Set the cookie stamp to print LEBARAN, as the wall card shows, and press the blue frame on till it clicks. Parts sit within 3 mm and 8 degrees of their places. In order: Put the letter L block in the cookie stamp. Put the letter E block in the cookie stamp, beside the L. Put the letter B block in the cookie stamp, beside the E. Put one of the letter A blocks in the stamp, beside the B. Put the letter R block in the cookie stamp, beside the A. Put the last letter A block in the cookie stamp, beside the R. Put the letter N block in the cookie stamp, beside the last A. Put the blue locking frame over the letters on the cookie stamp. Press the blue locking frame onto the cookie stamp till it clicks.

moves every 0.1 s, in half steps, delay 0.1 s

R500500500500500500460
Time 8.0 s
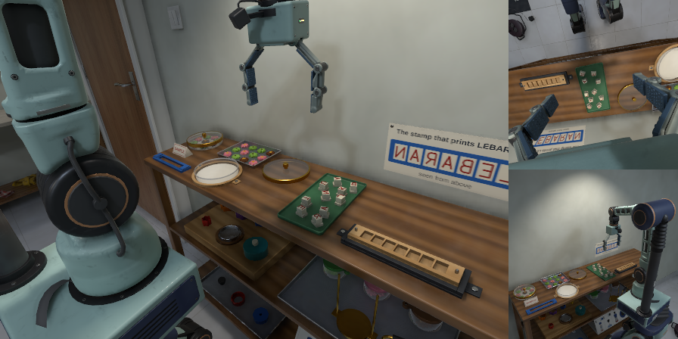C528 R512540393499600500420500561138e445453337

R509506504500492500460
R523516512500482500460
R543532520500468500460
R562548528500454500460
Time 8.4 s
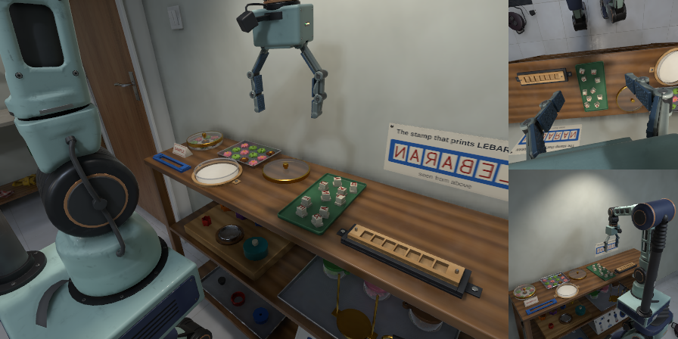C528 R515542395499600500415500553111e448454339

R571564532500442500460
R575578534501436498460
R569586531501434498460
R564594529501432498470
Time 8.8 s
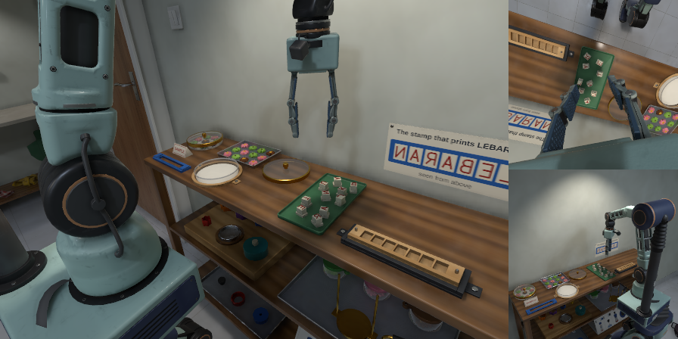C528 R530557402499600500401499512053e462457350

R556598528501432498500
R551602524501432498500
R543600520501434498500
R537594515502438496500
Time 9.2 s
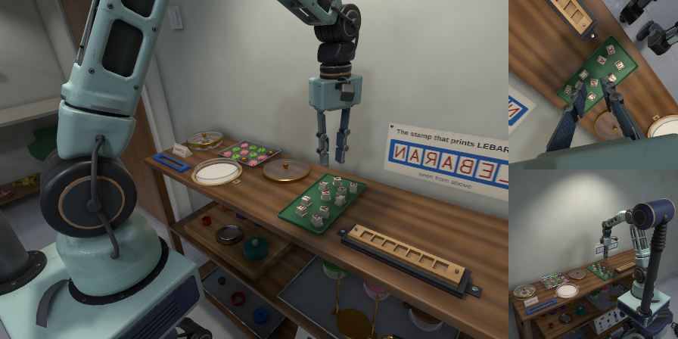C528 R541578407499600499407498463030e478465360

R529580514502448496500
R521558511501464498500
R512534507501478498500
R504514502
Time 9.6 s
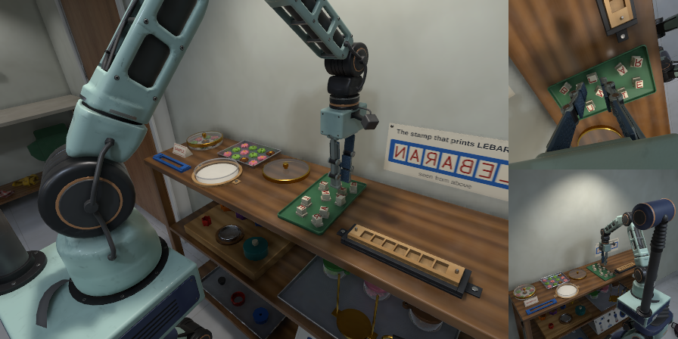C528 R547594410499600499425499434030e490474364

hold
hold
R500504500500500500496
R498520499
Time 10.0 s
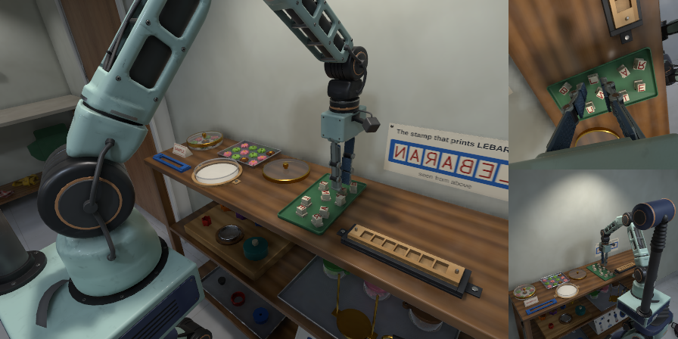C528 R547594410500600500426500432030e490474364

R496538498500498500500
R498542499
R500532500
R500522500
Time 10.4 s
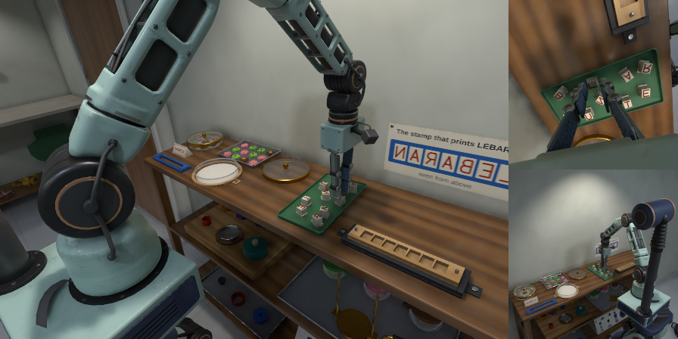C528 R547602410500600500427500432026e493477366

R500516500
hold
R500502500
R500500500500500500488
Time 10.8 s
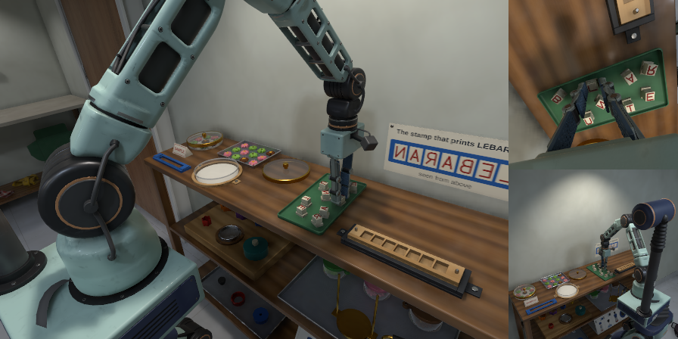C528 R547604410500600500427500432026e494478367

hold
hold
hold
hold
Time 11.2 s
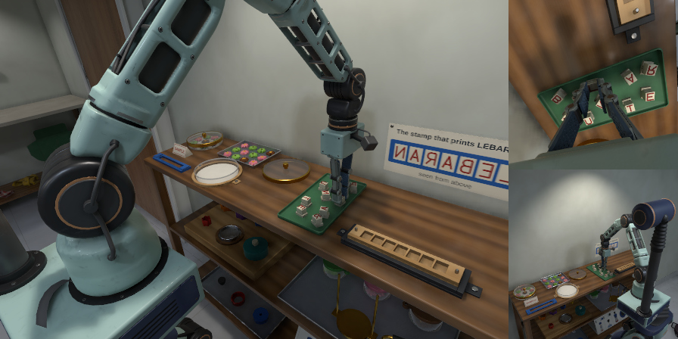C528 R547605410500600500427500432018e494478367

R500500500500500500494
hold
hold
R500474500
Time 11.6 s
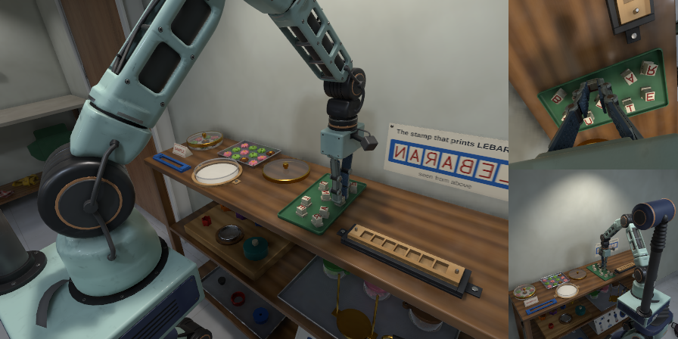C528 R547605410500600500427500432018e494478367

R501450498500502500500
R505448489502516501500
R510464476502534501500
R519478460499556502500
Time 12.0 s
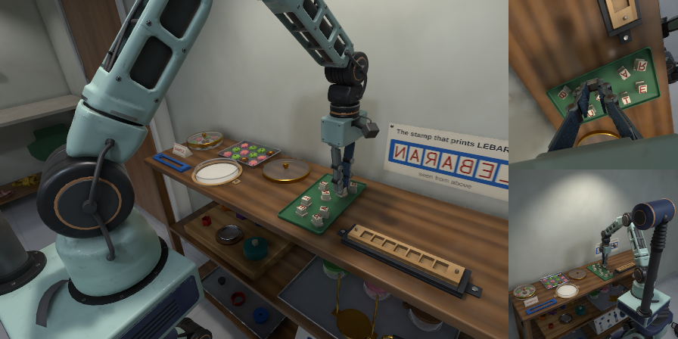C528 R548596408500600500421500438018e491475364

R526486448500574500500
R532492440500588500500
R532496435500592500500
R532498435500594500500
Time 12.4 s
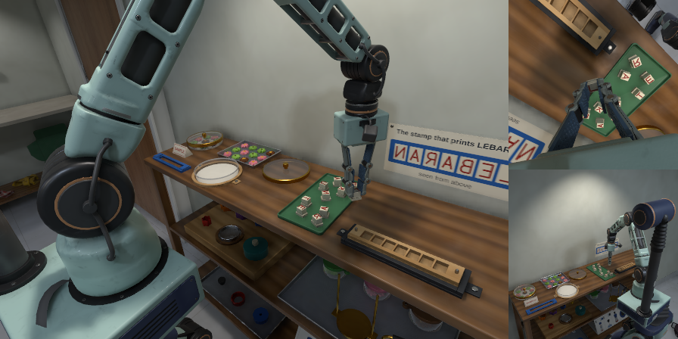C528 R553593396500600500400500491018e490473362

R532498433500596500500
R533498431500598500500
R532500433500596500500
R532500435498594499500
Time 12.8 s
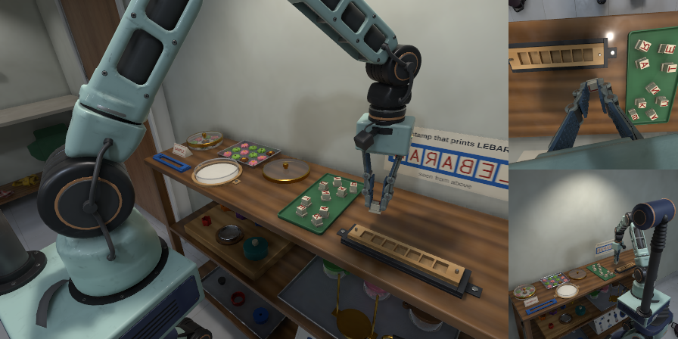C528 R561593382500600501419500559018e491473361

R532500433498594499500
R533502431500598500500
R533502431501598498500
R532502433501596498500
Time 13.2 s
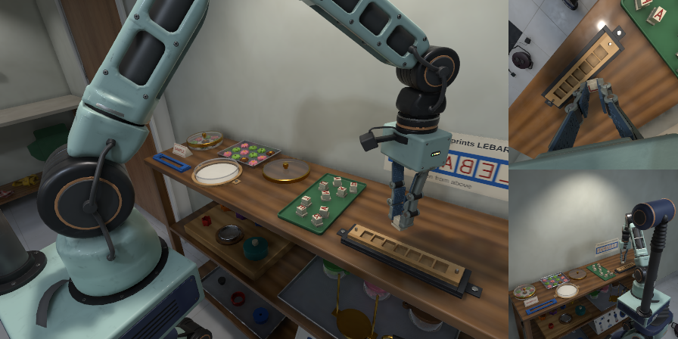C528 R568593367499600500479500598018e493475361

R532502435500594500500
R531504437500590500500
R528504444498582499500
R520502457499564497500
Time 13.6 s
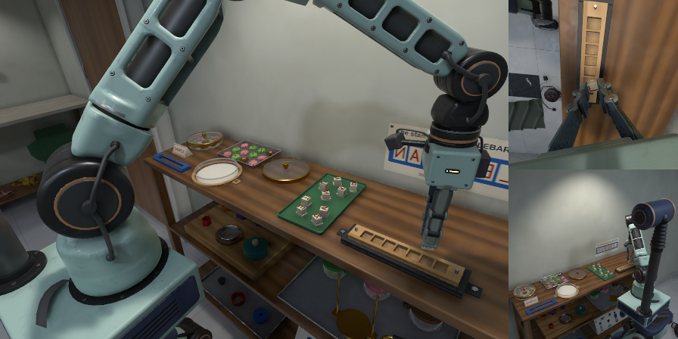C528 R575594354500600500545500589018e498479361

R515502469501544498500
R507502483500522500500
hold
hold
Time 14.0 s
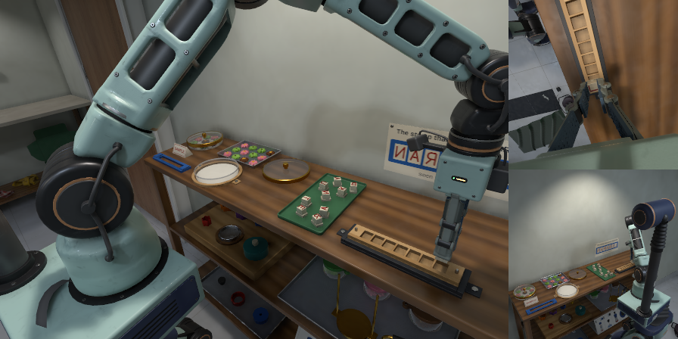C528 R577594348500600500569500573018e501482361

R499500502500500500500
R500500500
R502502501
R504514502
R503528503
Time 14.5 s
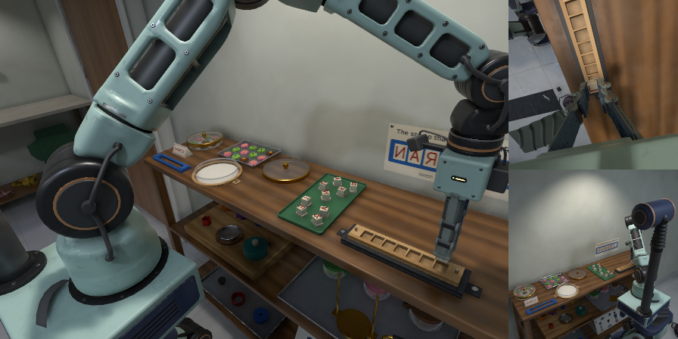C528 R577594348500600500569500573018e501482361

R503532503
R500524500
R500518500e505510509
R500514500500500500512
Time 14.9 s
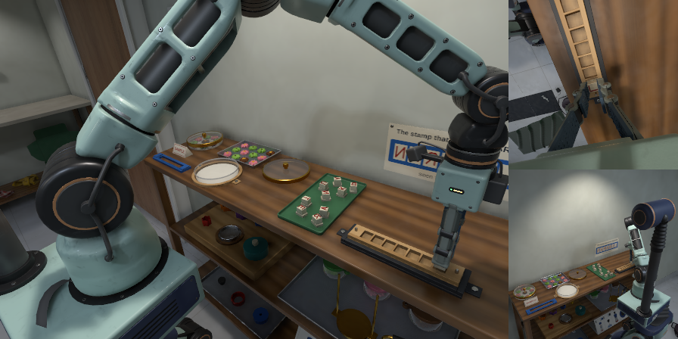C528 R578600349500600500569500573018e504484362

hold
hold
hold
hold
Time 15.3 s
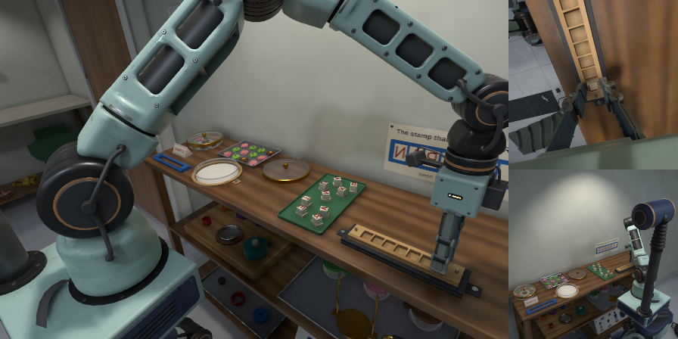C528 R578602348500600500569500573030e504486363

hold
R500480500
R497464503500498500500
R485466515501488498500
R465484531500476500500
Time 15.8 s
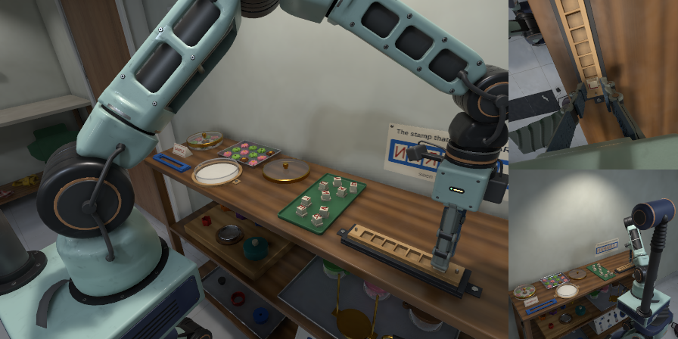C528 R578598349500600500568500573030e502484362

R444492550500462500500
R426494569500448500500
R412496580499438502500
R407500587499432502500
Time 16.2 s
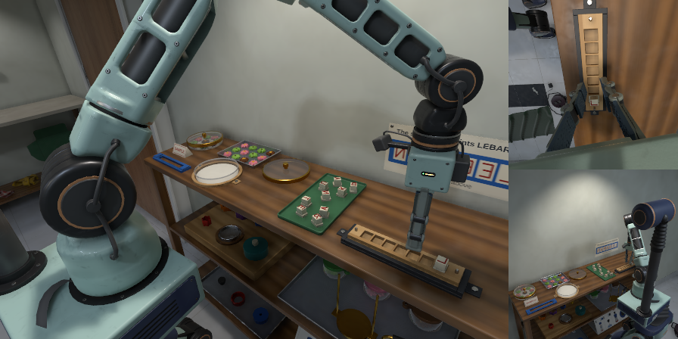C528 R566595359501600500546499589030e493476364

R404502590499430502500
R404502590500432500500
R407504587500434500500
R405508586499432502500
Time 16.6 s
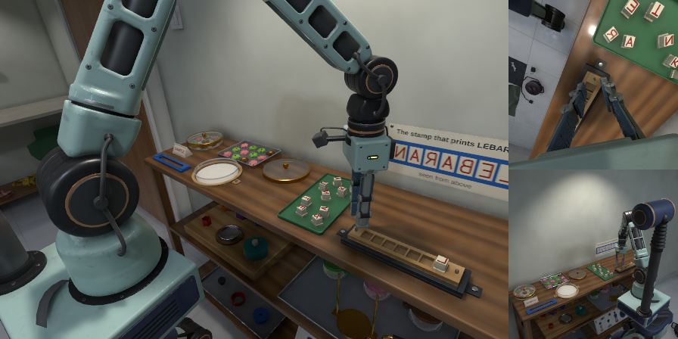C528 R546595378501600500496500600030e479468365

R409510583499436502500
R418514576501442503500
R438514559501456503500
R454514542499468502500
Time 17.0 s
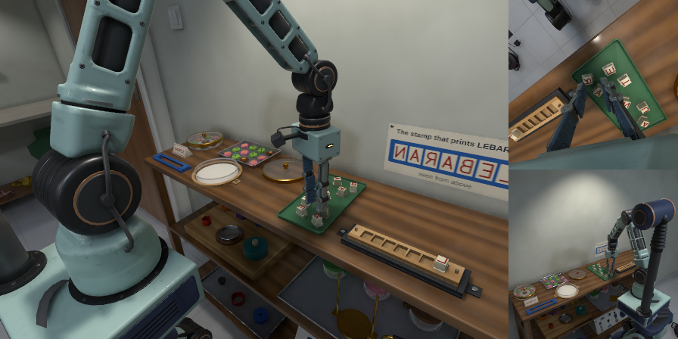C528 R526597395501600500451501587030e471465366

R478508521500484500500
R493502506502494501500
hold
hold
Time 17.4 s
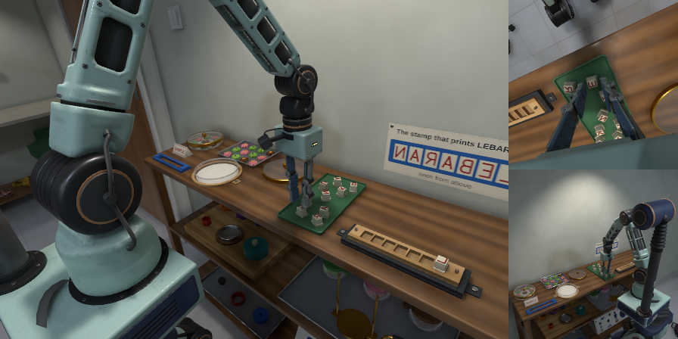C528 R520599401500600500438501578030e470465368

R503514499500502500500
R505526498500504500500
R504528500
R502522501
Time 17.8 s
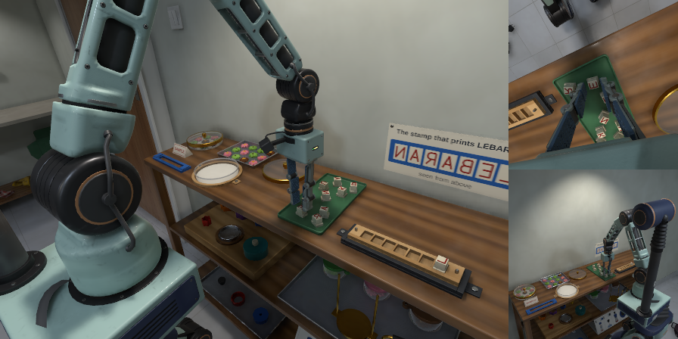C528 R521602401500600500439500579030e471466369

hold
R500504500
hold
R500500500500500500484
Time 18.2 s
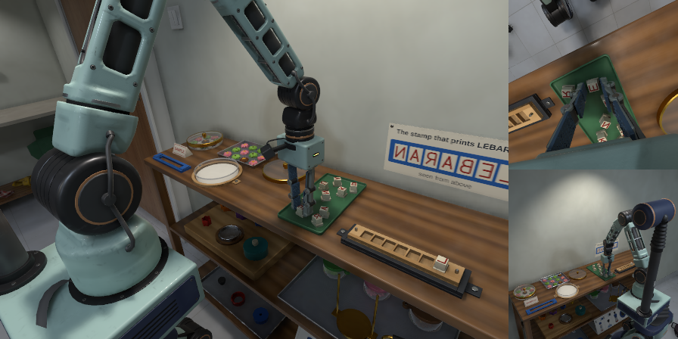C528 R521605401500600500439500579030e473467370

hold
hold
hold
hold
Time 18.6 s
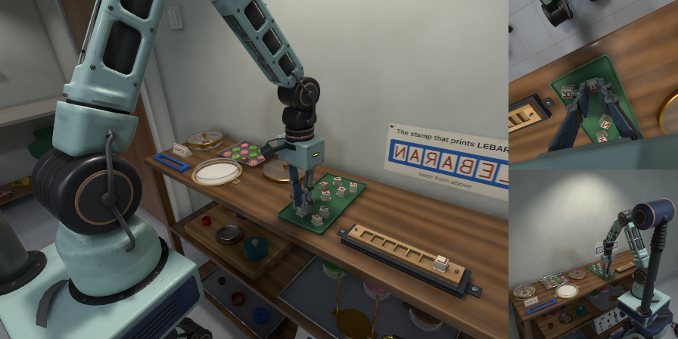C528 R521605401500600500439500579018e473467370

R500500500500500500494
hold
hold
R500474500
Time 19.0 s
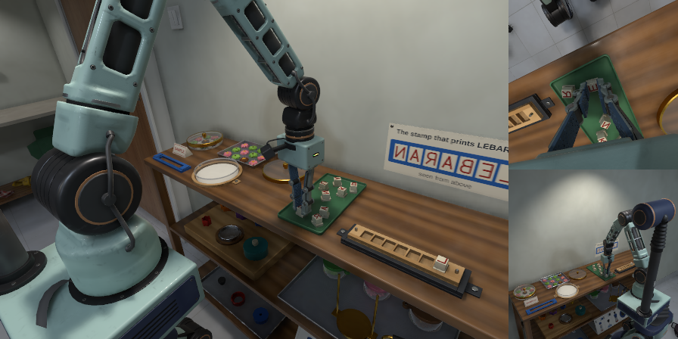C528 R521605401500600500439500579018e473467370

R503452497500502500500
R513450484500510500500
R529464471500524500500
R552476453500540500500
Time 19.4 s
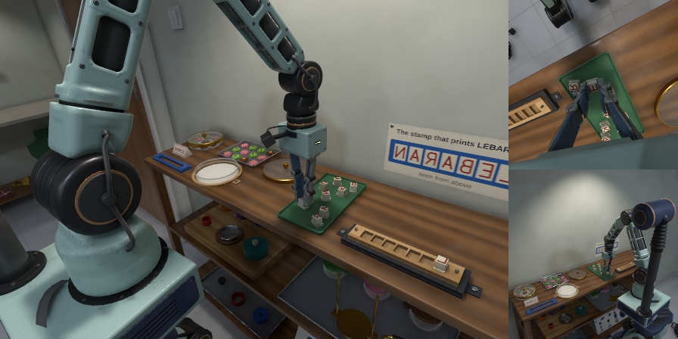C528 R523596398500600500443500582018e470464366

R569484438500552500500
R579492425499562502500
R585496421500566500500
R589498416501568498500
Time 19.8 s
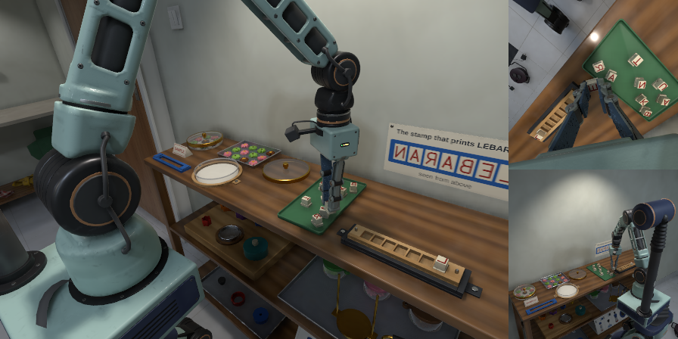C528 R538593385499600500481500598018e474465364

R589500418499568497500
R589500418498568499500
R588502420500568500500e555536508
R582502424501564498500
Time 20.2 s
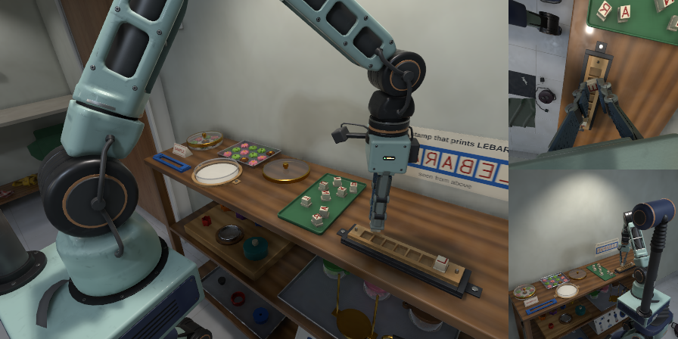C528 R557593367499600500532500595018e485471364

R573504431499556497500
R558504444499546497500
R539504464499530497500
R521502481498516499500
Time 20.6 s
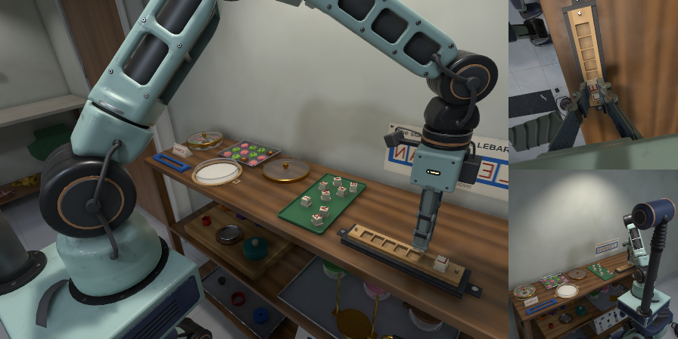C528 R572594354500600500565500576018e496478364

hold
hold
R499500502501500498500
hold
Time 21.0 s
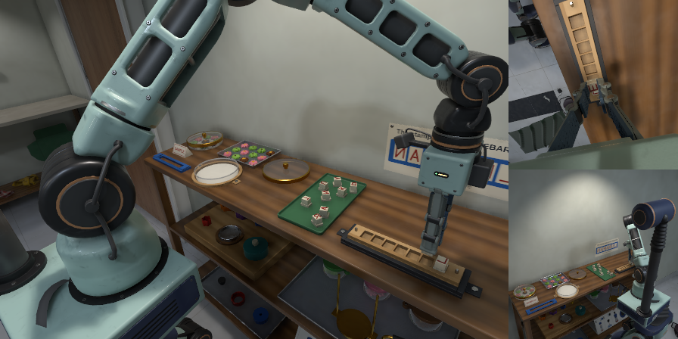C528 R574594352500600500569500573018e498480364

hold
R499514502
R499528502
R500532500
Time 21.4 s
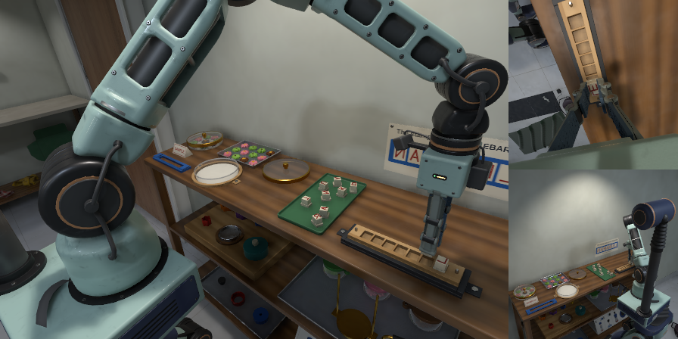C528 R573596352500600500569500573018e498480364

R501526498
R500520500
R500514500500500500512
hold
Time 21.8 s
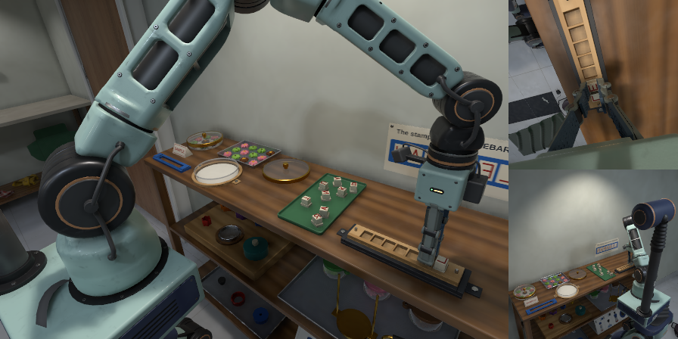C528 R574602352500600500569500573018e501483364

R500502500
hold
hold
hold
R500478500
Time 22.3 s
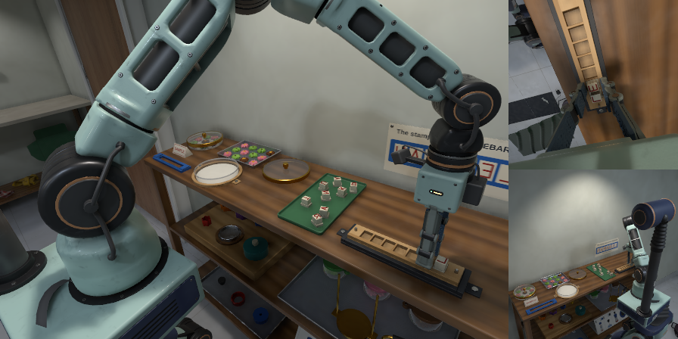C528 R573602352500600500569500573030e501483364

R498460504
R496464520500496500500
R491482542499492502500
R488492571499488502500
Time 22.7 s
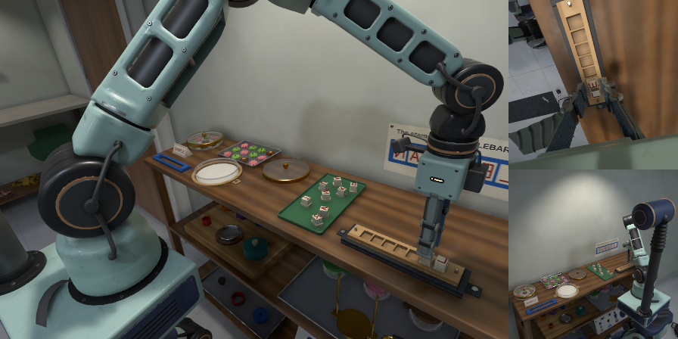C528 R573596354501600500568500573030e498481364

R483494593500484500500
R480496609500480500500
R477498616500478500500
R476502620500478500500
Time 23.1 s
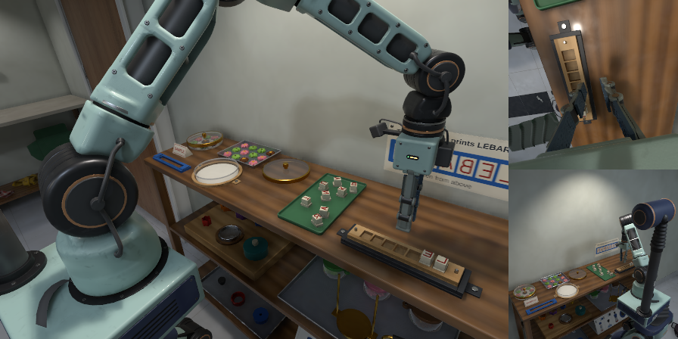C528 R570595373500600500559500581030e494480371

R477502623500478500500
R477506621500478500500
R477508621502478501500
R479512613502480501500
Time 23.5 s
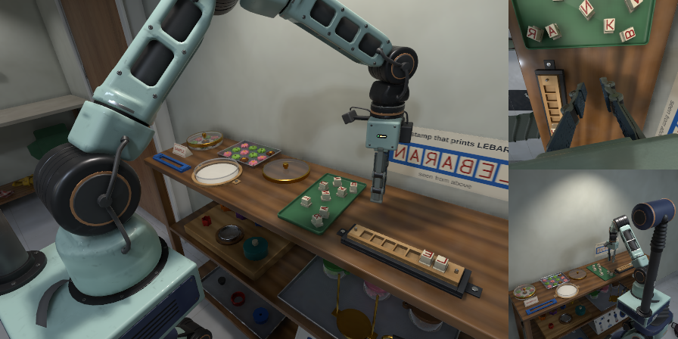C528 R564595399500600499545501589030e489483380

R482514601500482500500
R485514576501486498500
R490512554503490499500
R495506528
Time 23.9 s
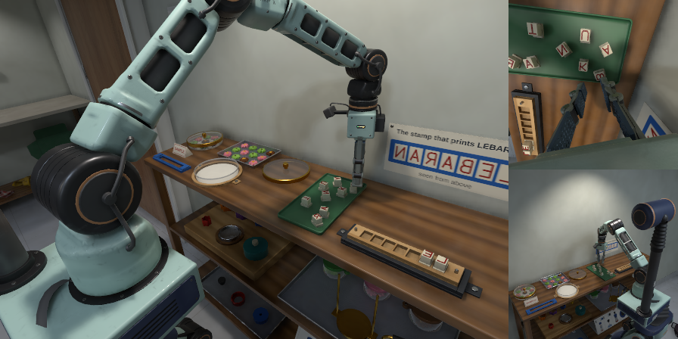C528 R560598420500600499532501595030e488489388

R498502510502498501500
hold
R501500498
hold
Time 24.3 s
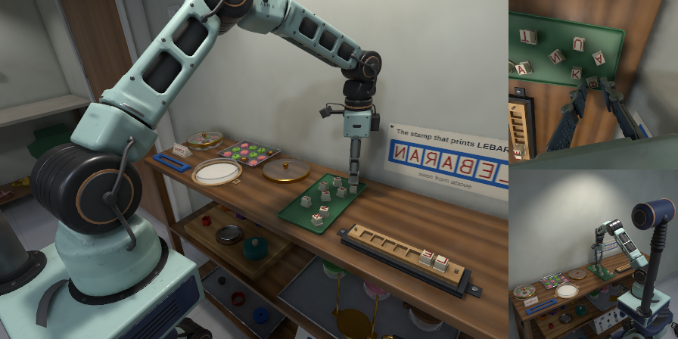C528 R559599424500600500530500595030e488490389

hold
R502512496500502500500
R504526495500504500500
R503530497500504500500
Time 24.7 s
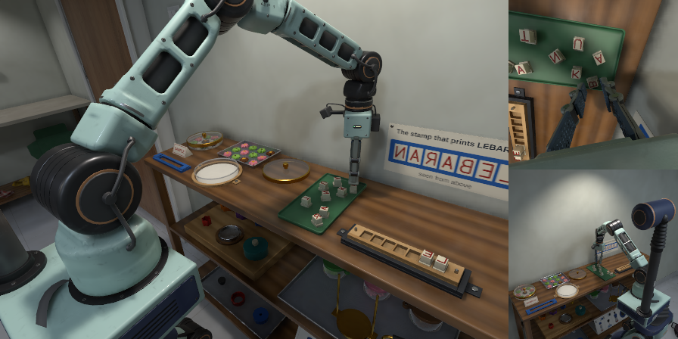C528 R559600423500600500531500595030e488490389

R500522500
R498512499
hold
R500500500
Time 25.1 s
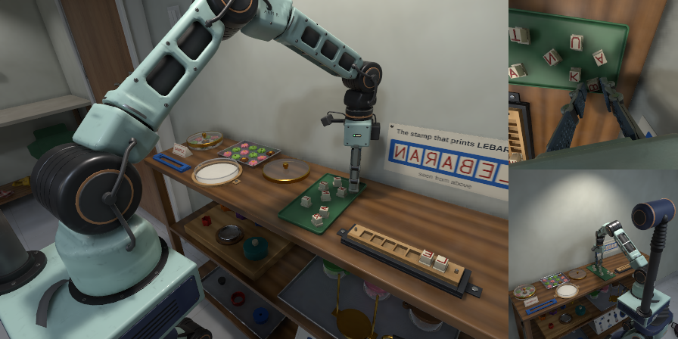C528 R560605423500600500532500595030e490492390

R499498502500500500484
hold
R500500500
hold
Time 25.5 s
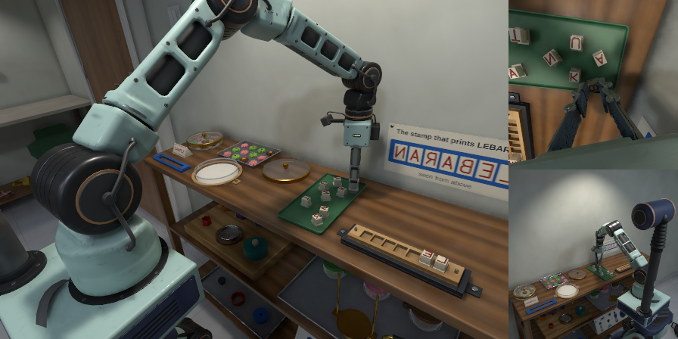C528 R560605423500600500532500595019e490492390

hold
hold
R500500500500500500494
hold
hold
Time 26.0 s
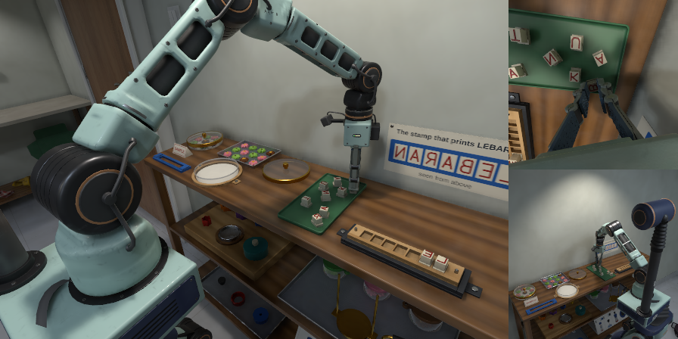C528 R560605423500600500532500595018e490492390

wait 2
R500476500
R502452496
R503448482500504500500
R506464461500508500500
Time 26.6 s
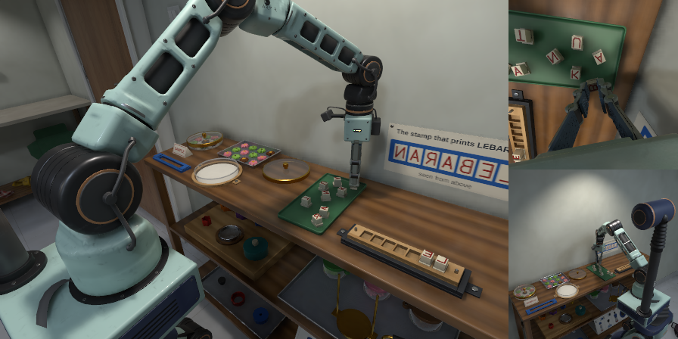C528 R560600423500600500532500595018e489490389

R508480434499512502500
R511486411499516502500e498474473
R515492398500518500500
R515496391500520500500
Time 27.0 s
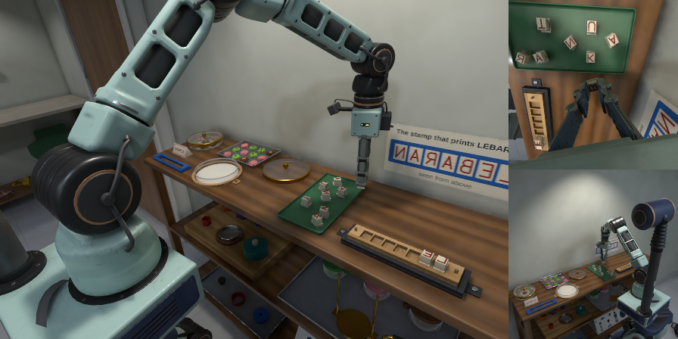C528 R562594410500600500540500592018e488484384

R515498387497520501500
R515500387497520501500
R516500390500520500500
R515502387500522500500
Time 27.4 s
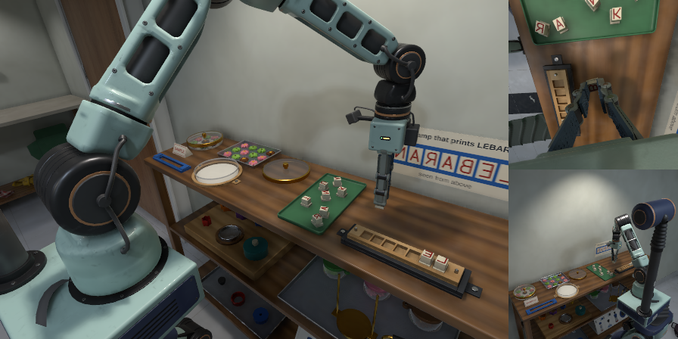C528 R565593386500600500553500585018e489479376

R514502395498520499500
R512504405498518499500
R509504428498512499500
R507504447500508500500
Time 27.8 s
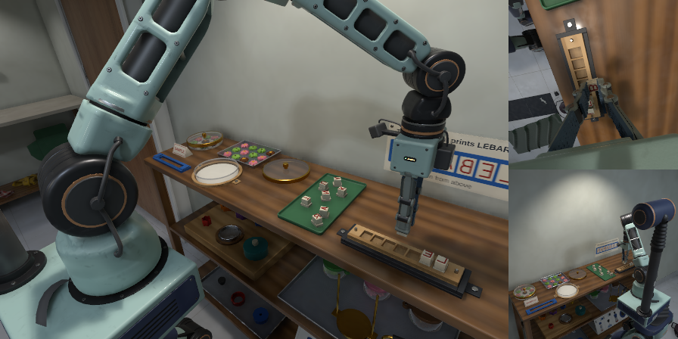C528 R568594364500600500565500576018e493478368

R505502474
R501500492498502499500
hold
hold
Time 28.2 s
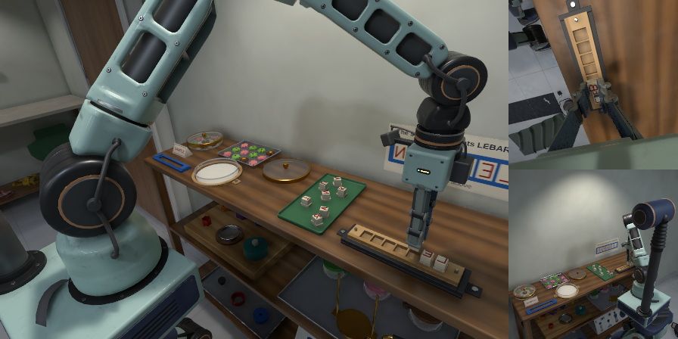C528 R569594356500600500568500573018e495478365

R502514501
R501528503
R499532502
R500526500502500501500
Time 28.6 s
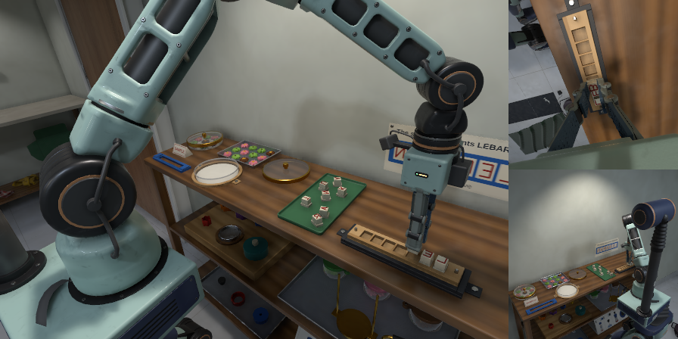C528 R569597357500600499568500573018e496479366

R500520500
R500512500500500500512
R499506502
hold
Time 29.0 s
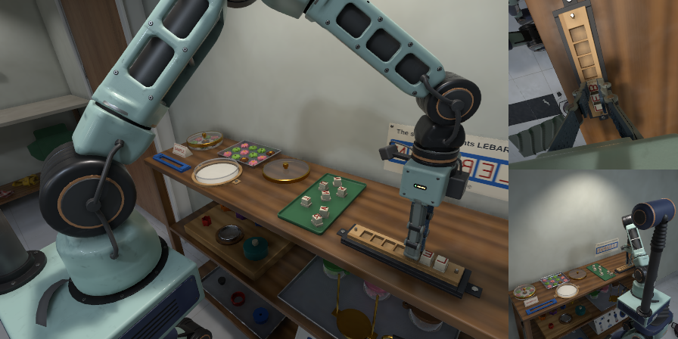C528 R569602356500600500569500573020e498481366

hold
hold
hold
R500480500
R497462501500498500500
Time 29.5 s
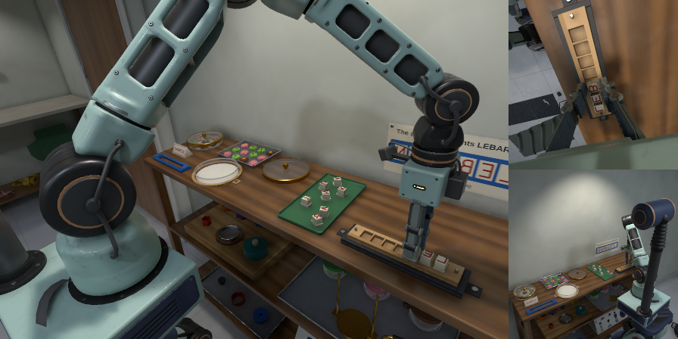C528 R569602357500600500569500573030e498481366

R489464511500484500500
R479482524500468500500
R467492543500446500500
R456494553499430502500
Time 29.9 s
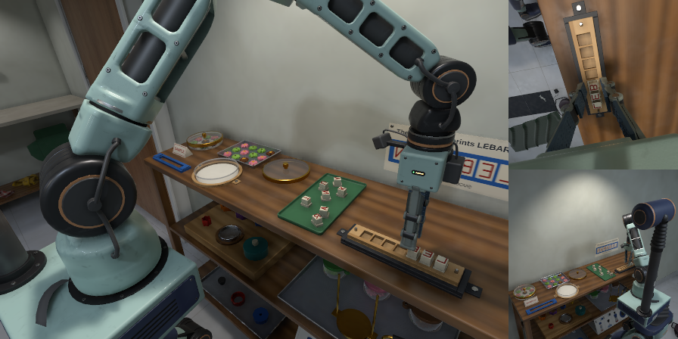C528 R567596359500600500559500581030e493477365

R445496564499416502500
R443498569500408500500
R443500569500408500500
R442502571500408500500
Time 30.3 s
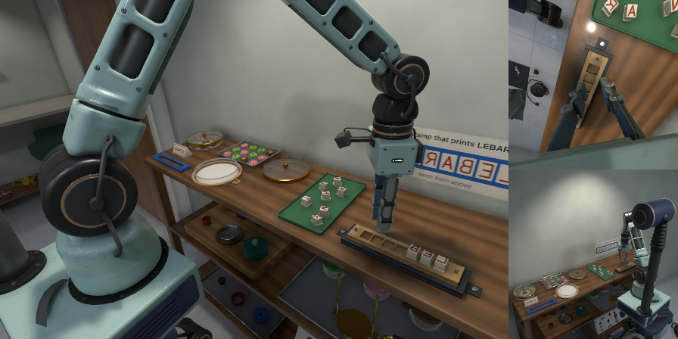C528 R556595372500600500504500600030e486471364

R440506570499408502500
R441508568499408502500
R444512566499412502500
R451514560500422500500
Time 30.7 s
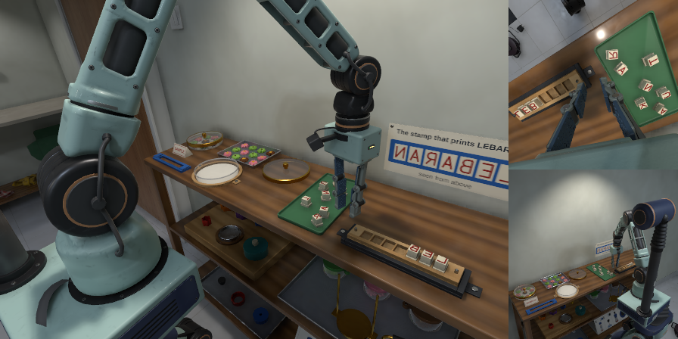C528 R543596387500600500439500579030e481468364

R461514546500438500500
R473512532502458501500
R487508516501478503500
R496504505
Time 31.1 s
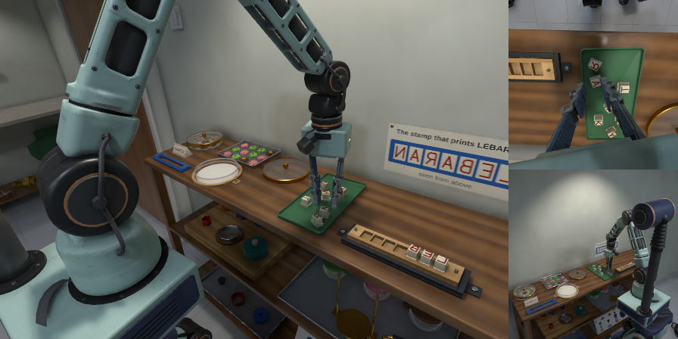C528 R534599397501600500410501543030e479468365

hold
hold
R503514499
R503526499500502500500
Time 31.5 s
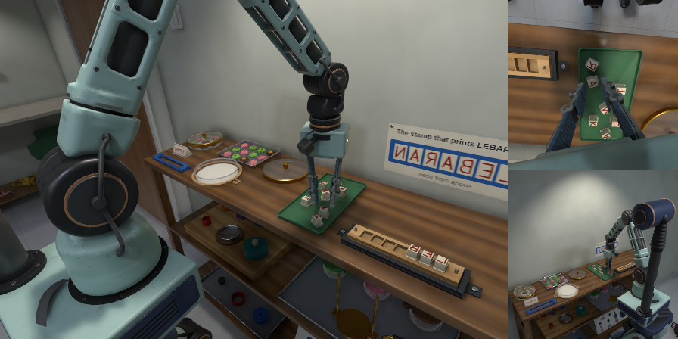C528 R534599398500600500408500540030e480468365

R502528501
R500520500
R500512500
hold
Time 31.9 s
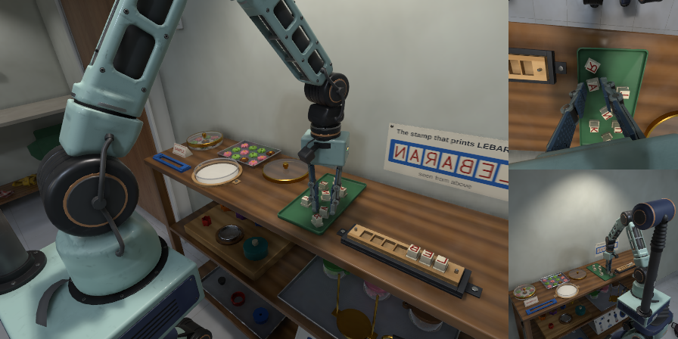C528 R534604398500600500409500540030e482470367

hold
R500498500500500500484
hold
R500500500
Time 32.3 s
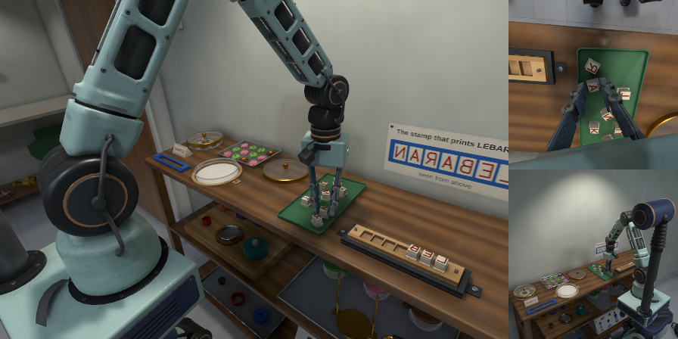C528 R534605398500600500409500541023e483470367

hold
hold
R500500500500500500494
hold
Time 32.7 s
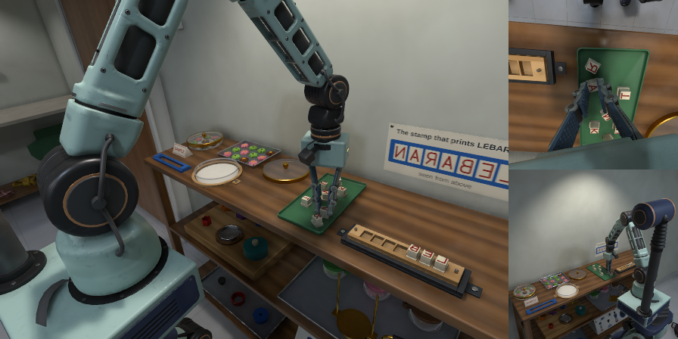C528 R534605398500600500409500541018e483470367

hold
R500476500
R501452498500502500500
R507450488501516498500
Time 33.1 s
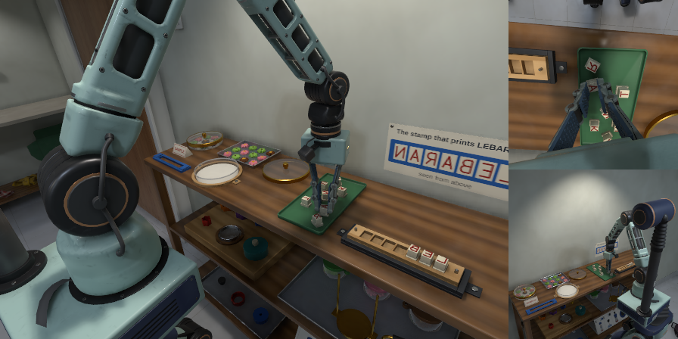C528 R534601398500600500409500541018e482470366

R518464477500532500500
R531478463499554502500
R540486452500572500500e501504503
R546494443500582500500
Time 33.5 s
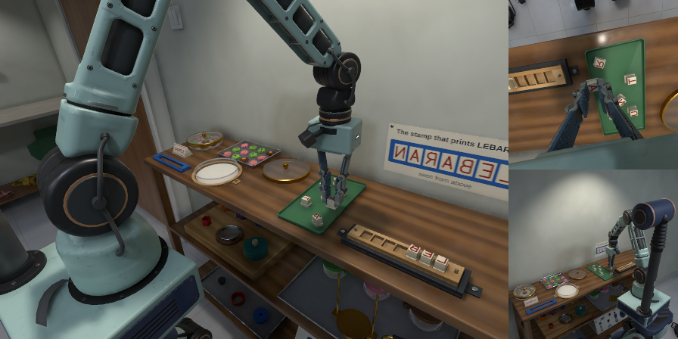C528 R539594392500600500425500566018e479467363

R550494438500590500500
R553498436500592500500
R551500435501592498500
R551500437499592497500
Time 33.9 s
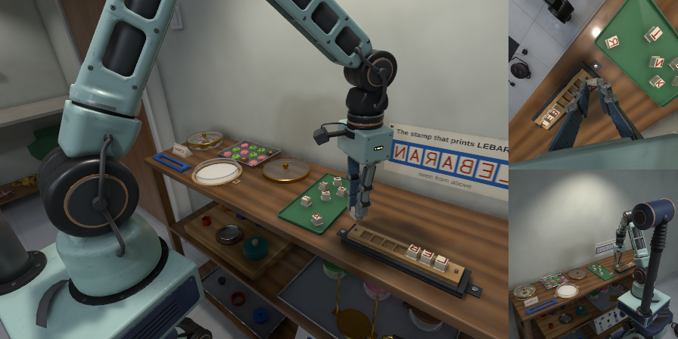C528 R550593379499600500482500598018e482469364

R548502438498592499500
R548504442500586500500
R545504445501578498500
R533504457501560498500
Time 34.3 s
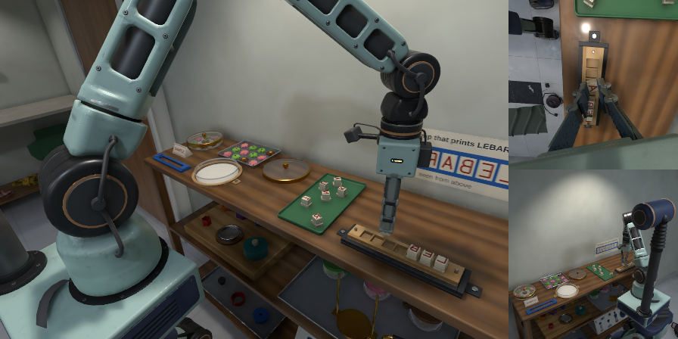C528 R560594366499600500546500589018e488473365

R523502471498544499500
R513502486498522499500
hold
hold
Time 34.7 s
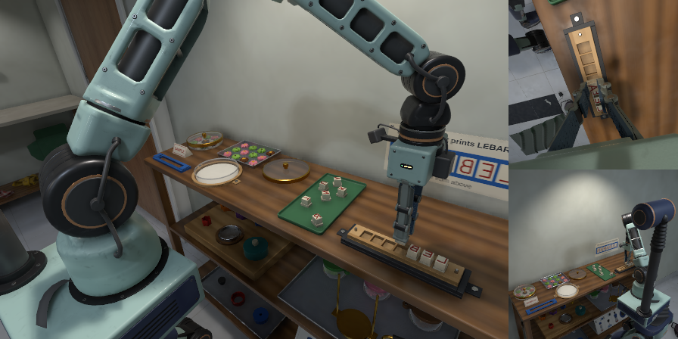C528 R565594360500600500569500573018e491476366

hold
R499514502
R499526502
R499532502
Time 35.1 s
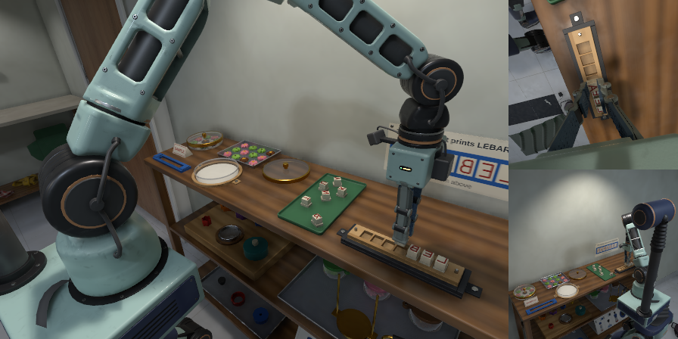C528 R565596361500600500568500573018e492476367

R500526500
R500518500
R500514500500500500512
hold
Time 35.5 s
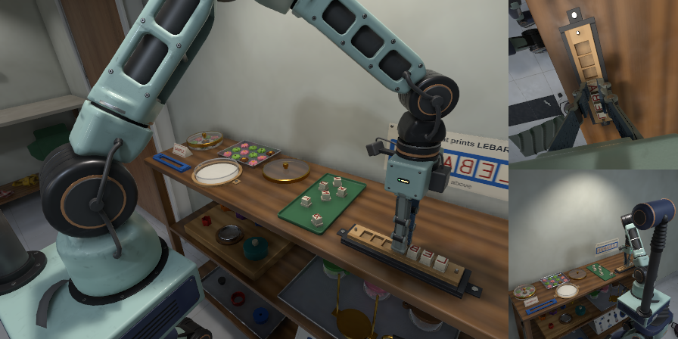C528 R565601360500600500568500573018e494478367

hold
hold
hold
hold
R500480500
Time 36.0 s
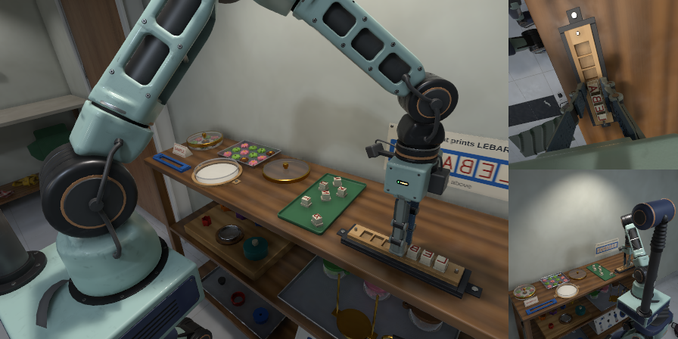C528 R565602361500600500568500573030e494479368

R497462503502498501500
R483466515500484500500
R464482528500466500500
R440492551500446500500
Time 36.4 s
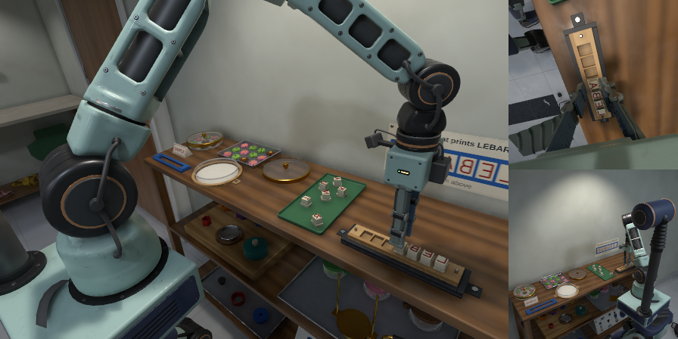C528 R563596362500600500565500576030e491476366

R426494562500432500500
R419498570499424502500
R417504569499424502500
R417510569500422500500
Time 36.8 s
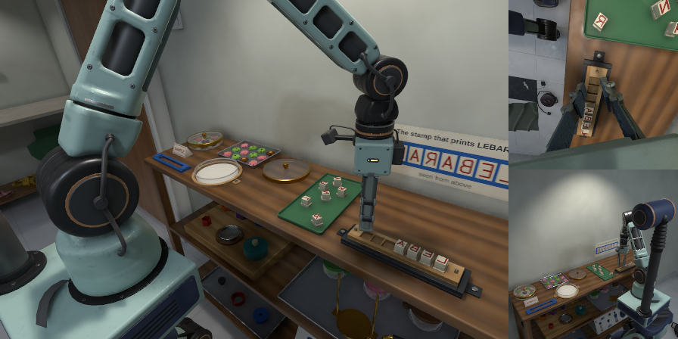C528 R548595374500600500523500597030e481469365

R420514566500426500500
R436516555499440502500
R454516542499456502500
R476512520499478502500
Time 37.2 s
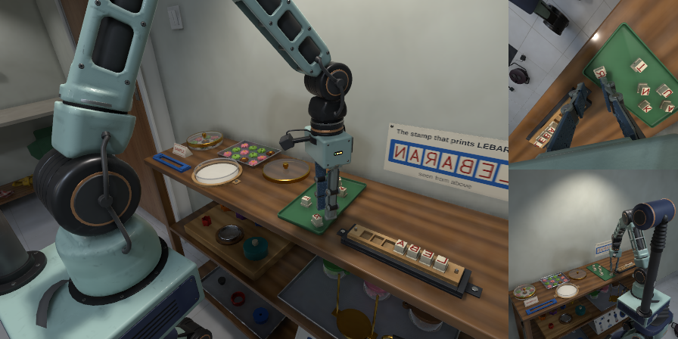C528 R532598388501600500470500595030e473465365

R491504505502492501500
R500500500502500501500
hold
hold
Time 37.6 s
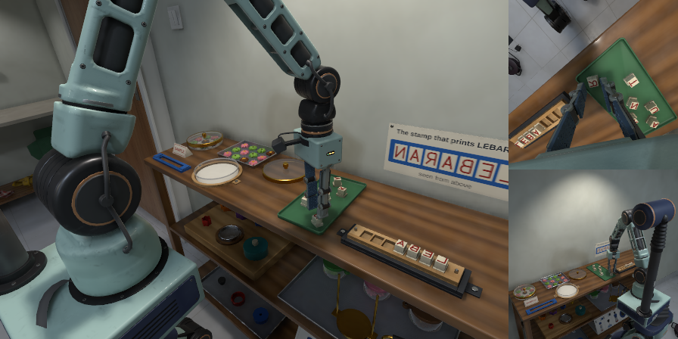C528 R529599390500600500460500592030e473465365

R501514498500500500500
R503528499
R503530499
R500522500
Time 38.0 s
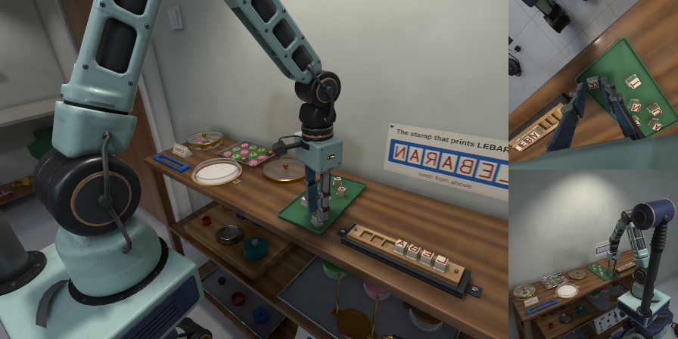C528 R529602390500600500460500592030e475466366

hold
hold
R500500500
R500500500500500500484
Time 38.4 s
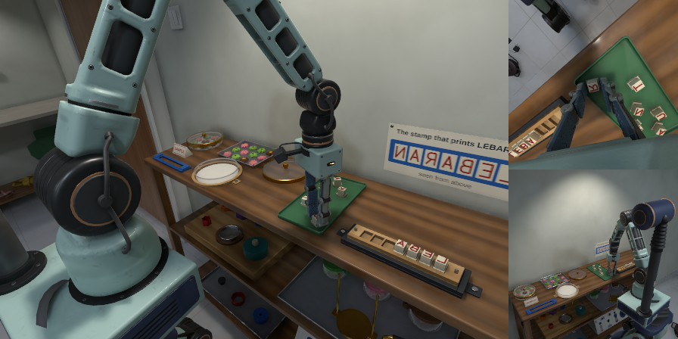C528 R529605390500600500460500592030e476468368

hold
hold
hold
hold
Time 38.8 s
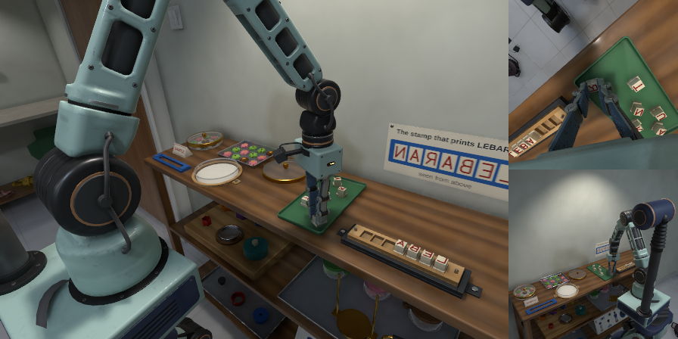C528 R529605390500600500460500592018e476468368

hold
R500500500500500500494
hold
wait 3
R500476500
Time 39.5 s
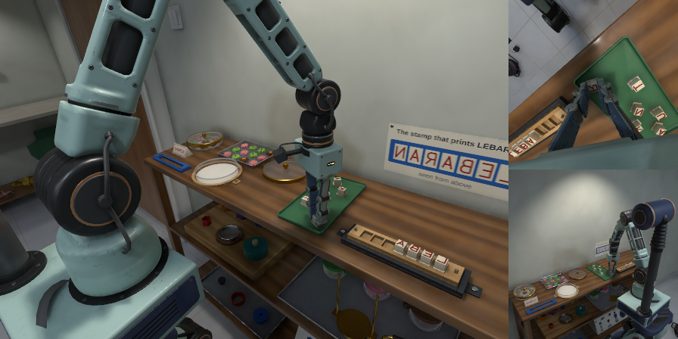C528 R529605390500600500460500592018e476468368

R503452497500502500500
R520448483500520500500
R543464466500544500500
R569480444499572502500
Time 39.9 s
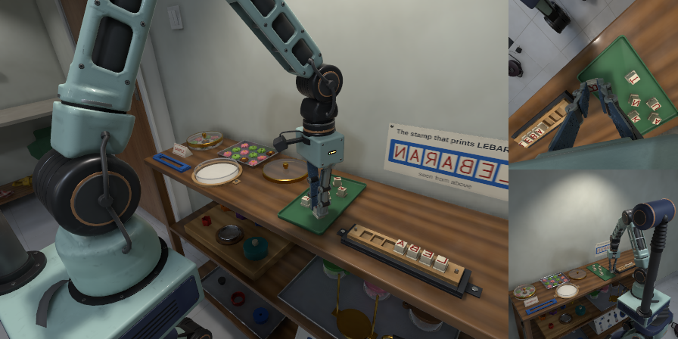C528 R531597389501600500466500594018e473465364

R587488426500594500500e536522513
R596494421500600500500e547528518
R595498423501600498500e554534516
R577502437501580498500
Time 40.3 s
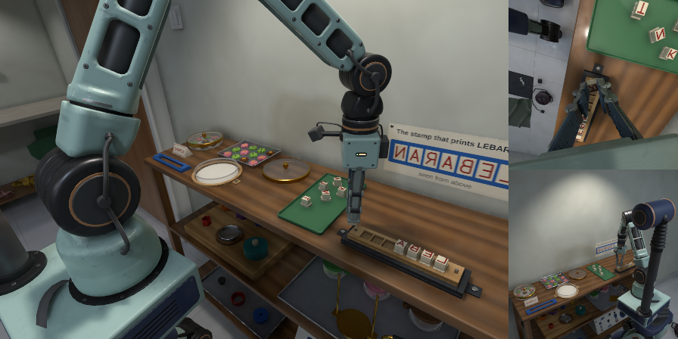C528 R548594375499600500529500596018e480469366

R554504453499558497500
R527502477499530497500
R509500493498510499500
R500500500
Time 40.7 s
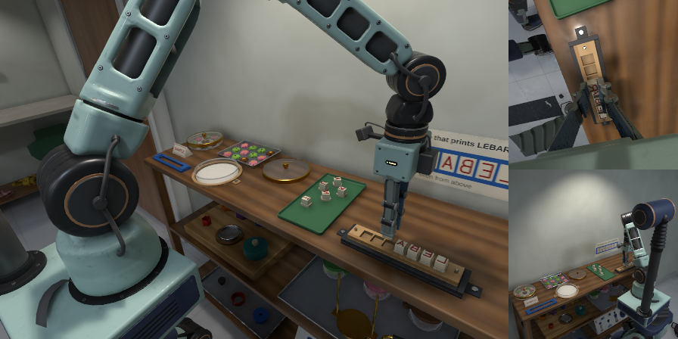C528 R561594364500600500568500573018e488474368

hold
hold
hold
R499514502
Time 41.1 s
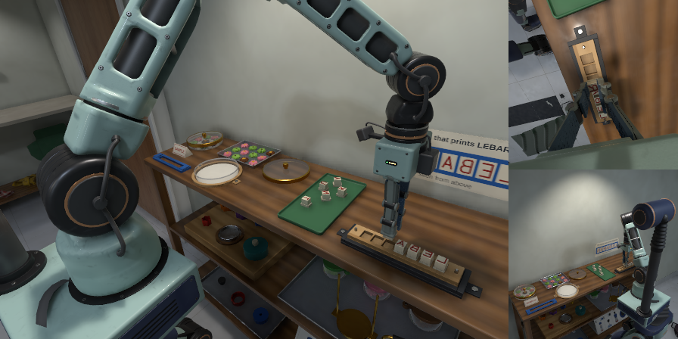C528 R561594364500600500569500573018e488474368

R499526502
R500532500
R500526500
R500520500
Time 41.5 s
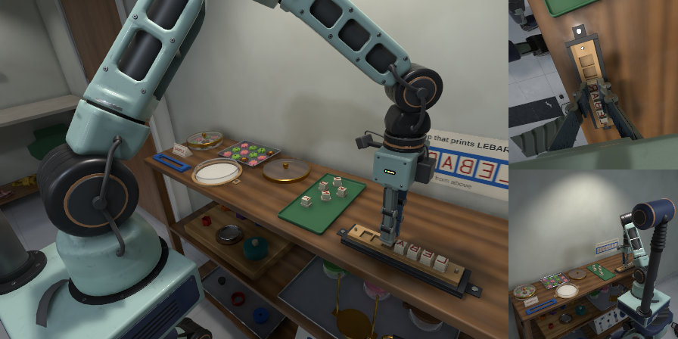C528 R560600365500600499569501573018e490476369

R500512500501500498512
R500508500
hold
hold
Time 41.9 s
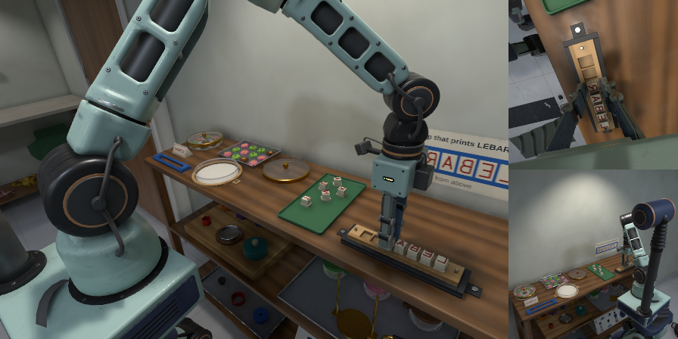C528 R561602365501600500569500573030e491477369

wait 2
R498478499
R498462504500498500500
R496464520500482500500
R494482539499462502500
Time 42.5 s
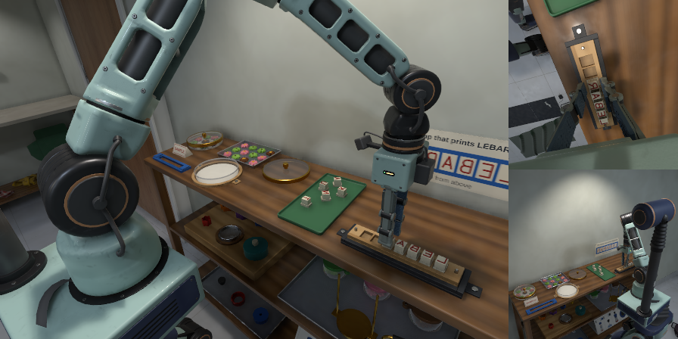C528 R560598365501600500568500573030e489475369

R492492566499438502500
R488494590500418500500
R486496607500404500500
R486498611500398500500
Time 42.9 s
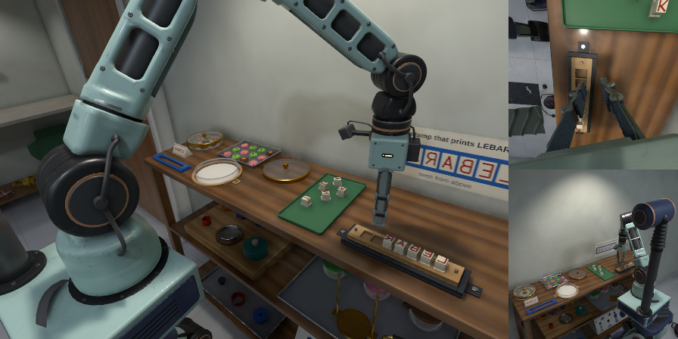C528 R558595378500600500531500595030e487474369

R484502615500394500500
R483502617500394500500
R484504615500394500500
R485508613500396500500
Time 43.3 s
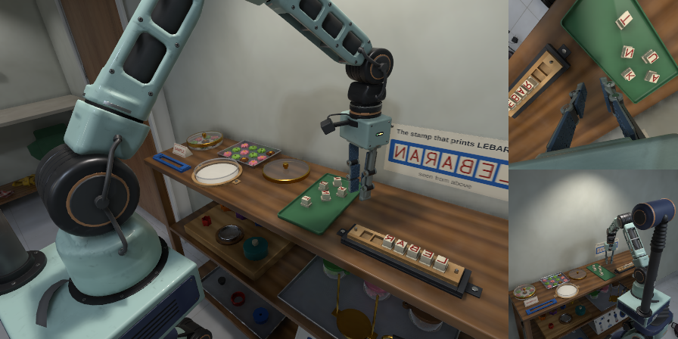C528 R555595403500600500455500589030e487477373

R486512605500404500500
R487514599500410500500
R490516576500430500500
R493514553502450501500
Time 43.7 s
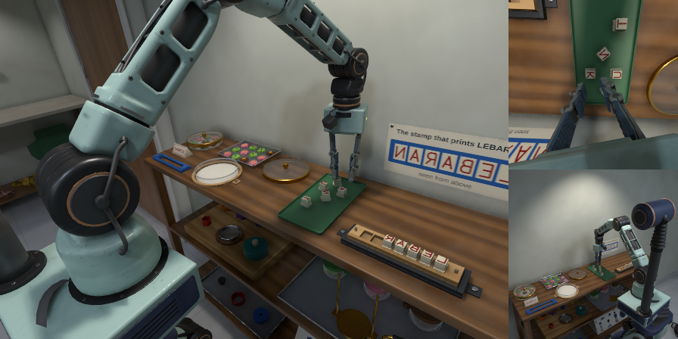C528 R552597425500600499407500537030e491483380

R496506524502474501500
R501500507
hold
R500502500
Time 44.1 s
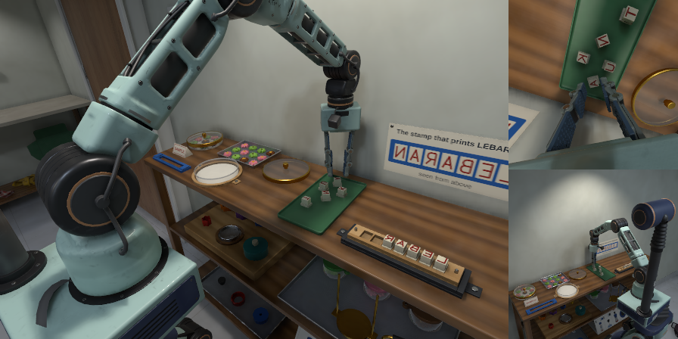C528 R551599433500600499401500513030e492487382

hold
hold
R500514500500502500500
R499526502
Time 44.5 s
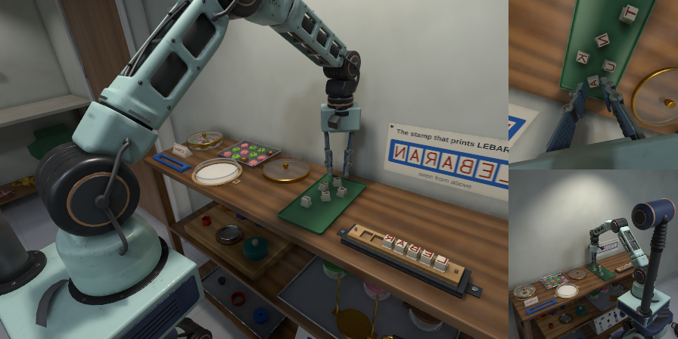C528 R551599433500600500401500514030e492487382

R499530502500502500500
R500520500
R500510500
R500504500
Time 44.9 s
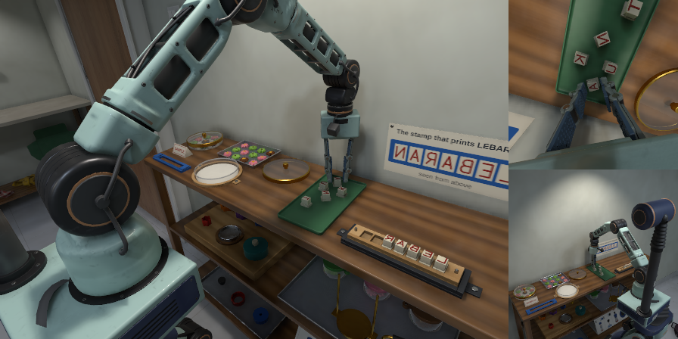C528 R551604433500600500401500515030e494489383

hold
R500500500500500500484
hold
hold
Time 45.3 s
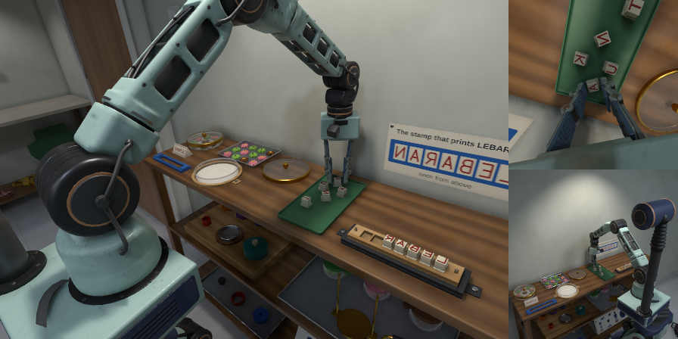C528 R551605433500600500401500515026e494489383

hold
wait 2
R500500500500500500494
hold
hold
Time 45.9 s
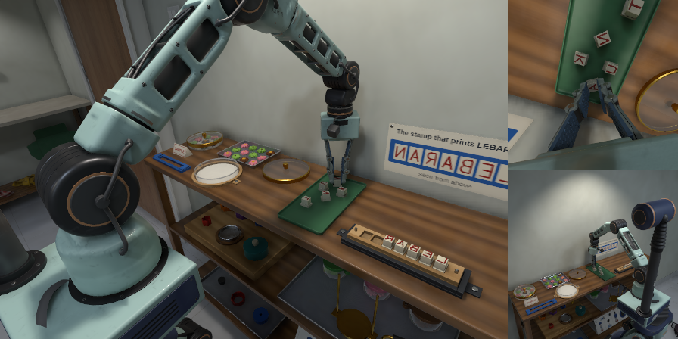C528 R551605433500600500401500515018e494489383

hold
hold
R500474500
R500452496500498500500
R501448477500490500500
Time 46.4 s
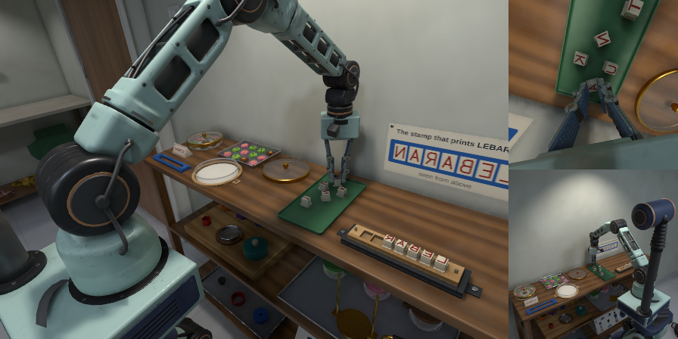C528 R551603433500600500401500515018e493488383

R502464453500480500500
R507476422500468500500
R509486395499458502500
R512494379499450502500e497462434
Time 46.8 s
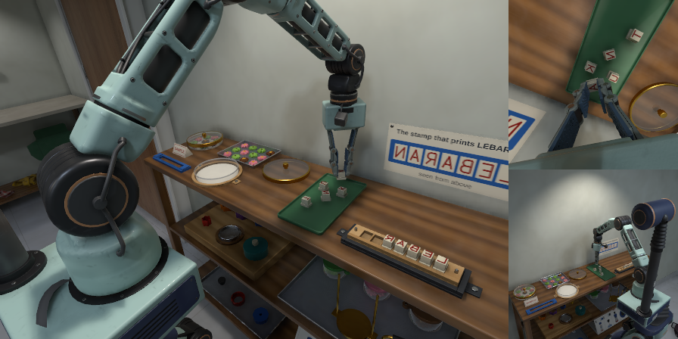C528 R551594423501600500400501501018e491481375

R512496368497444501500
R510498368497442501500
R510500368497442501500
R510502374499446502500
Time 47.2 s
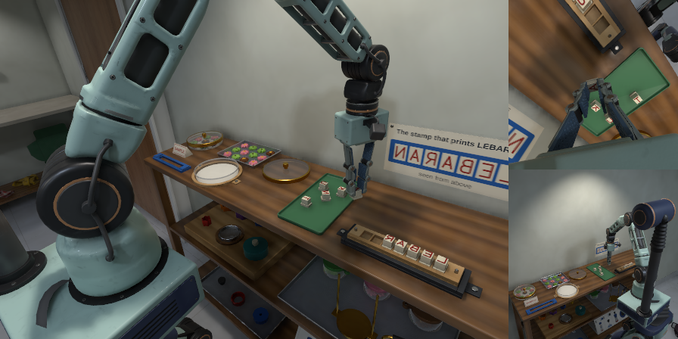C528 R554593396500600500408500462018e491473360

R509504386500450500500
R507506412498460499500
R503504441498474499500
R502502470497486501500
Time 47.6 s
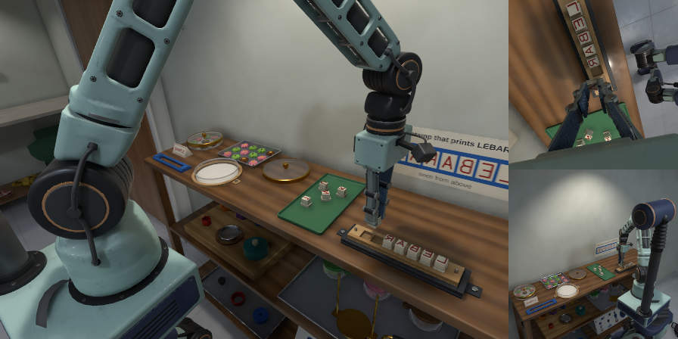C528 R556594372500600501427501432018e491469346

hold
hold
hold
R499514502
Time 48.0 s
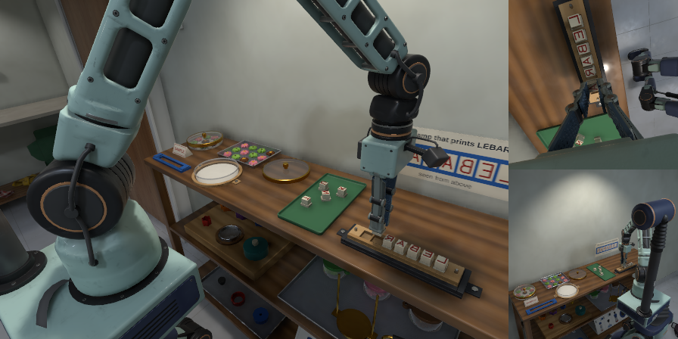C528 R556594368500600499432499427018e491469345

R500528504
R501532503
R500526500501500498500
R500518500
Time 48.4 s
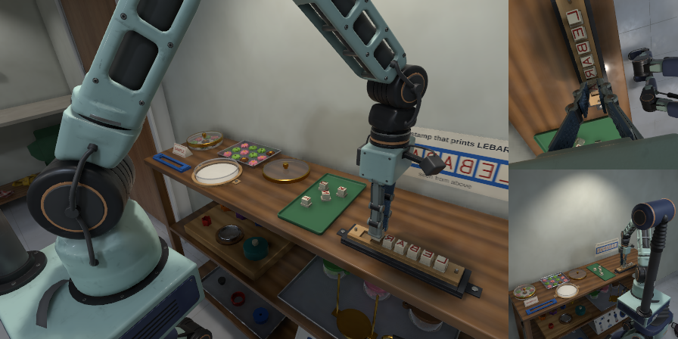C528 R556599369500600499431499427018e494471346

R500514500500500500512
hold
hold
hold
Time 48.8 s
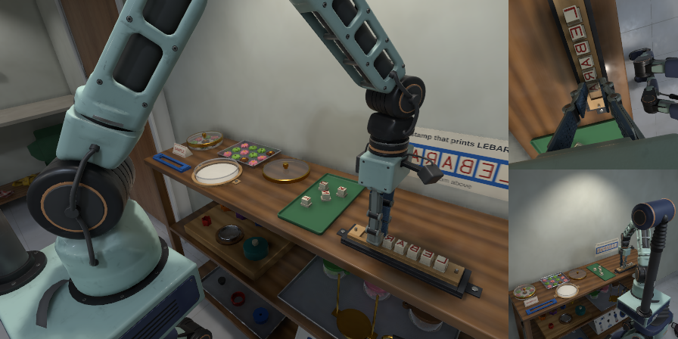C528 R556602369500600500431500427030e495472346

hold
hold
R500480500
R498462504500502500500
R492466525500512500500
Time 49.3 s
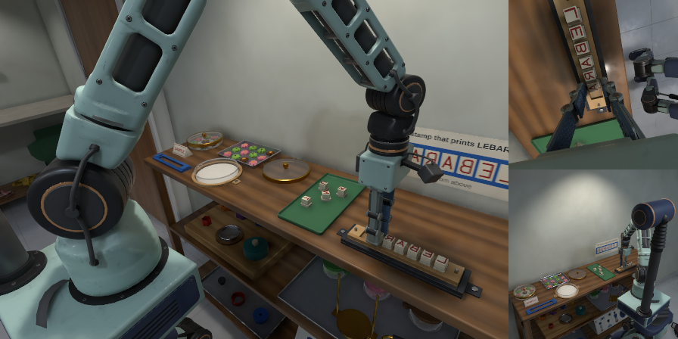C528 R556600369500600500432500427030e494472346

R484484549502524501500
R472492577500538500500
R464496596500550500500
R461498607500556500500
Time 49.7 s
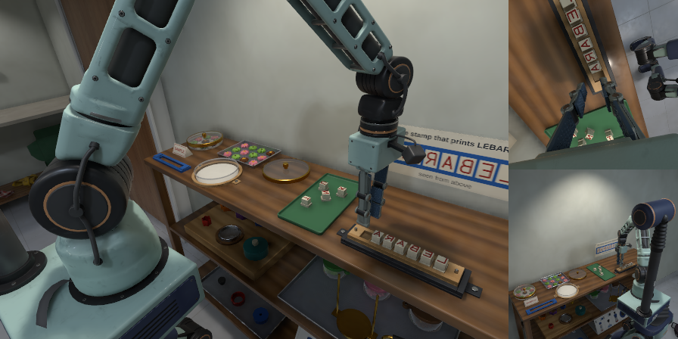C528 R553595379500600500420500440030e490470350

R461502609500556500500
R461508607500556500500
R461514607503554499500
R468518586503544499500
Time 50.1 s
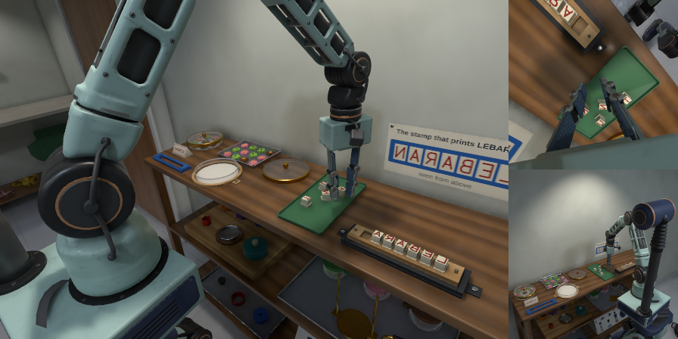C528 R544596402500600499402500478030e486471363

R477518560502534501500
R489510532502518501500
R498504510
hold
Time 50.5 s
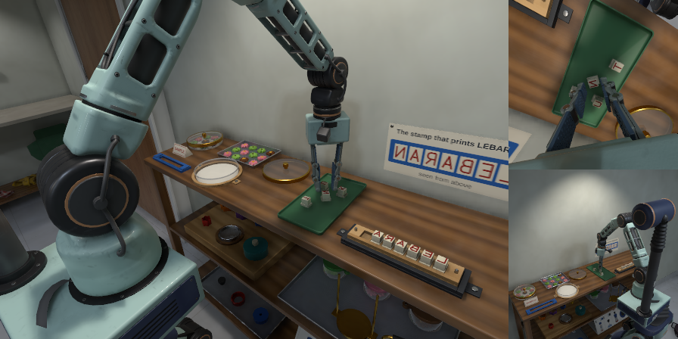C528 R539599416500600500400500503030e485475372

R501500498500500500500
hold
R500502500
R500514500
R500524500
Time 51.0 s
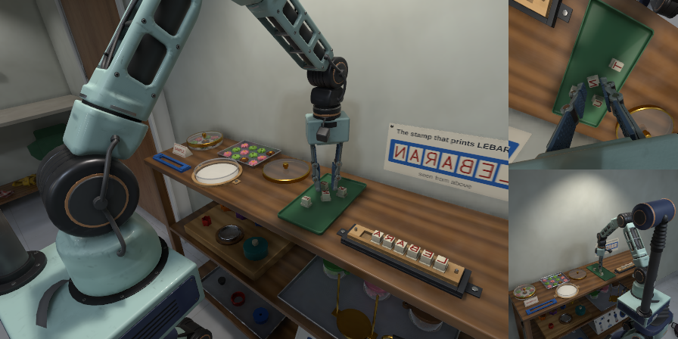C528 R539599416500600500400500503030e485475372

R500526500
R500520500
R500512500
hold
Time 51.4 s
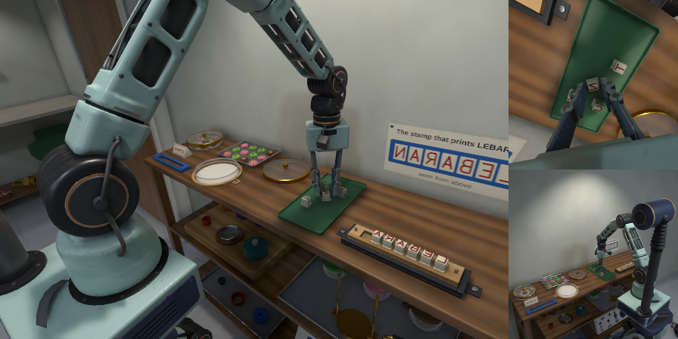C528 R539604416500600500400500503030e487477373

hold
R500500500500500500484
hold
hold
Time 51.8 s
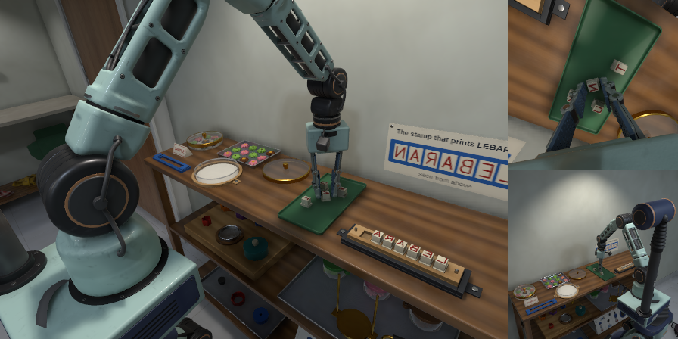C528 R539605416500600500400500503028e487477374

hold
hold
R500500500500500500494
hold
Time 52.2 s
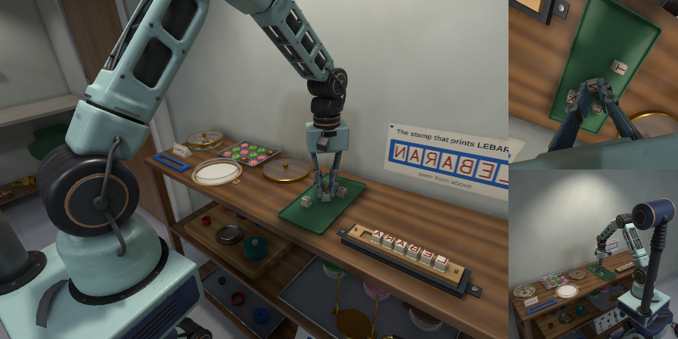C528 R539605416500600500400500503018e487477374

hold
R500474500
R502452496500498500500
R507448479500488500500
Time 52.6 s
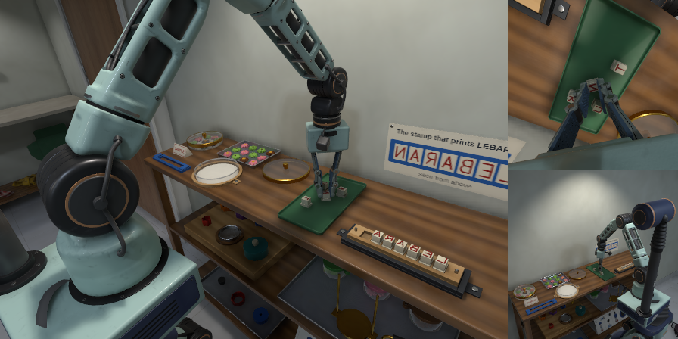C528 R539603416500600500400500503018e486476373

R512464455500476500500
R521478429499462502500
R526486411499450502500
R528494401500444500500
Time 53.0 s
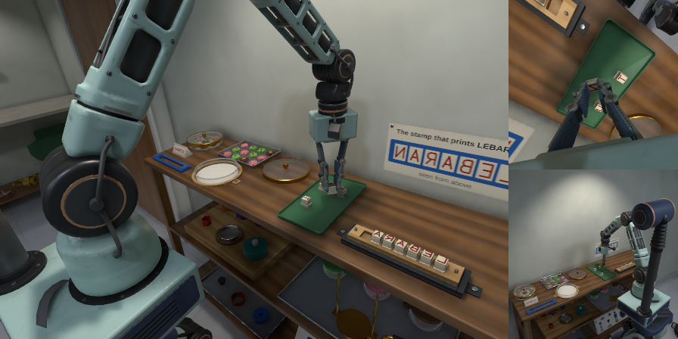C528 R542594407500600500401500486018e485471365

R529496399500444500500
R528500401497444501500
R529502406497446501500
R524504423498456499500
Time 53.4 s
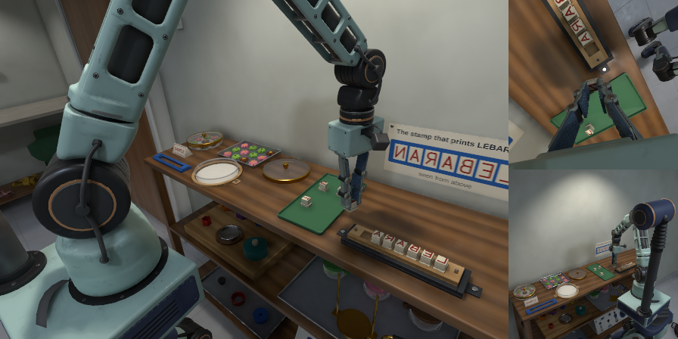C528 R548593385500600500416500446018e487468353

R514504445498468499500
R508504471498482499500
hold
hold
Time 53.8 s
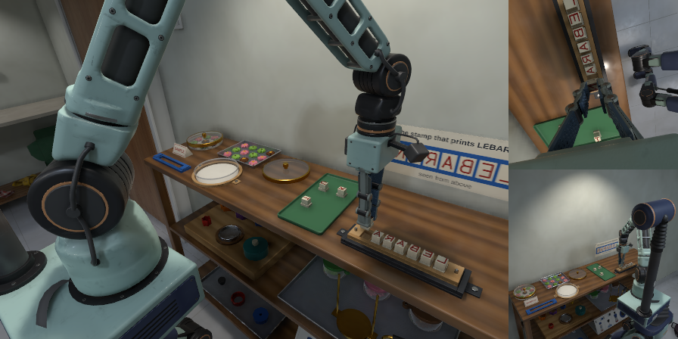C528 R552594373500600500432500427018e489468346

hold
R499514502
R499528502
R499532502
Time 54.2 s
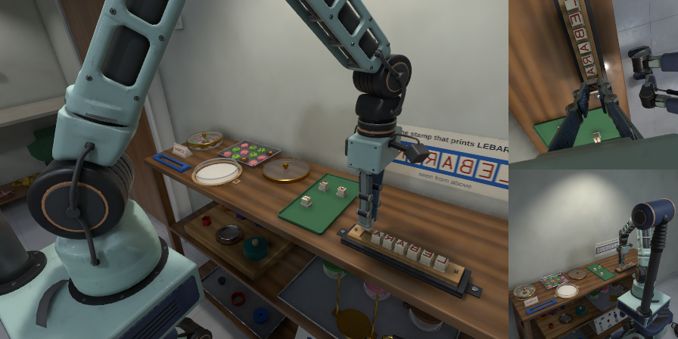C528 R552595373500600499432500427018e490468346

R500526500
R498518499
R500512500502500501512
R500508500
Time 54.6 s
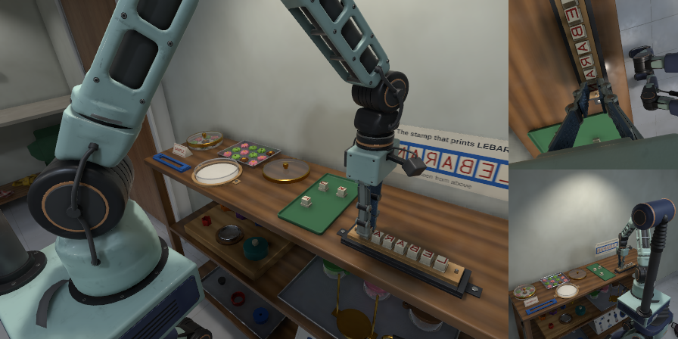C528 R552601373500600499432500427018e492471347

hold
hold
hold
hold
R500480500
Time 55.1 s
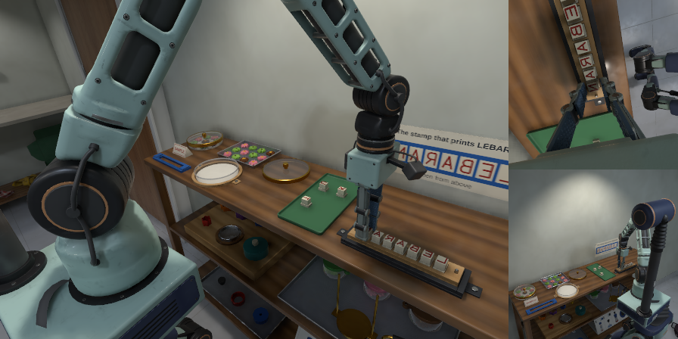C528 R552602373500600500432500427030e493471347

R497462503500500500524
R483464515
R465482531
R443492552
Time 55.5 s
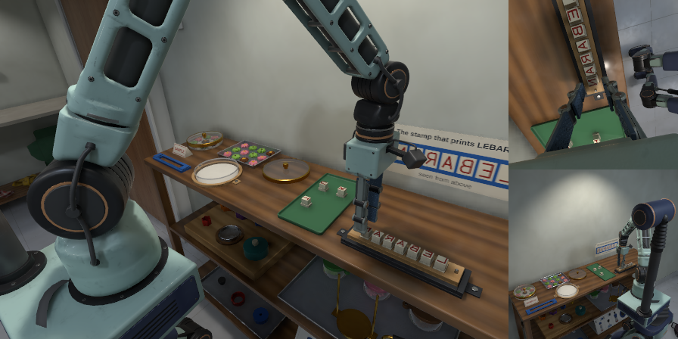C528 R550596374500600500432500427042e490468347

R426494567
R412496576
R404498583
R403500587500500500500
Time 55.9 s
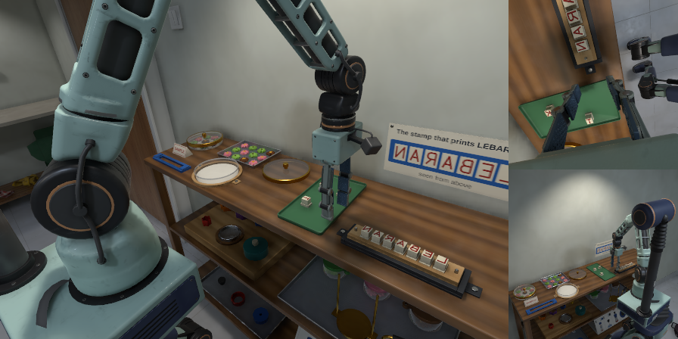C528 R535595387500600500432500427054e482465351

R403500585
R403500585
R403500587
R403502585
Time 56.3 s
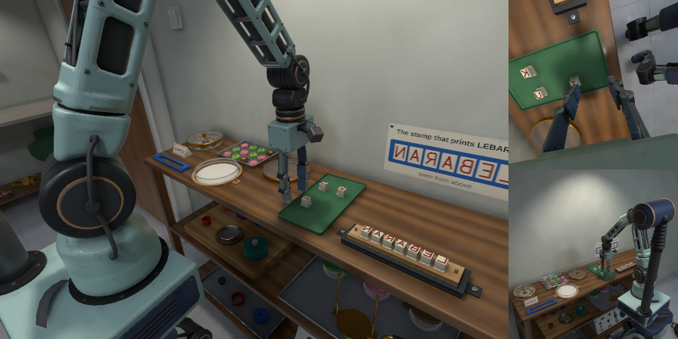C528 R514595406501600500431500427054e473463358

R404502583
R403500587e469506543
R404500583
R403500587
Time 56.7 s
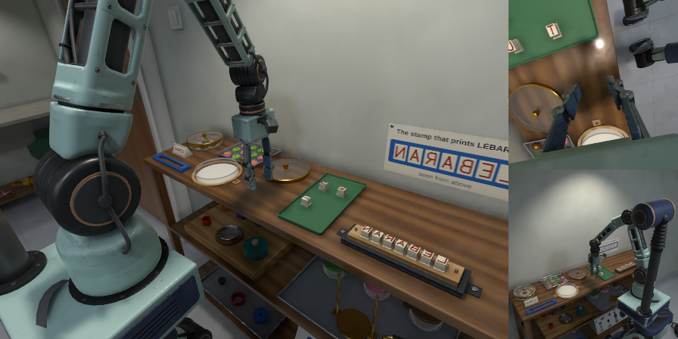C528 R493595424501600499432500427054e467463366

R403502585502500501500
R403502585
R402504584
R404504583
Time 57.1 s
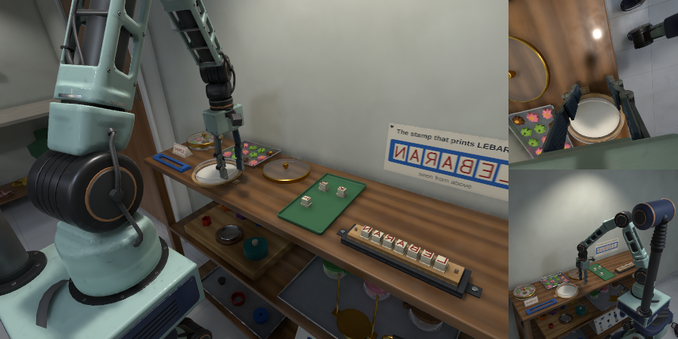C528 R472595442501600500431500427054e461467377

R405504586
R403506585
R404508583
R404508583
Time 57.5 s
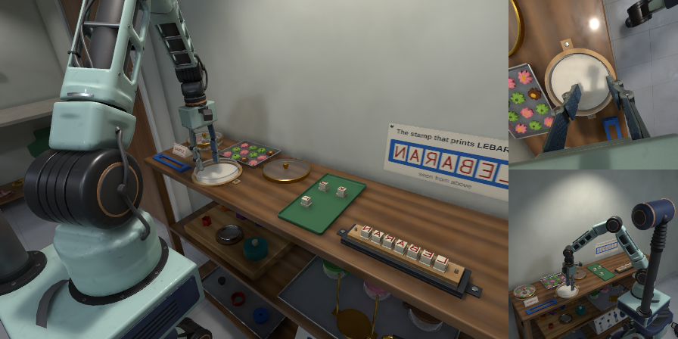C528 R451596461501600499431500427054e454474390

R403510587
R403512585
R404514583
R408516579
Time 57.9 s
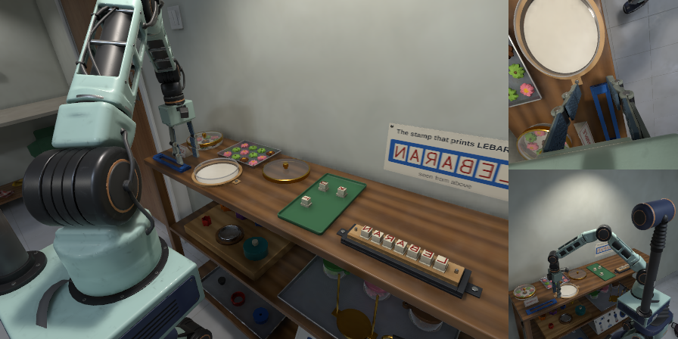C528 R430598479501600499431500427054e445486404

R417518574
R437514556
R457510540
R478504521
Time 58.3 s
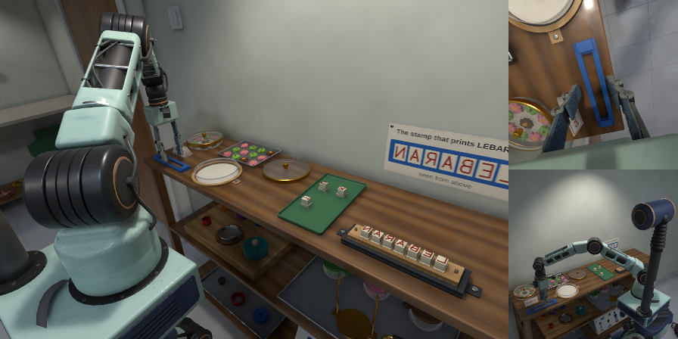C528 R412602494501600499431499427054e434503414

hold
hold
hold
R501514498
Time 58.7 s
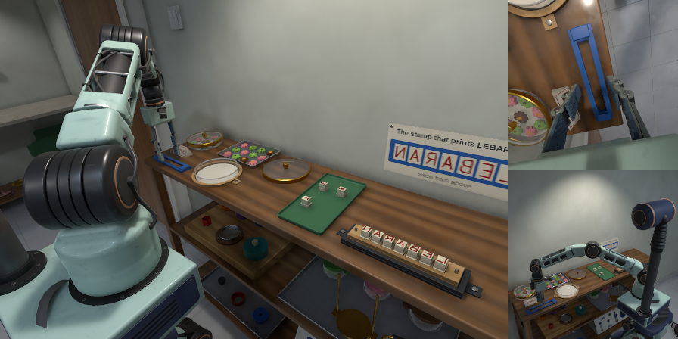C528 R409602496500600499431500427054e432506416

R502528496
R502532496
R501522498
R500510500
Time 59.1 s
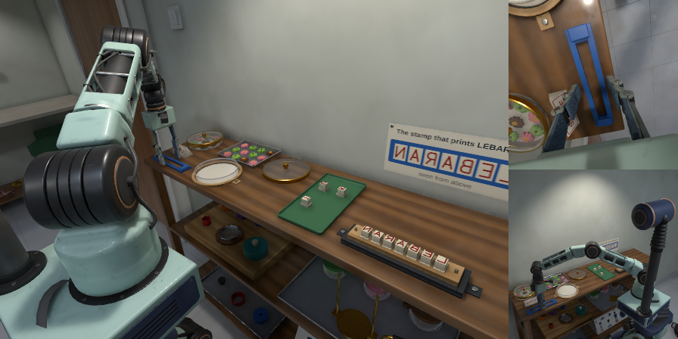C528 R409607496500600499431500427054e432507416

hold
hold
R500500500500500500484
hold
hold
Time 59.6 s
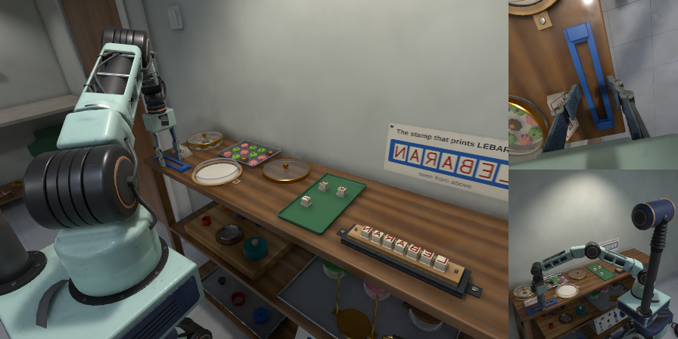C528 R409608496500600500431500427054e432508416

hold
hold
hold
R500500500500500500493
R500500500500500500504
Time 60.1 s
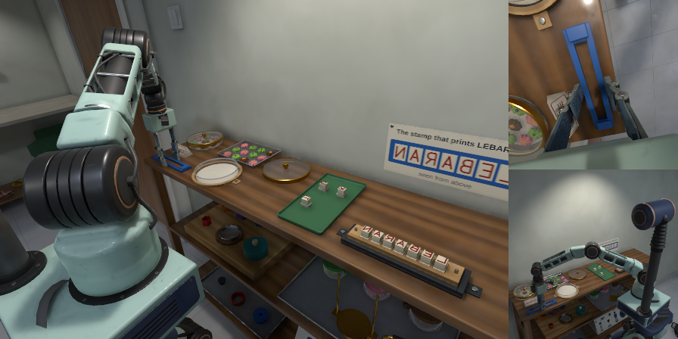C528 R409608496500600500431500427043e432508416

hold
hold
hold
hold
R500472500
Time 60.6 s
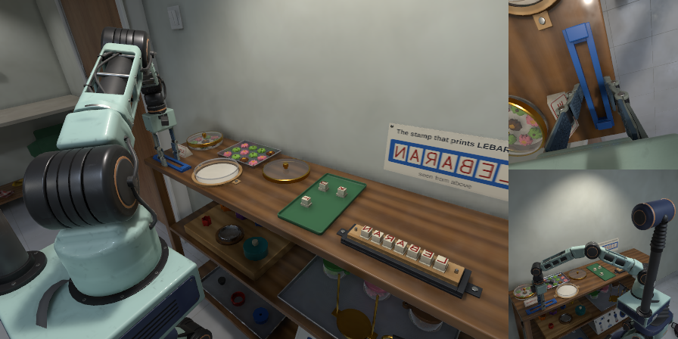C528 R409608496500600500431500427043e432508416

R503448499
R517442485
R535454469
R558468449
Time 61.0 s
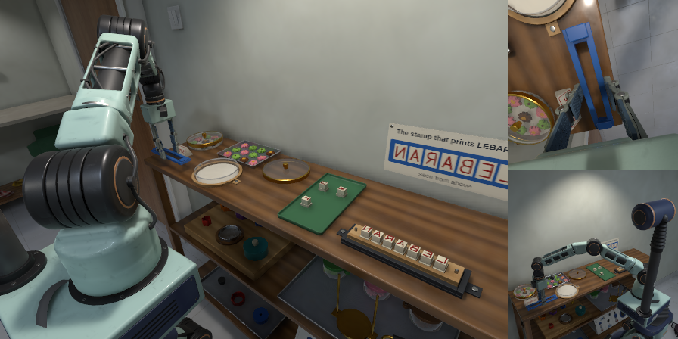C528 R412599494500600500431500427043e433503414

R575482434
R590490421
R597492415
R600496412
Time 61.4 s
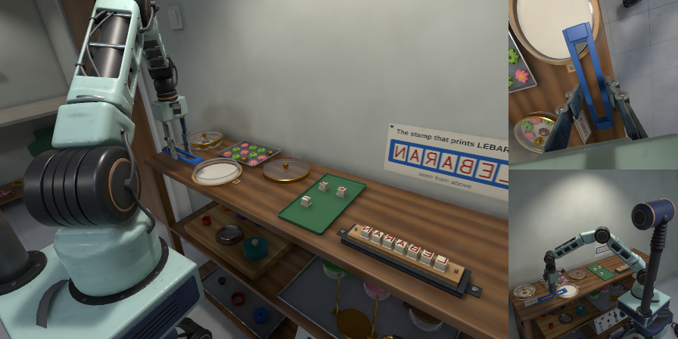C528 R429595479500600501432501427043e443486404

R597498413
R598500411
R597498413
R598500416
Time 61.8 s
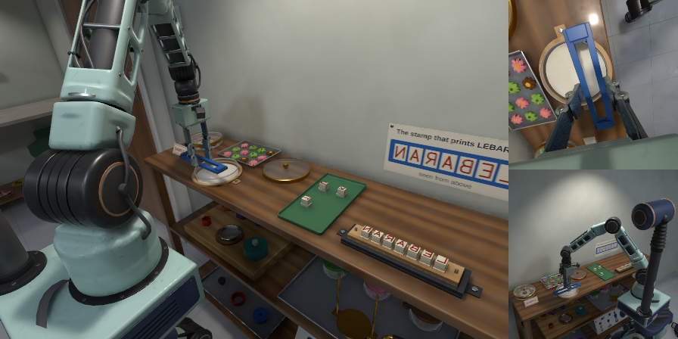C528 R450595460500600501432501427043e453474390

R599500414
R600500412
R597498415
R600500412
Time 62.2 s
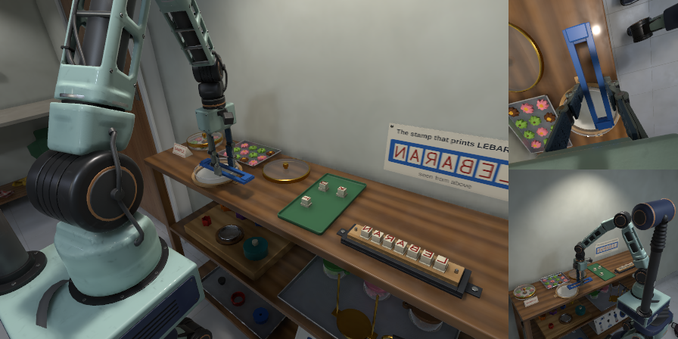C528 R471595442500600501432500427043e461467377

R599500414
R597500415
R597500413
R598500416
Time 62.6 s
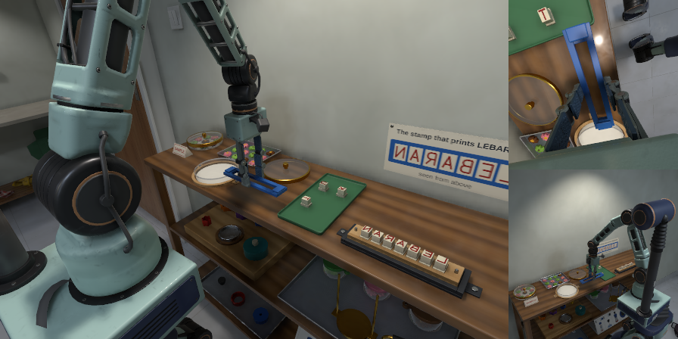C528 R493595423500600501432500427043e466463366

R599500414
R597502415
R597502413
R597502413
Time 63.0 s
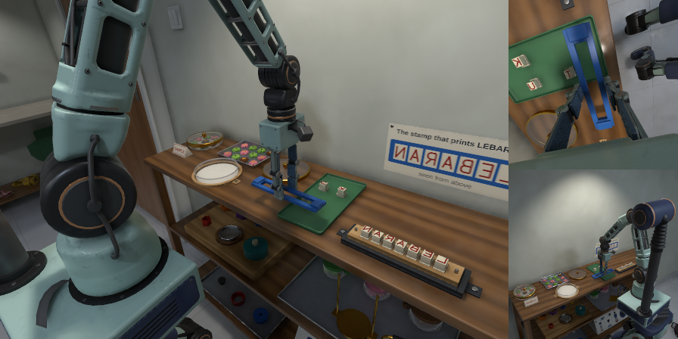C528 R514595404500600501432500427043e472462358

R600500412498500499500
R597502413
R599502414e541516480
R597502415
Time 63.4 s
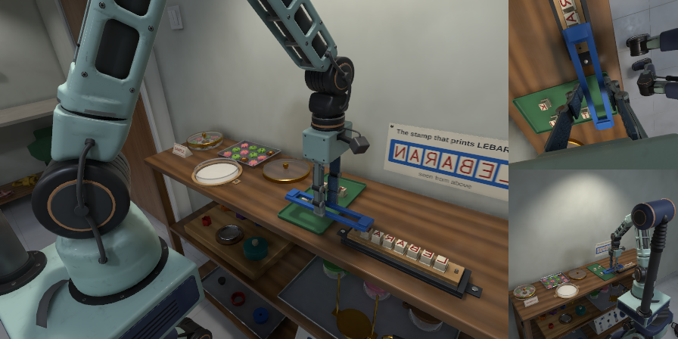C528 R536595386499600500432500427043e481464351

R597502415
R593504418
R585504427
R564504445
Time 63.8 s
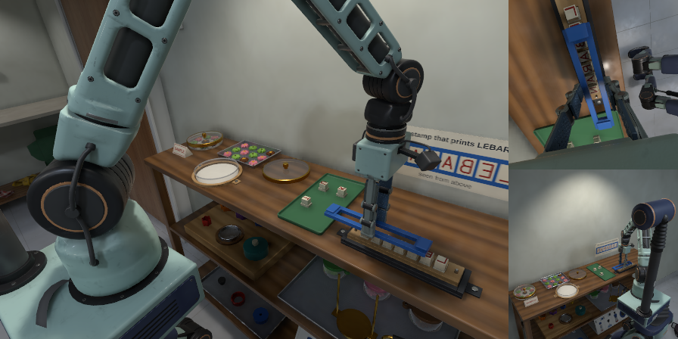C528 R556596368499600501432500427043e491469345

R545502460
R521500481
R507500494
R500500500
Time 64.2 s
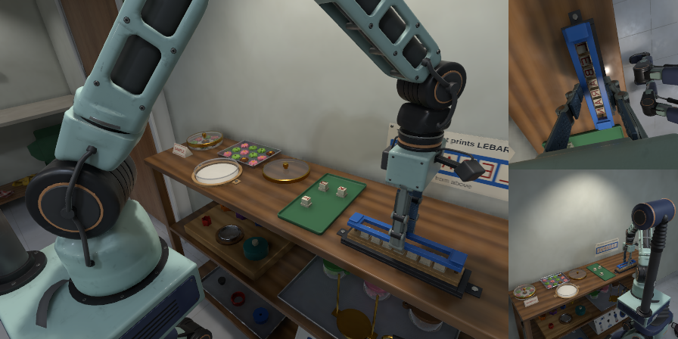C528 R564596361500600501432500427043e497473342

hold
hold
R501506503
R503512503
R502514501
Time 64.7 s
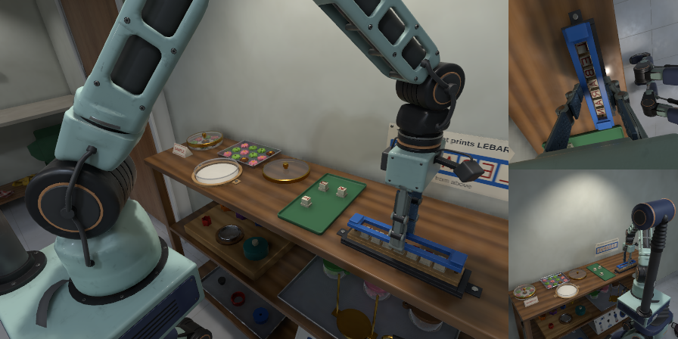C528 R565597361500600500432500427043e497473342

R500512500
R500514500
R500516500
R500514500
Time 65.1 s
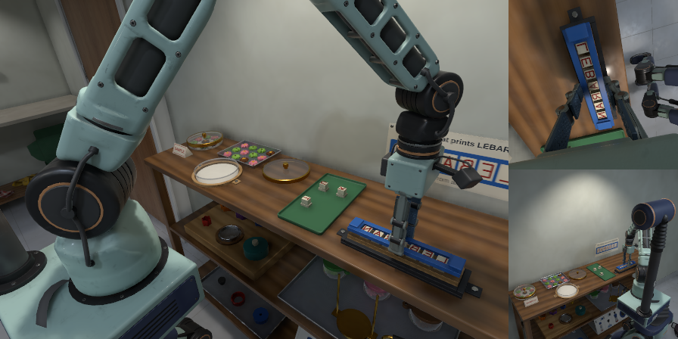C528 R565600361500600500432500427043e499474342

R500510500
hold
hold
R500502500500500500511
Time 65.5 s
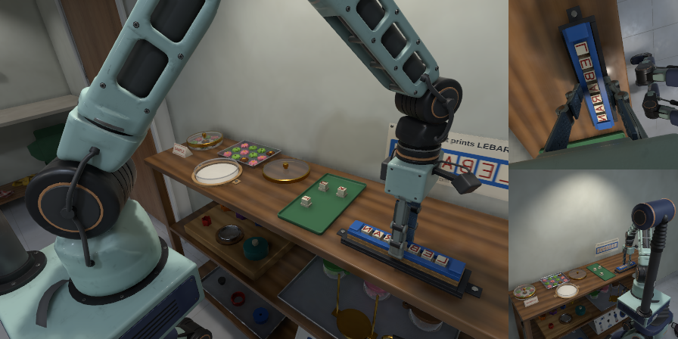C528 R565602361500600500432500427043e500475343

hold
hold
hold
R500498500
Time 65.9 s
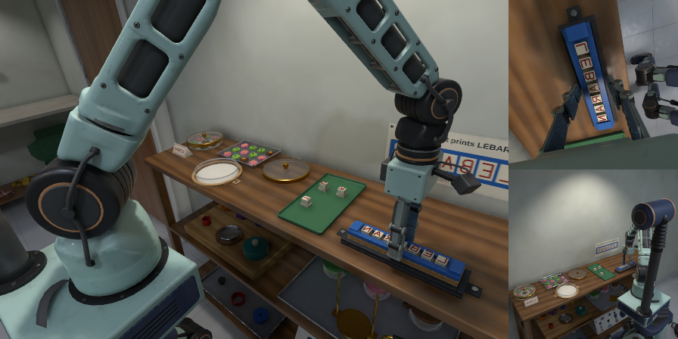C528 R565602361500600500432500427054e500475343

R500490500
R500482500
R500484500
R500490500
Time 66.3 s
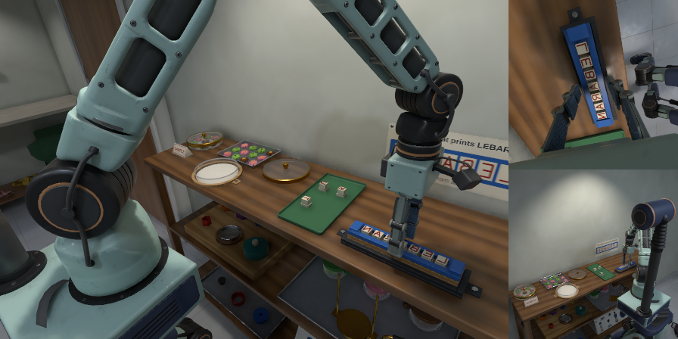C528 R565600361500600500432500427054e499474342

hold
R500498500
R500500500500500500471
hold
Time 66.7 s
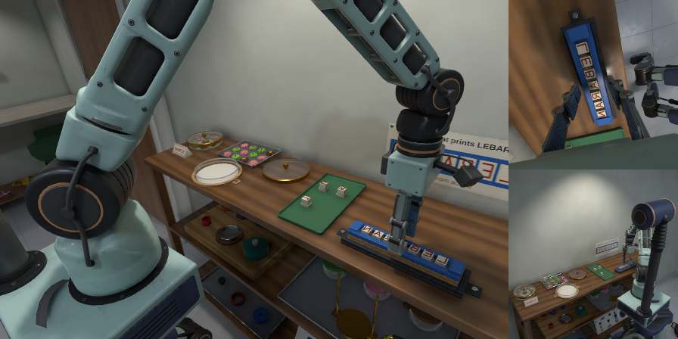C528 R565599361500600500432500427054e498474342

hold
hold
hold
hold
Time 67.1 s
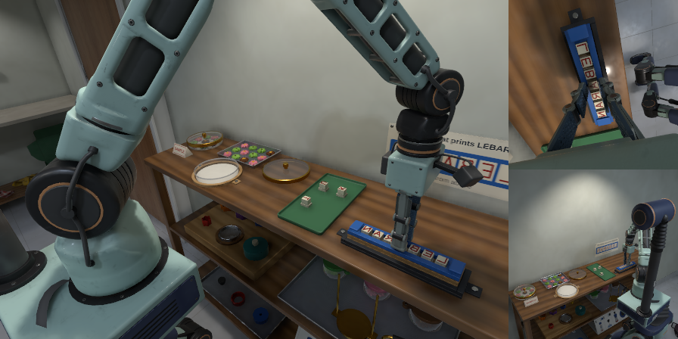C528 R565599361500600500432500427025e498474342

hold
R500508500
R500514500
R500512500
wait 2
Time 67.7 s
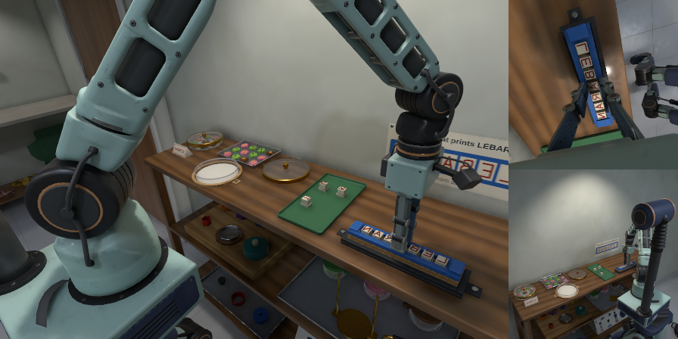C528 R565600361500600500432500427025e499475342

R500512500
R500520500
R500526500
R500532500
R500534500
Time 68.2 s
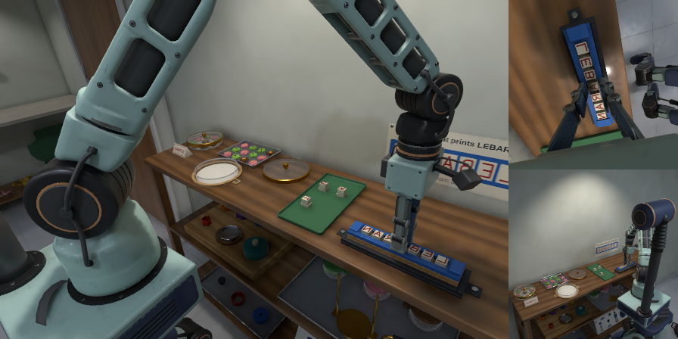C528 R565601361500600500432500427025e499475342

R500536500
hold
hold
R499518502
R499498502500500500515
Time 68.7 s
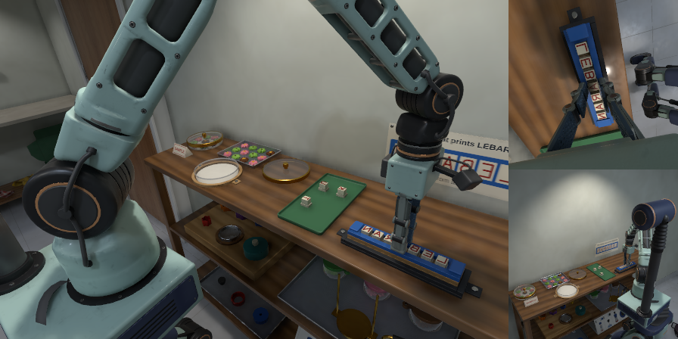C528 R565601361500600500432500427025e500475342

R499476502
R496454498501500498533
R489436489
R479430478500500500520
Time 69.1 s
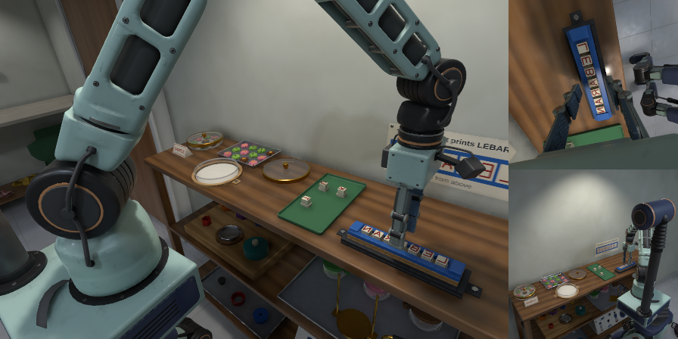C528 R564594361500600500432500427057e496473342

R468434467
R462444460
R467464465
R476480475
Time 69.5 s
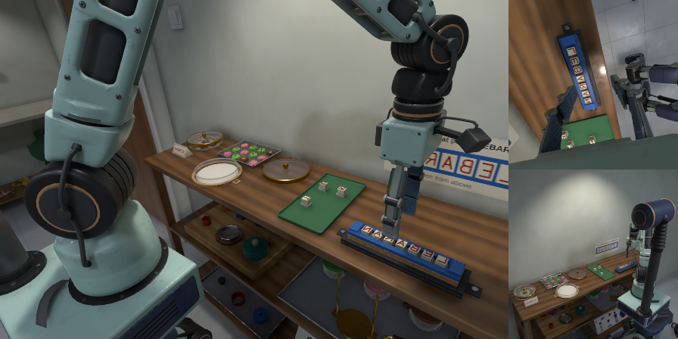C528 R558581353501600501432501427070e485465338

R488492486
hold
hold
R500502500
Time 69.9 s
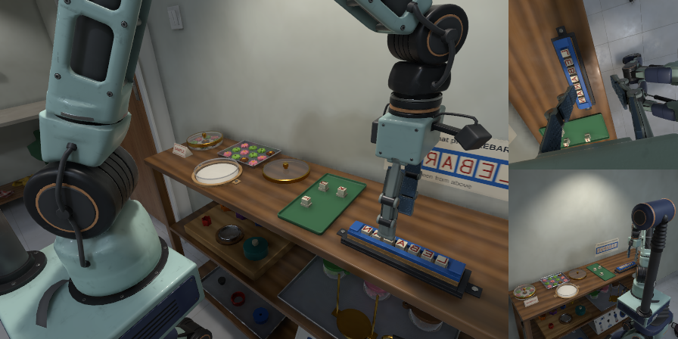C528 R555579351500600500432501427070e481463337

hold
R500500500
hold
hold
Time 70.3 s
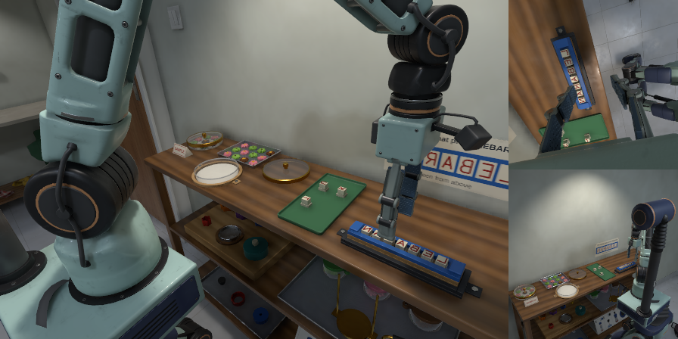C528 R555579351500600500432500427070e481463337

hold
hold
hold
hold
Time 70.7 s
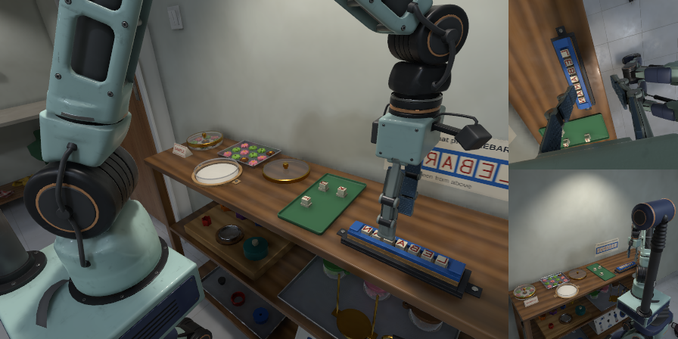C528 R555579351500600500432500427070e481463337

done
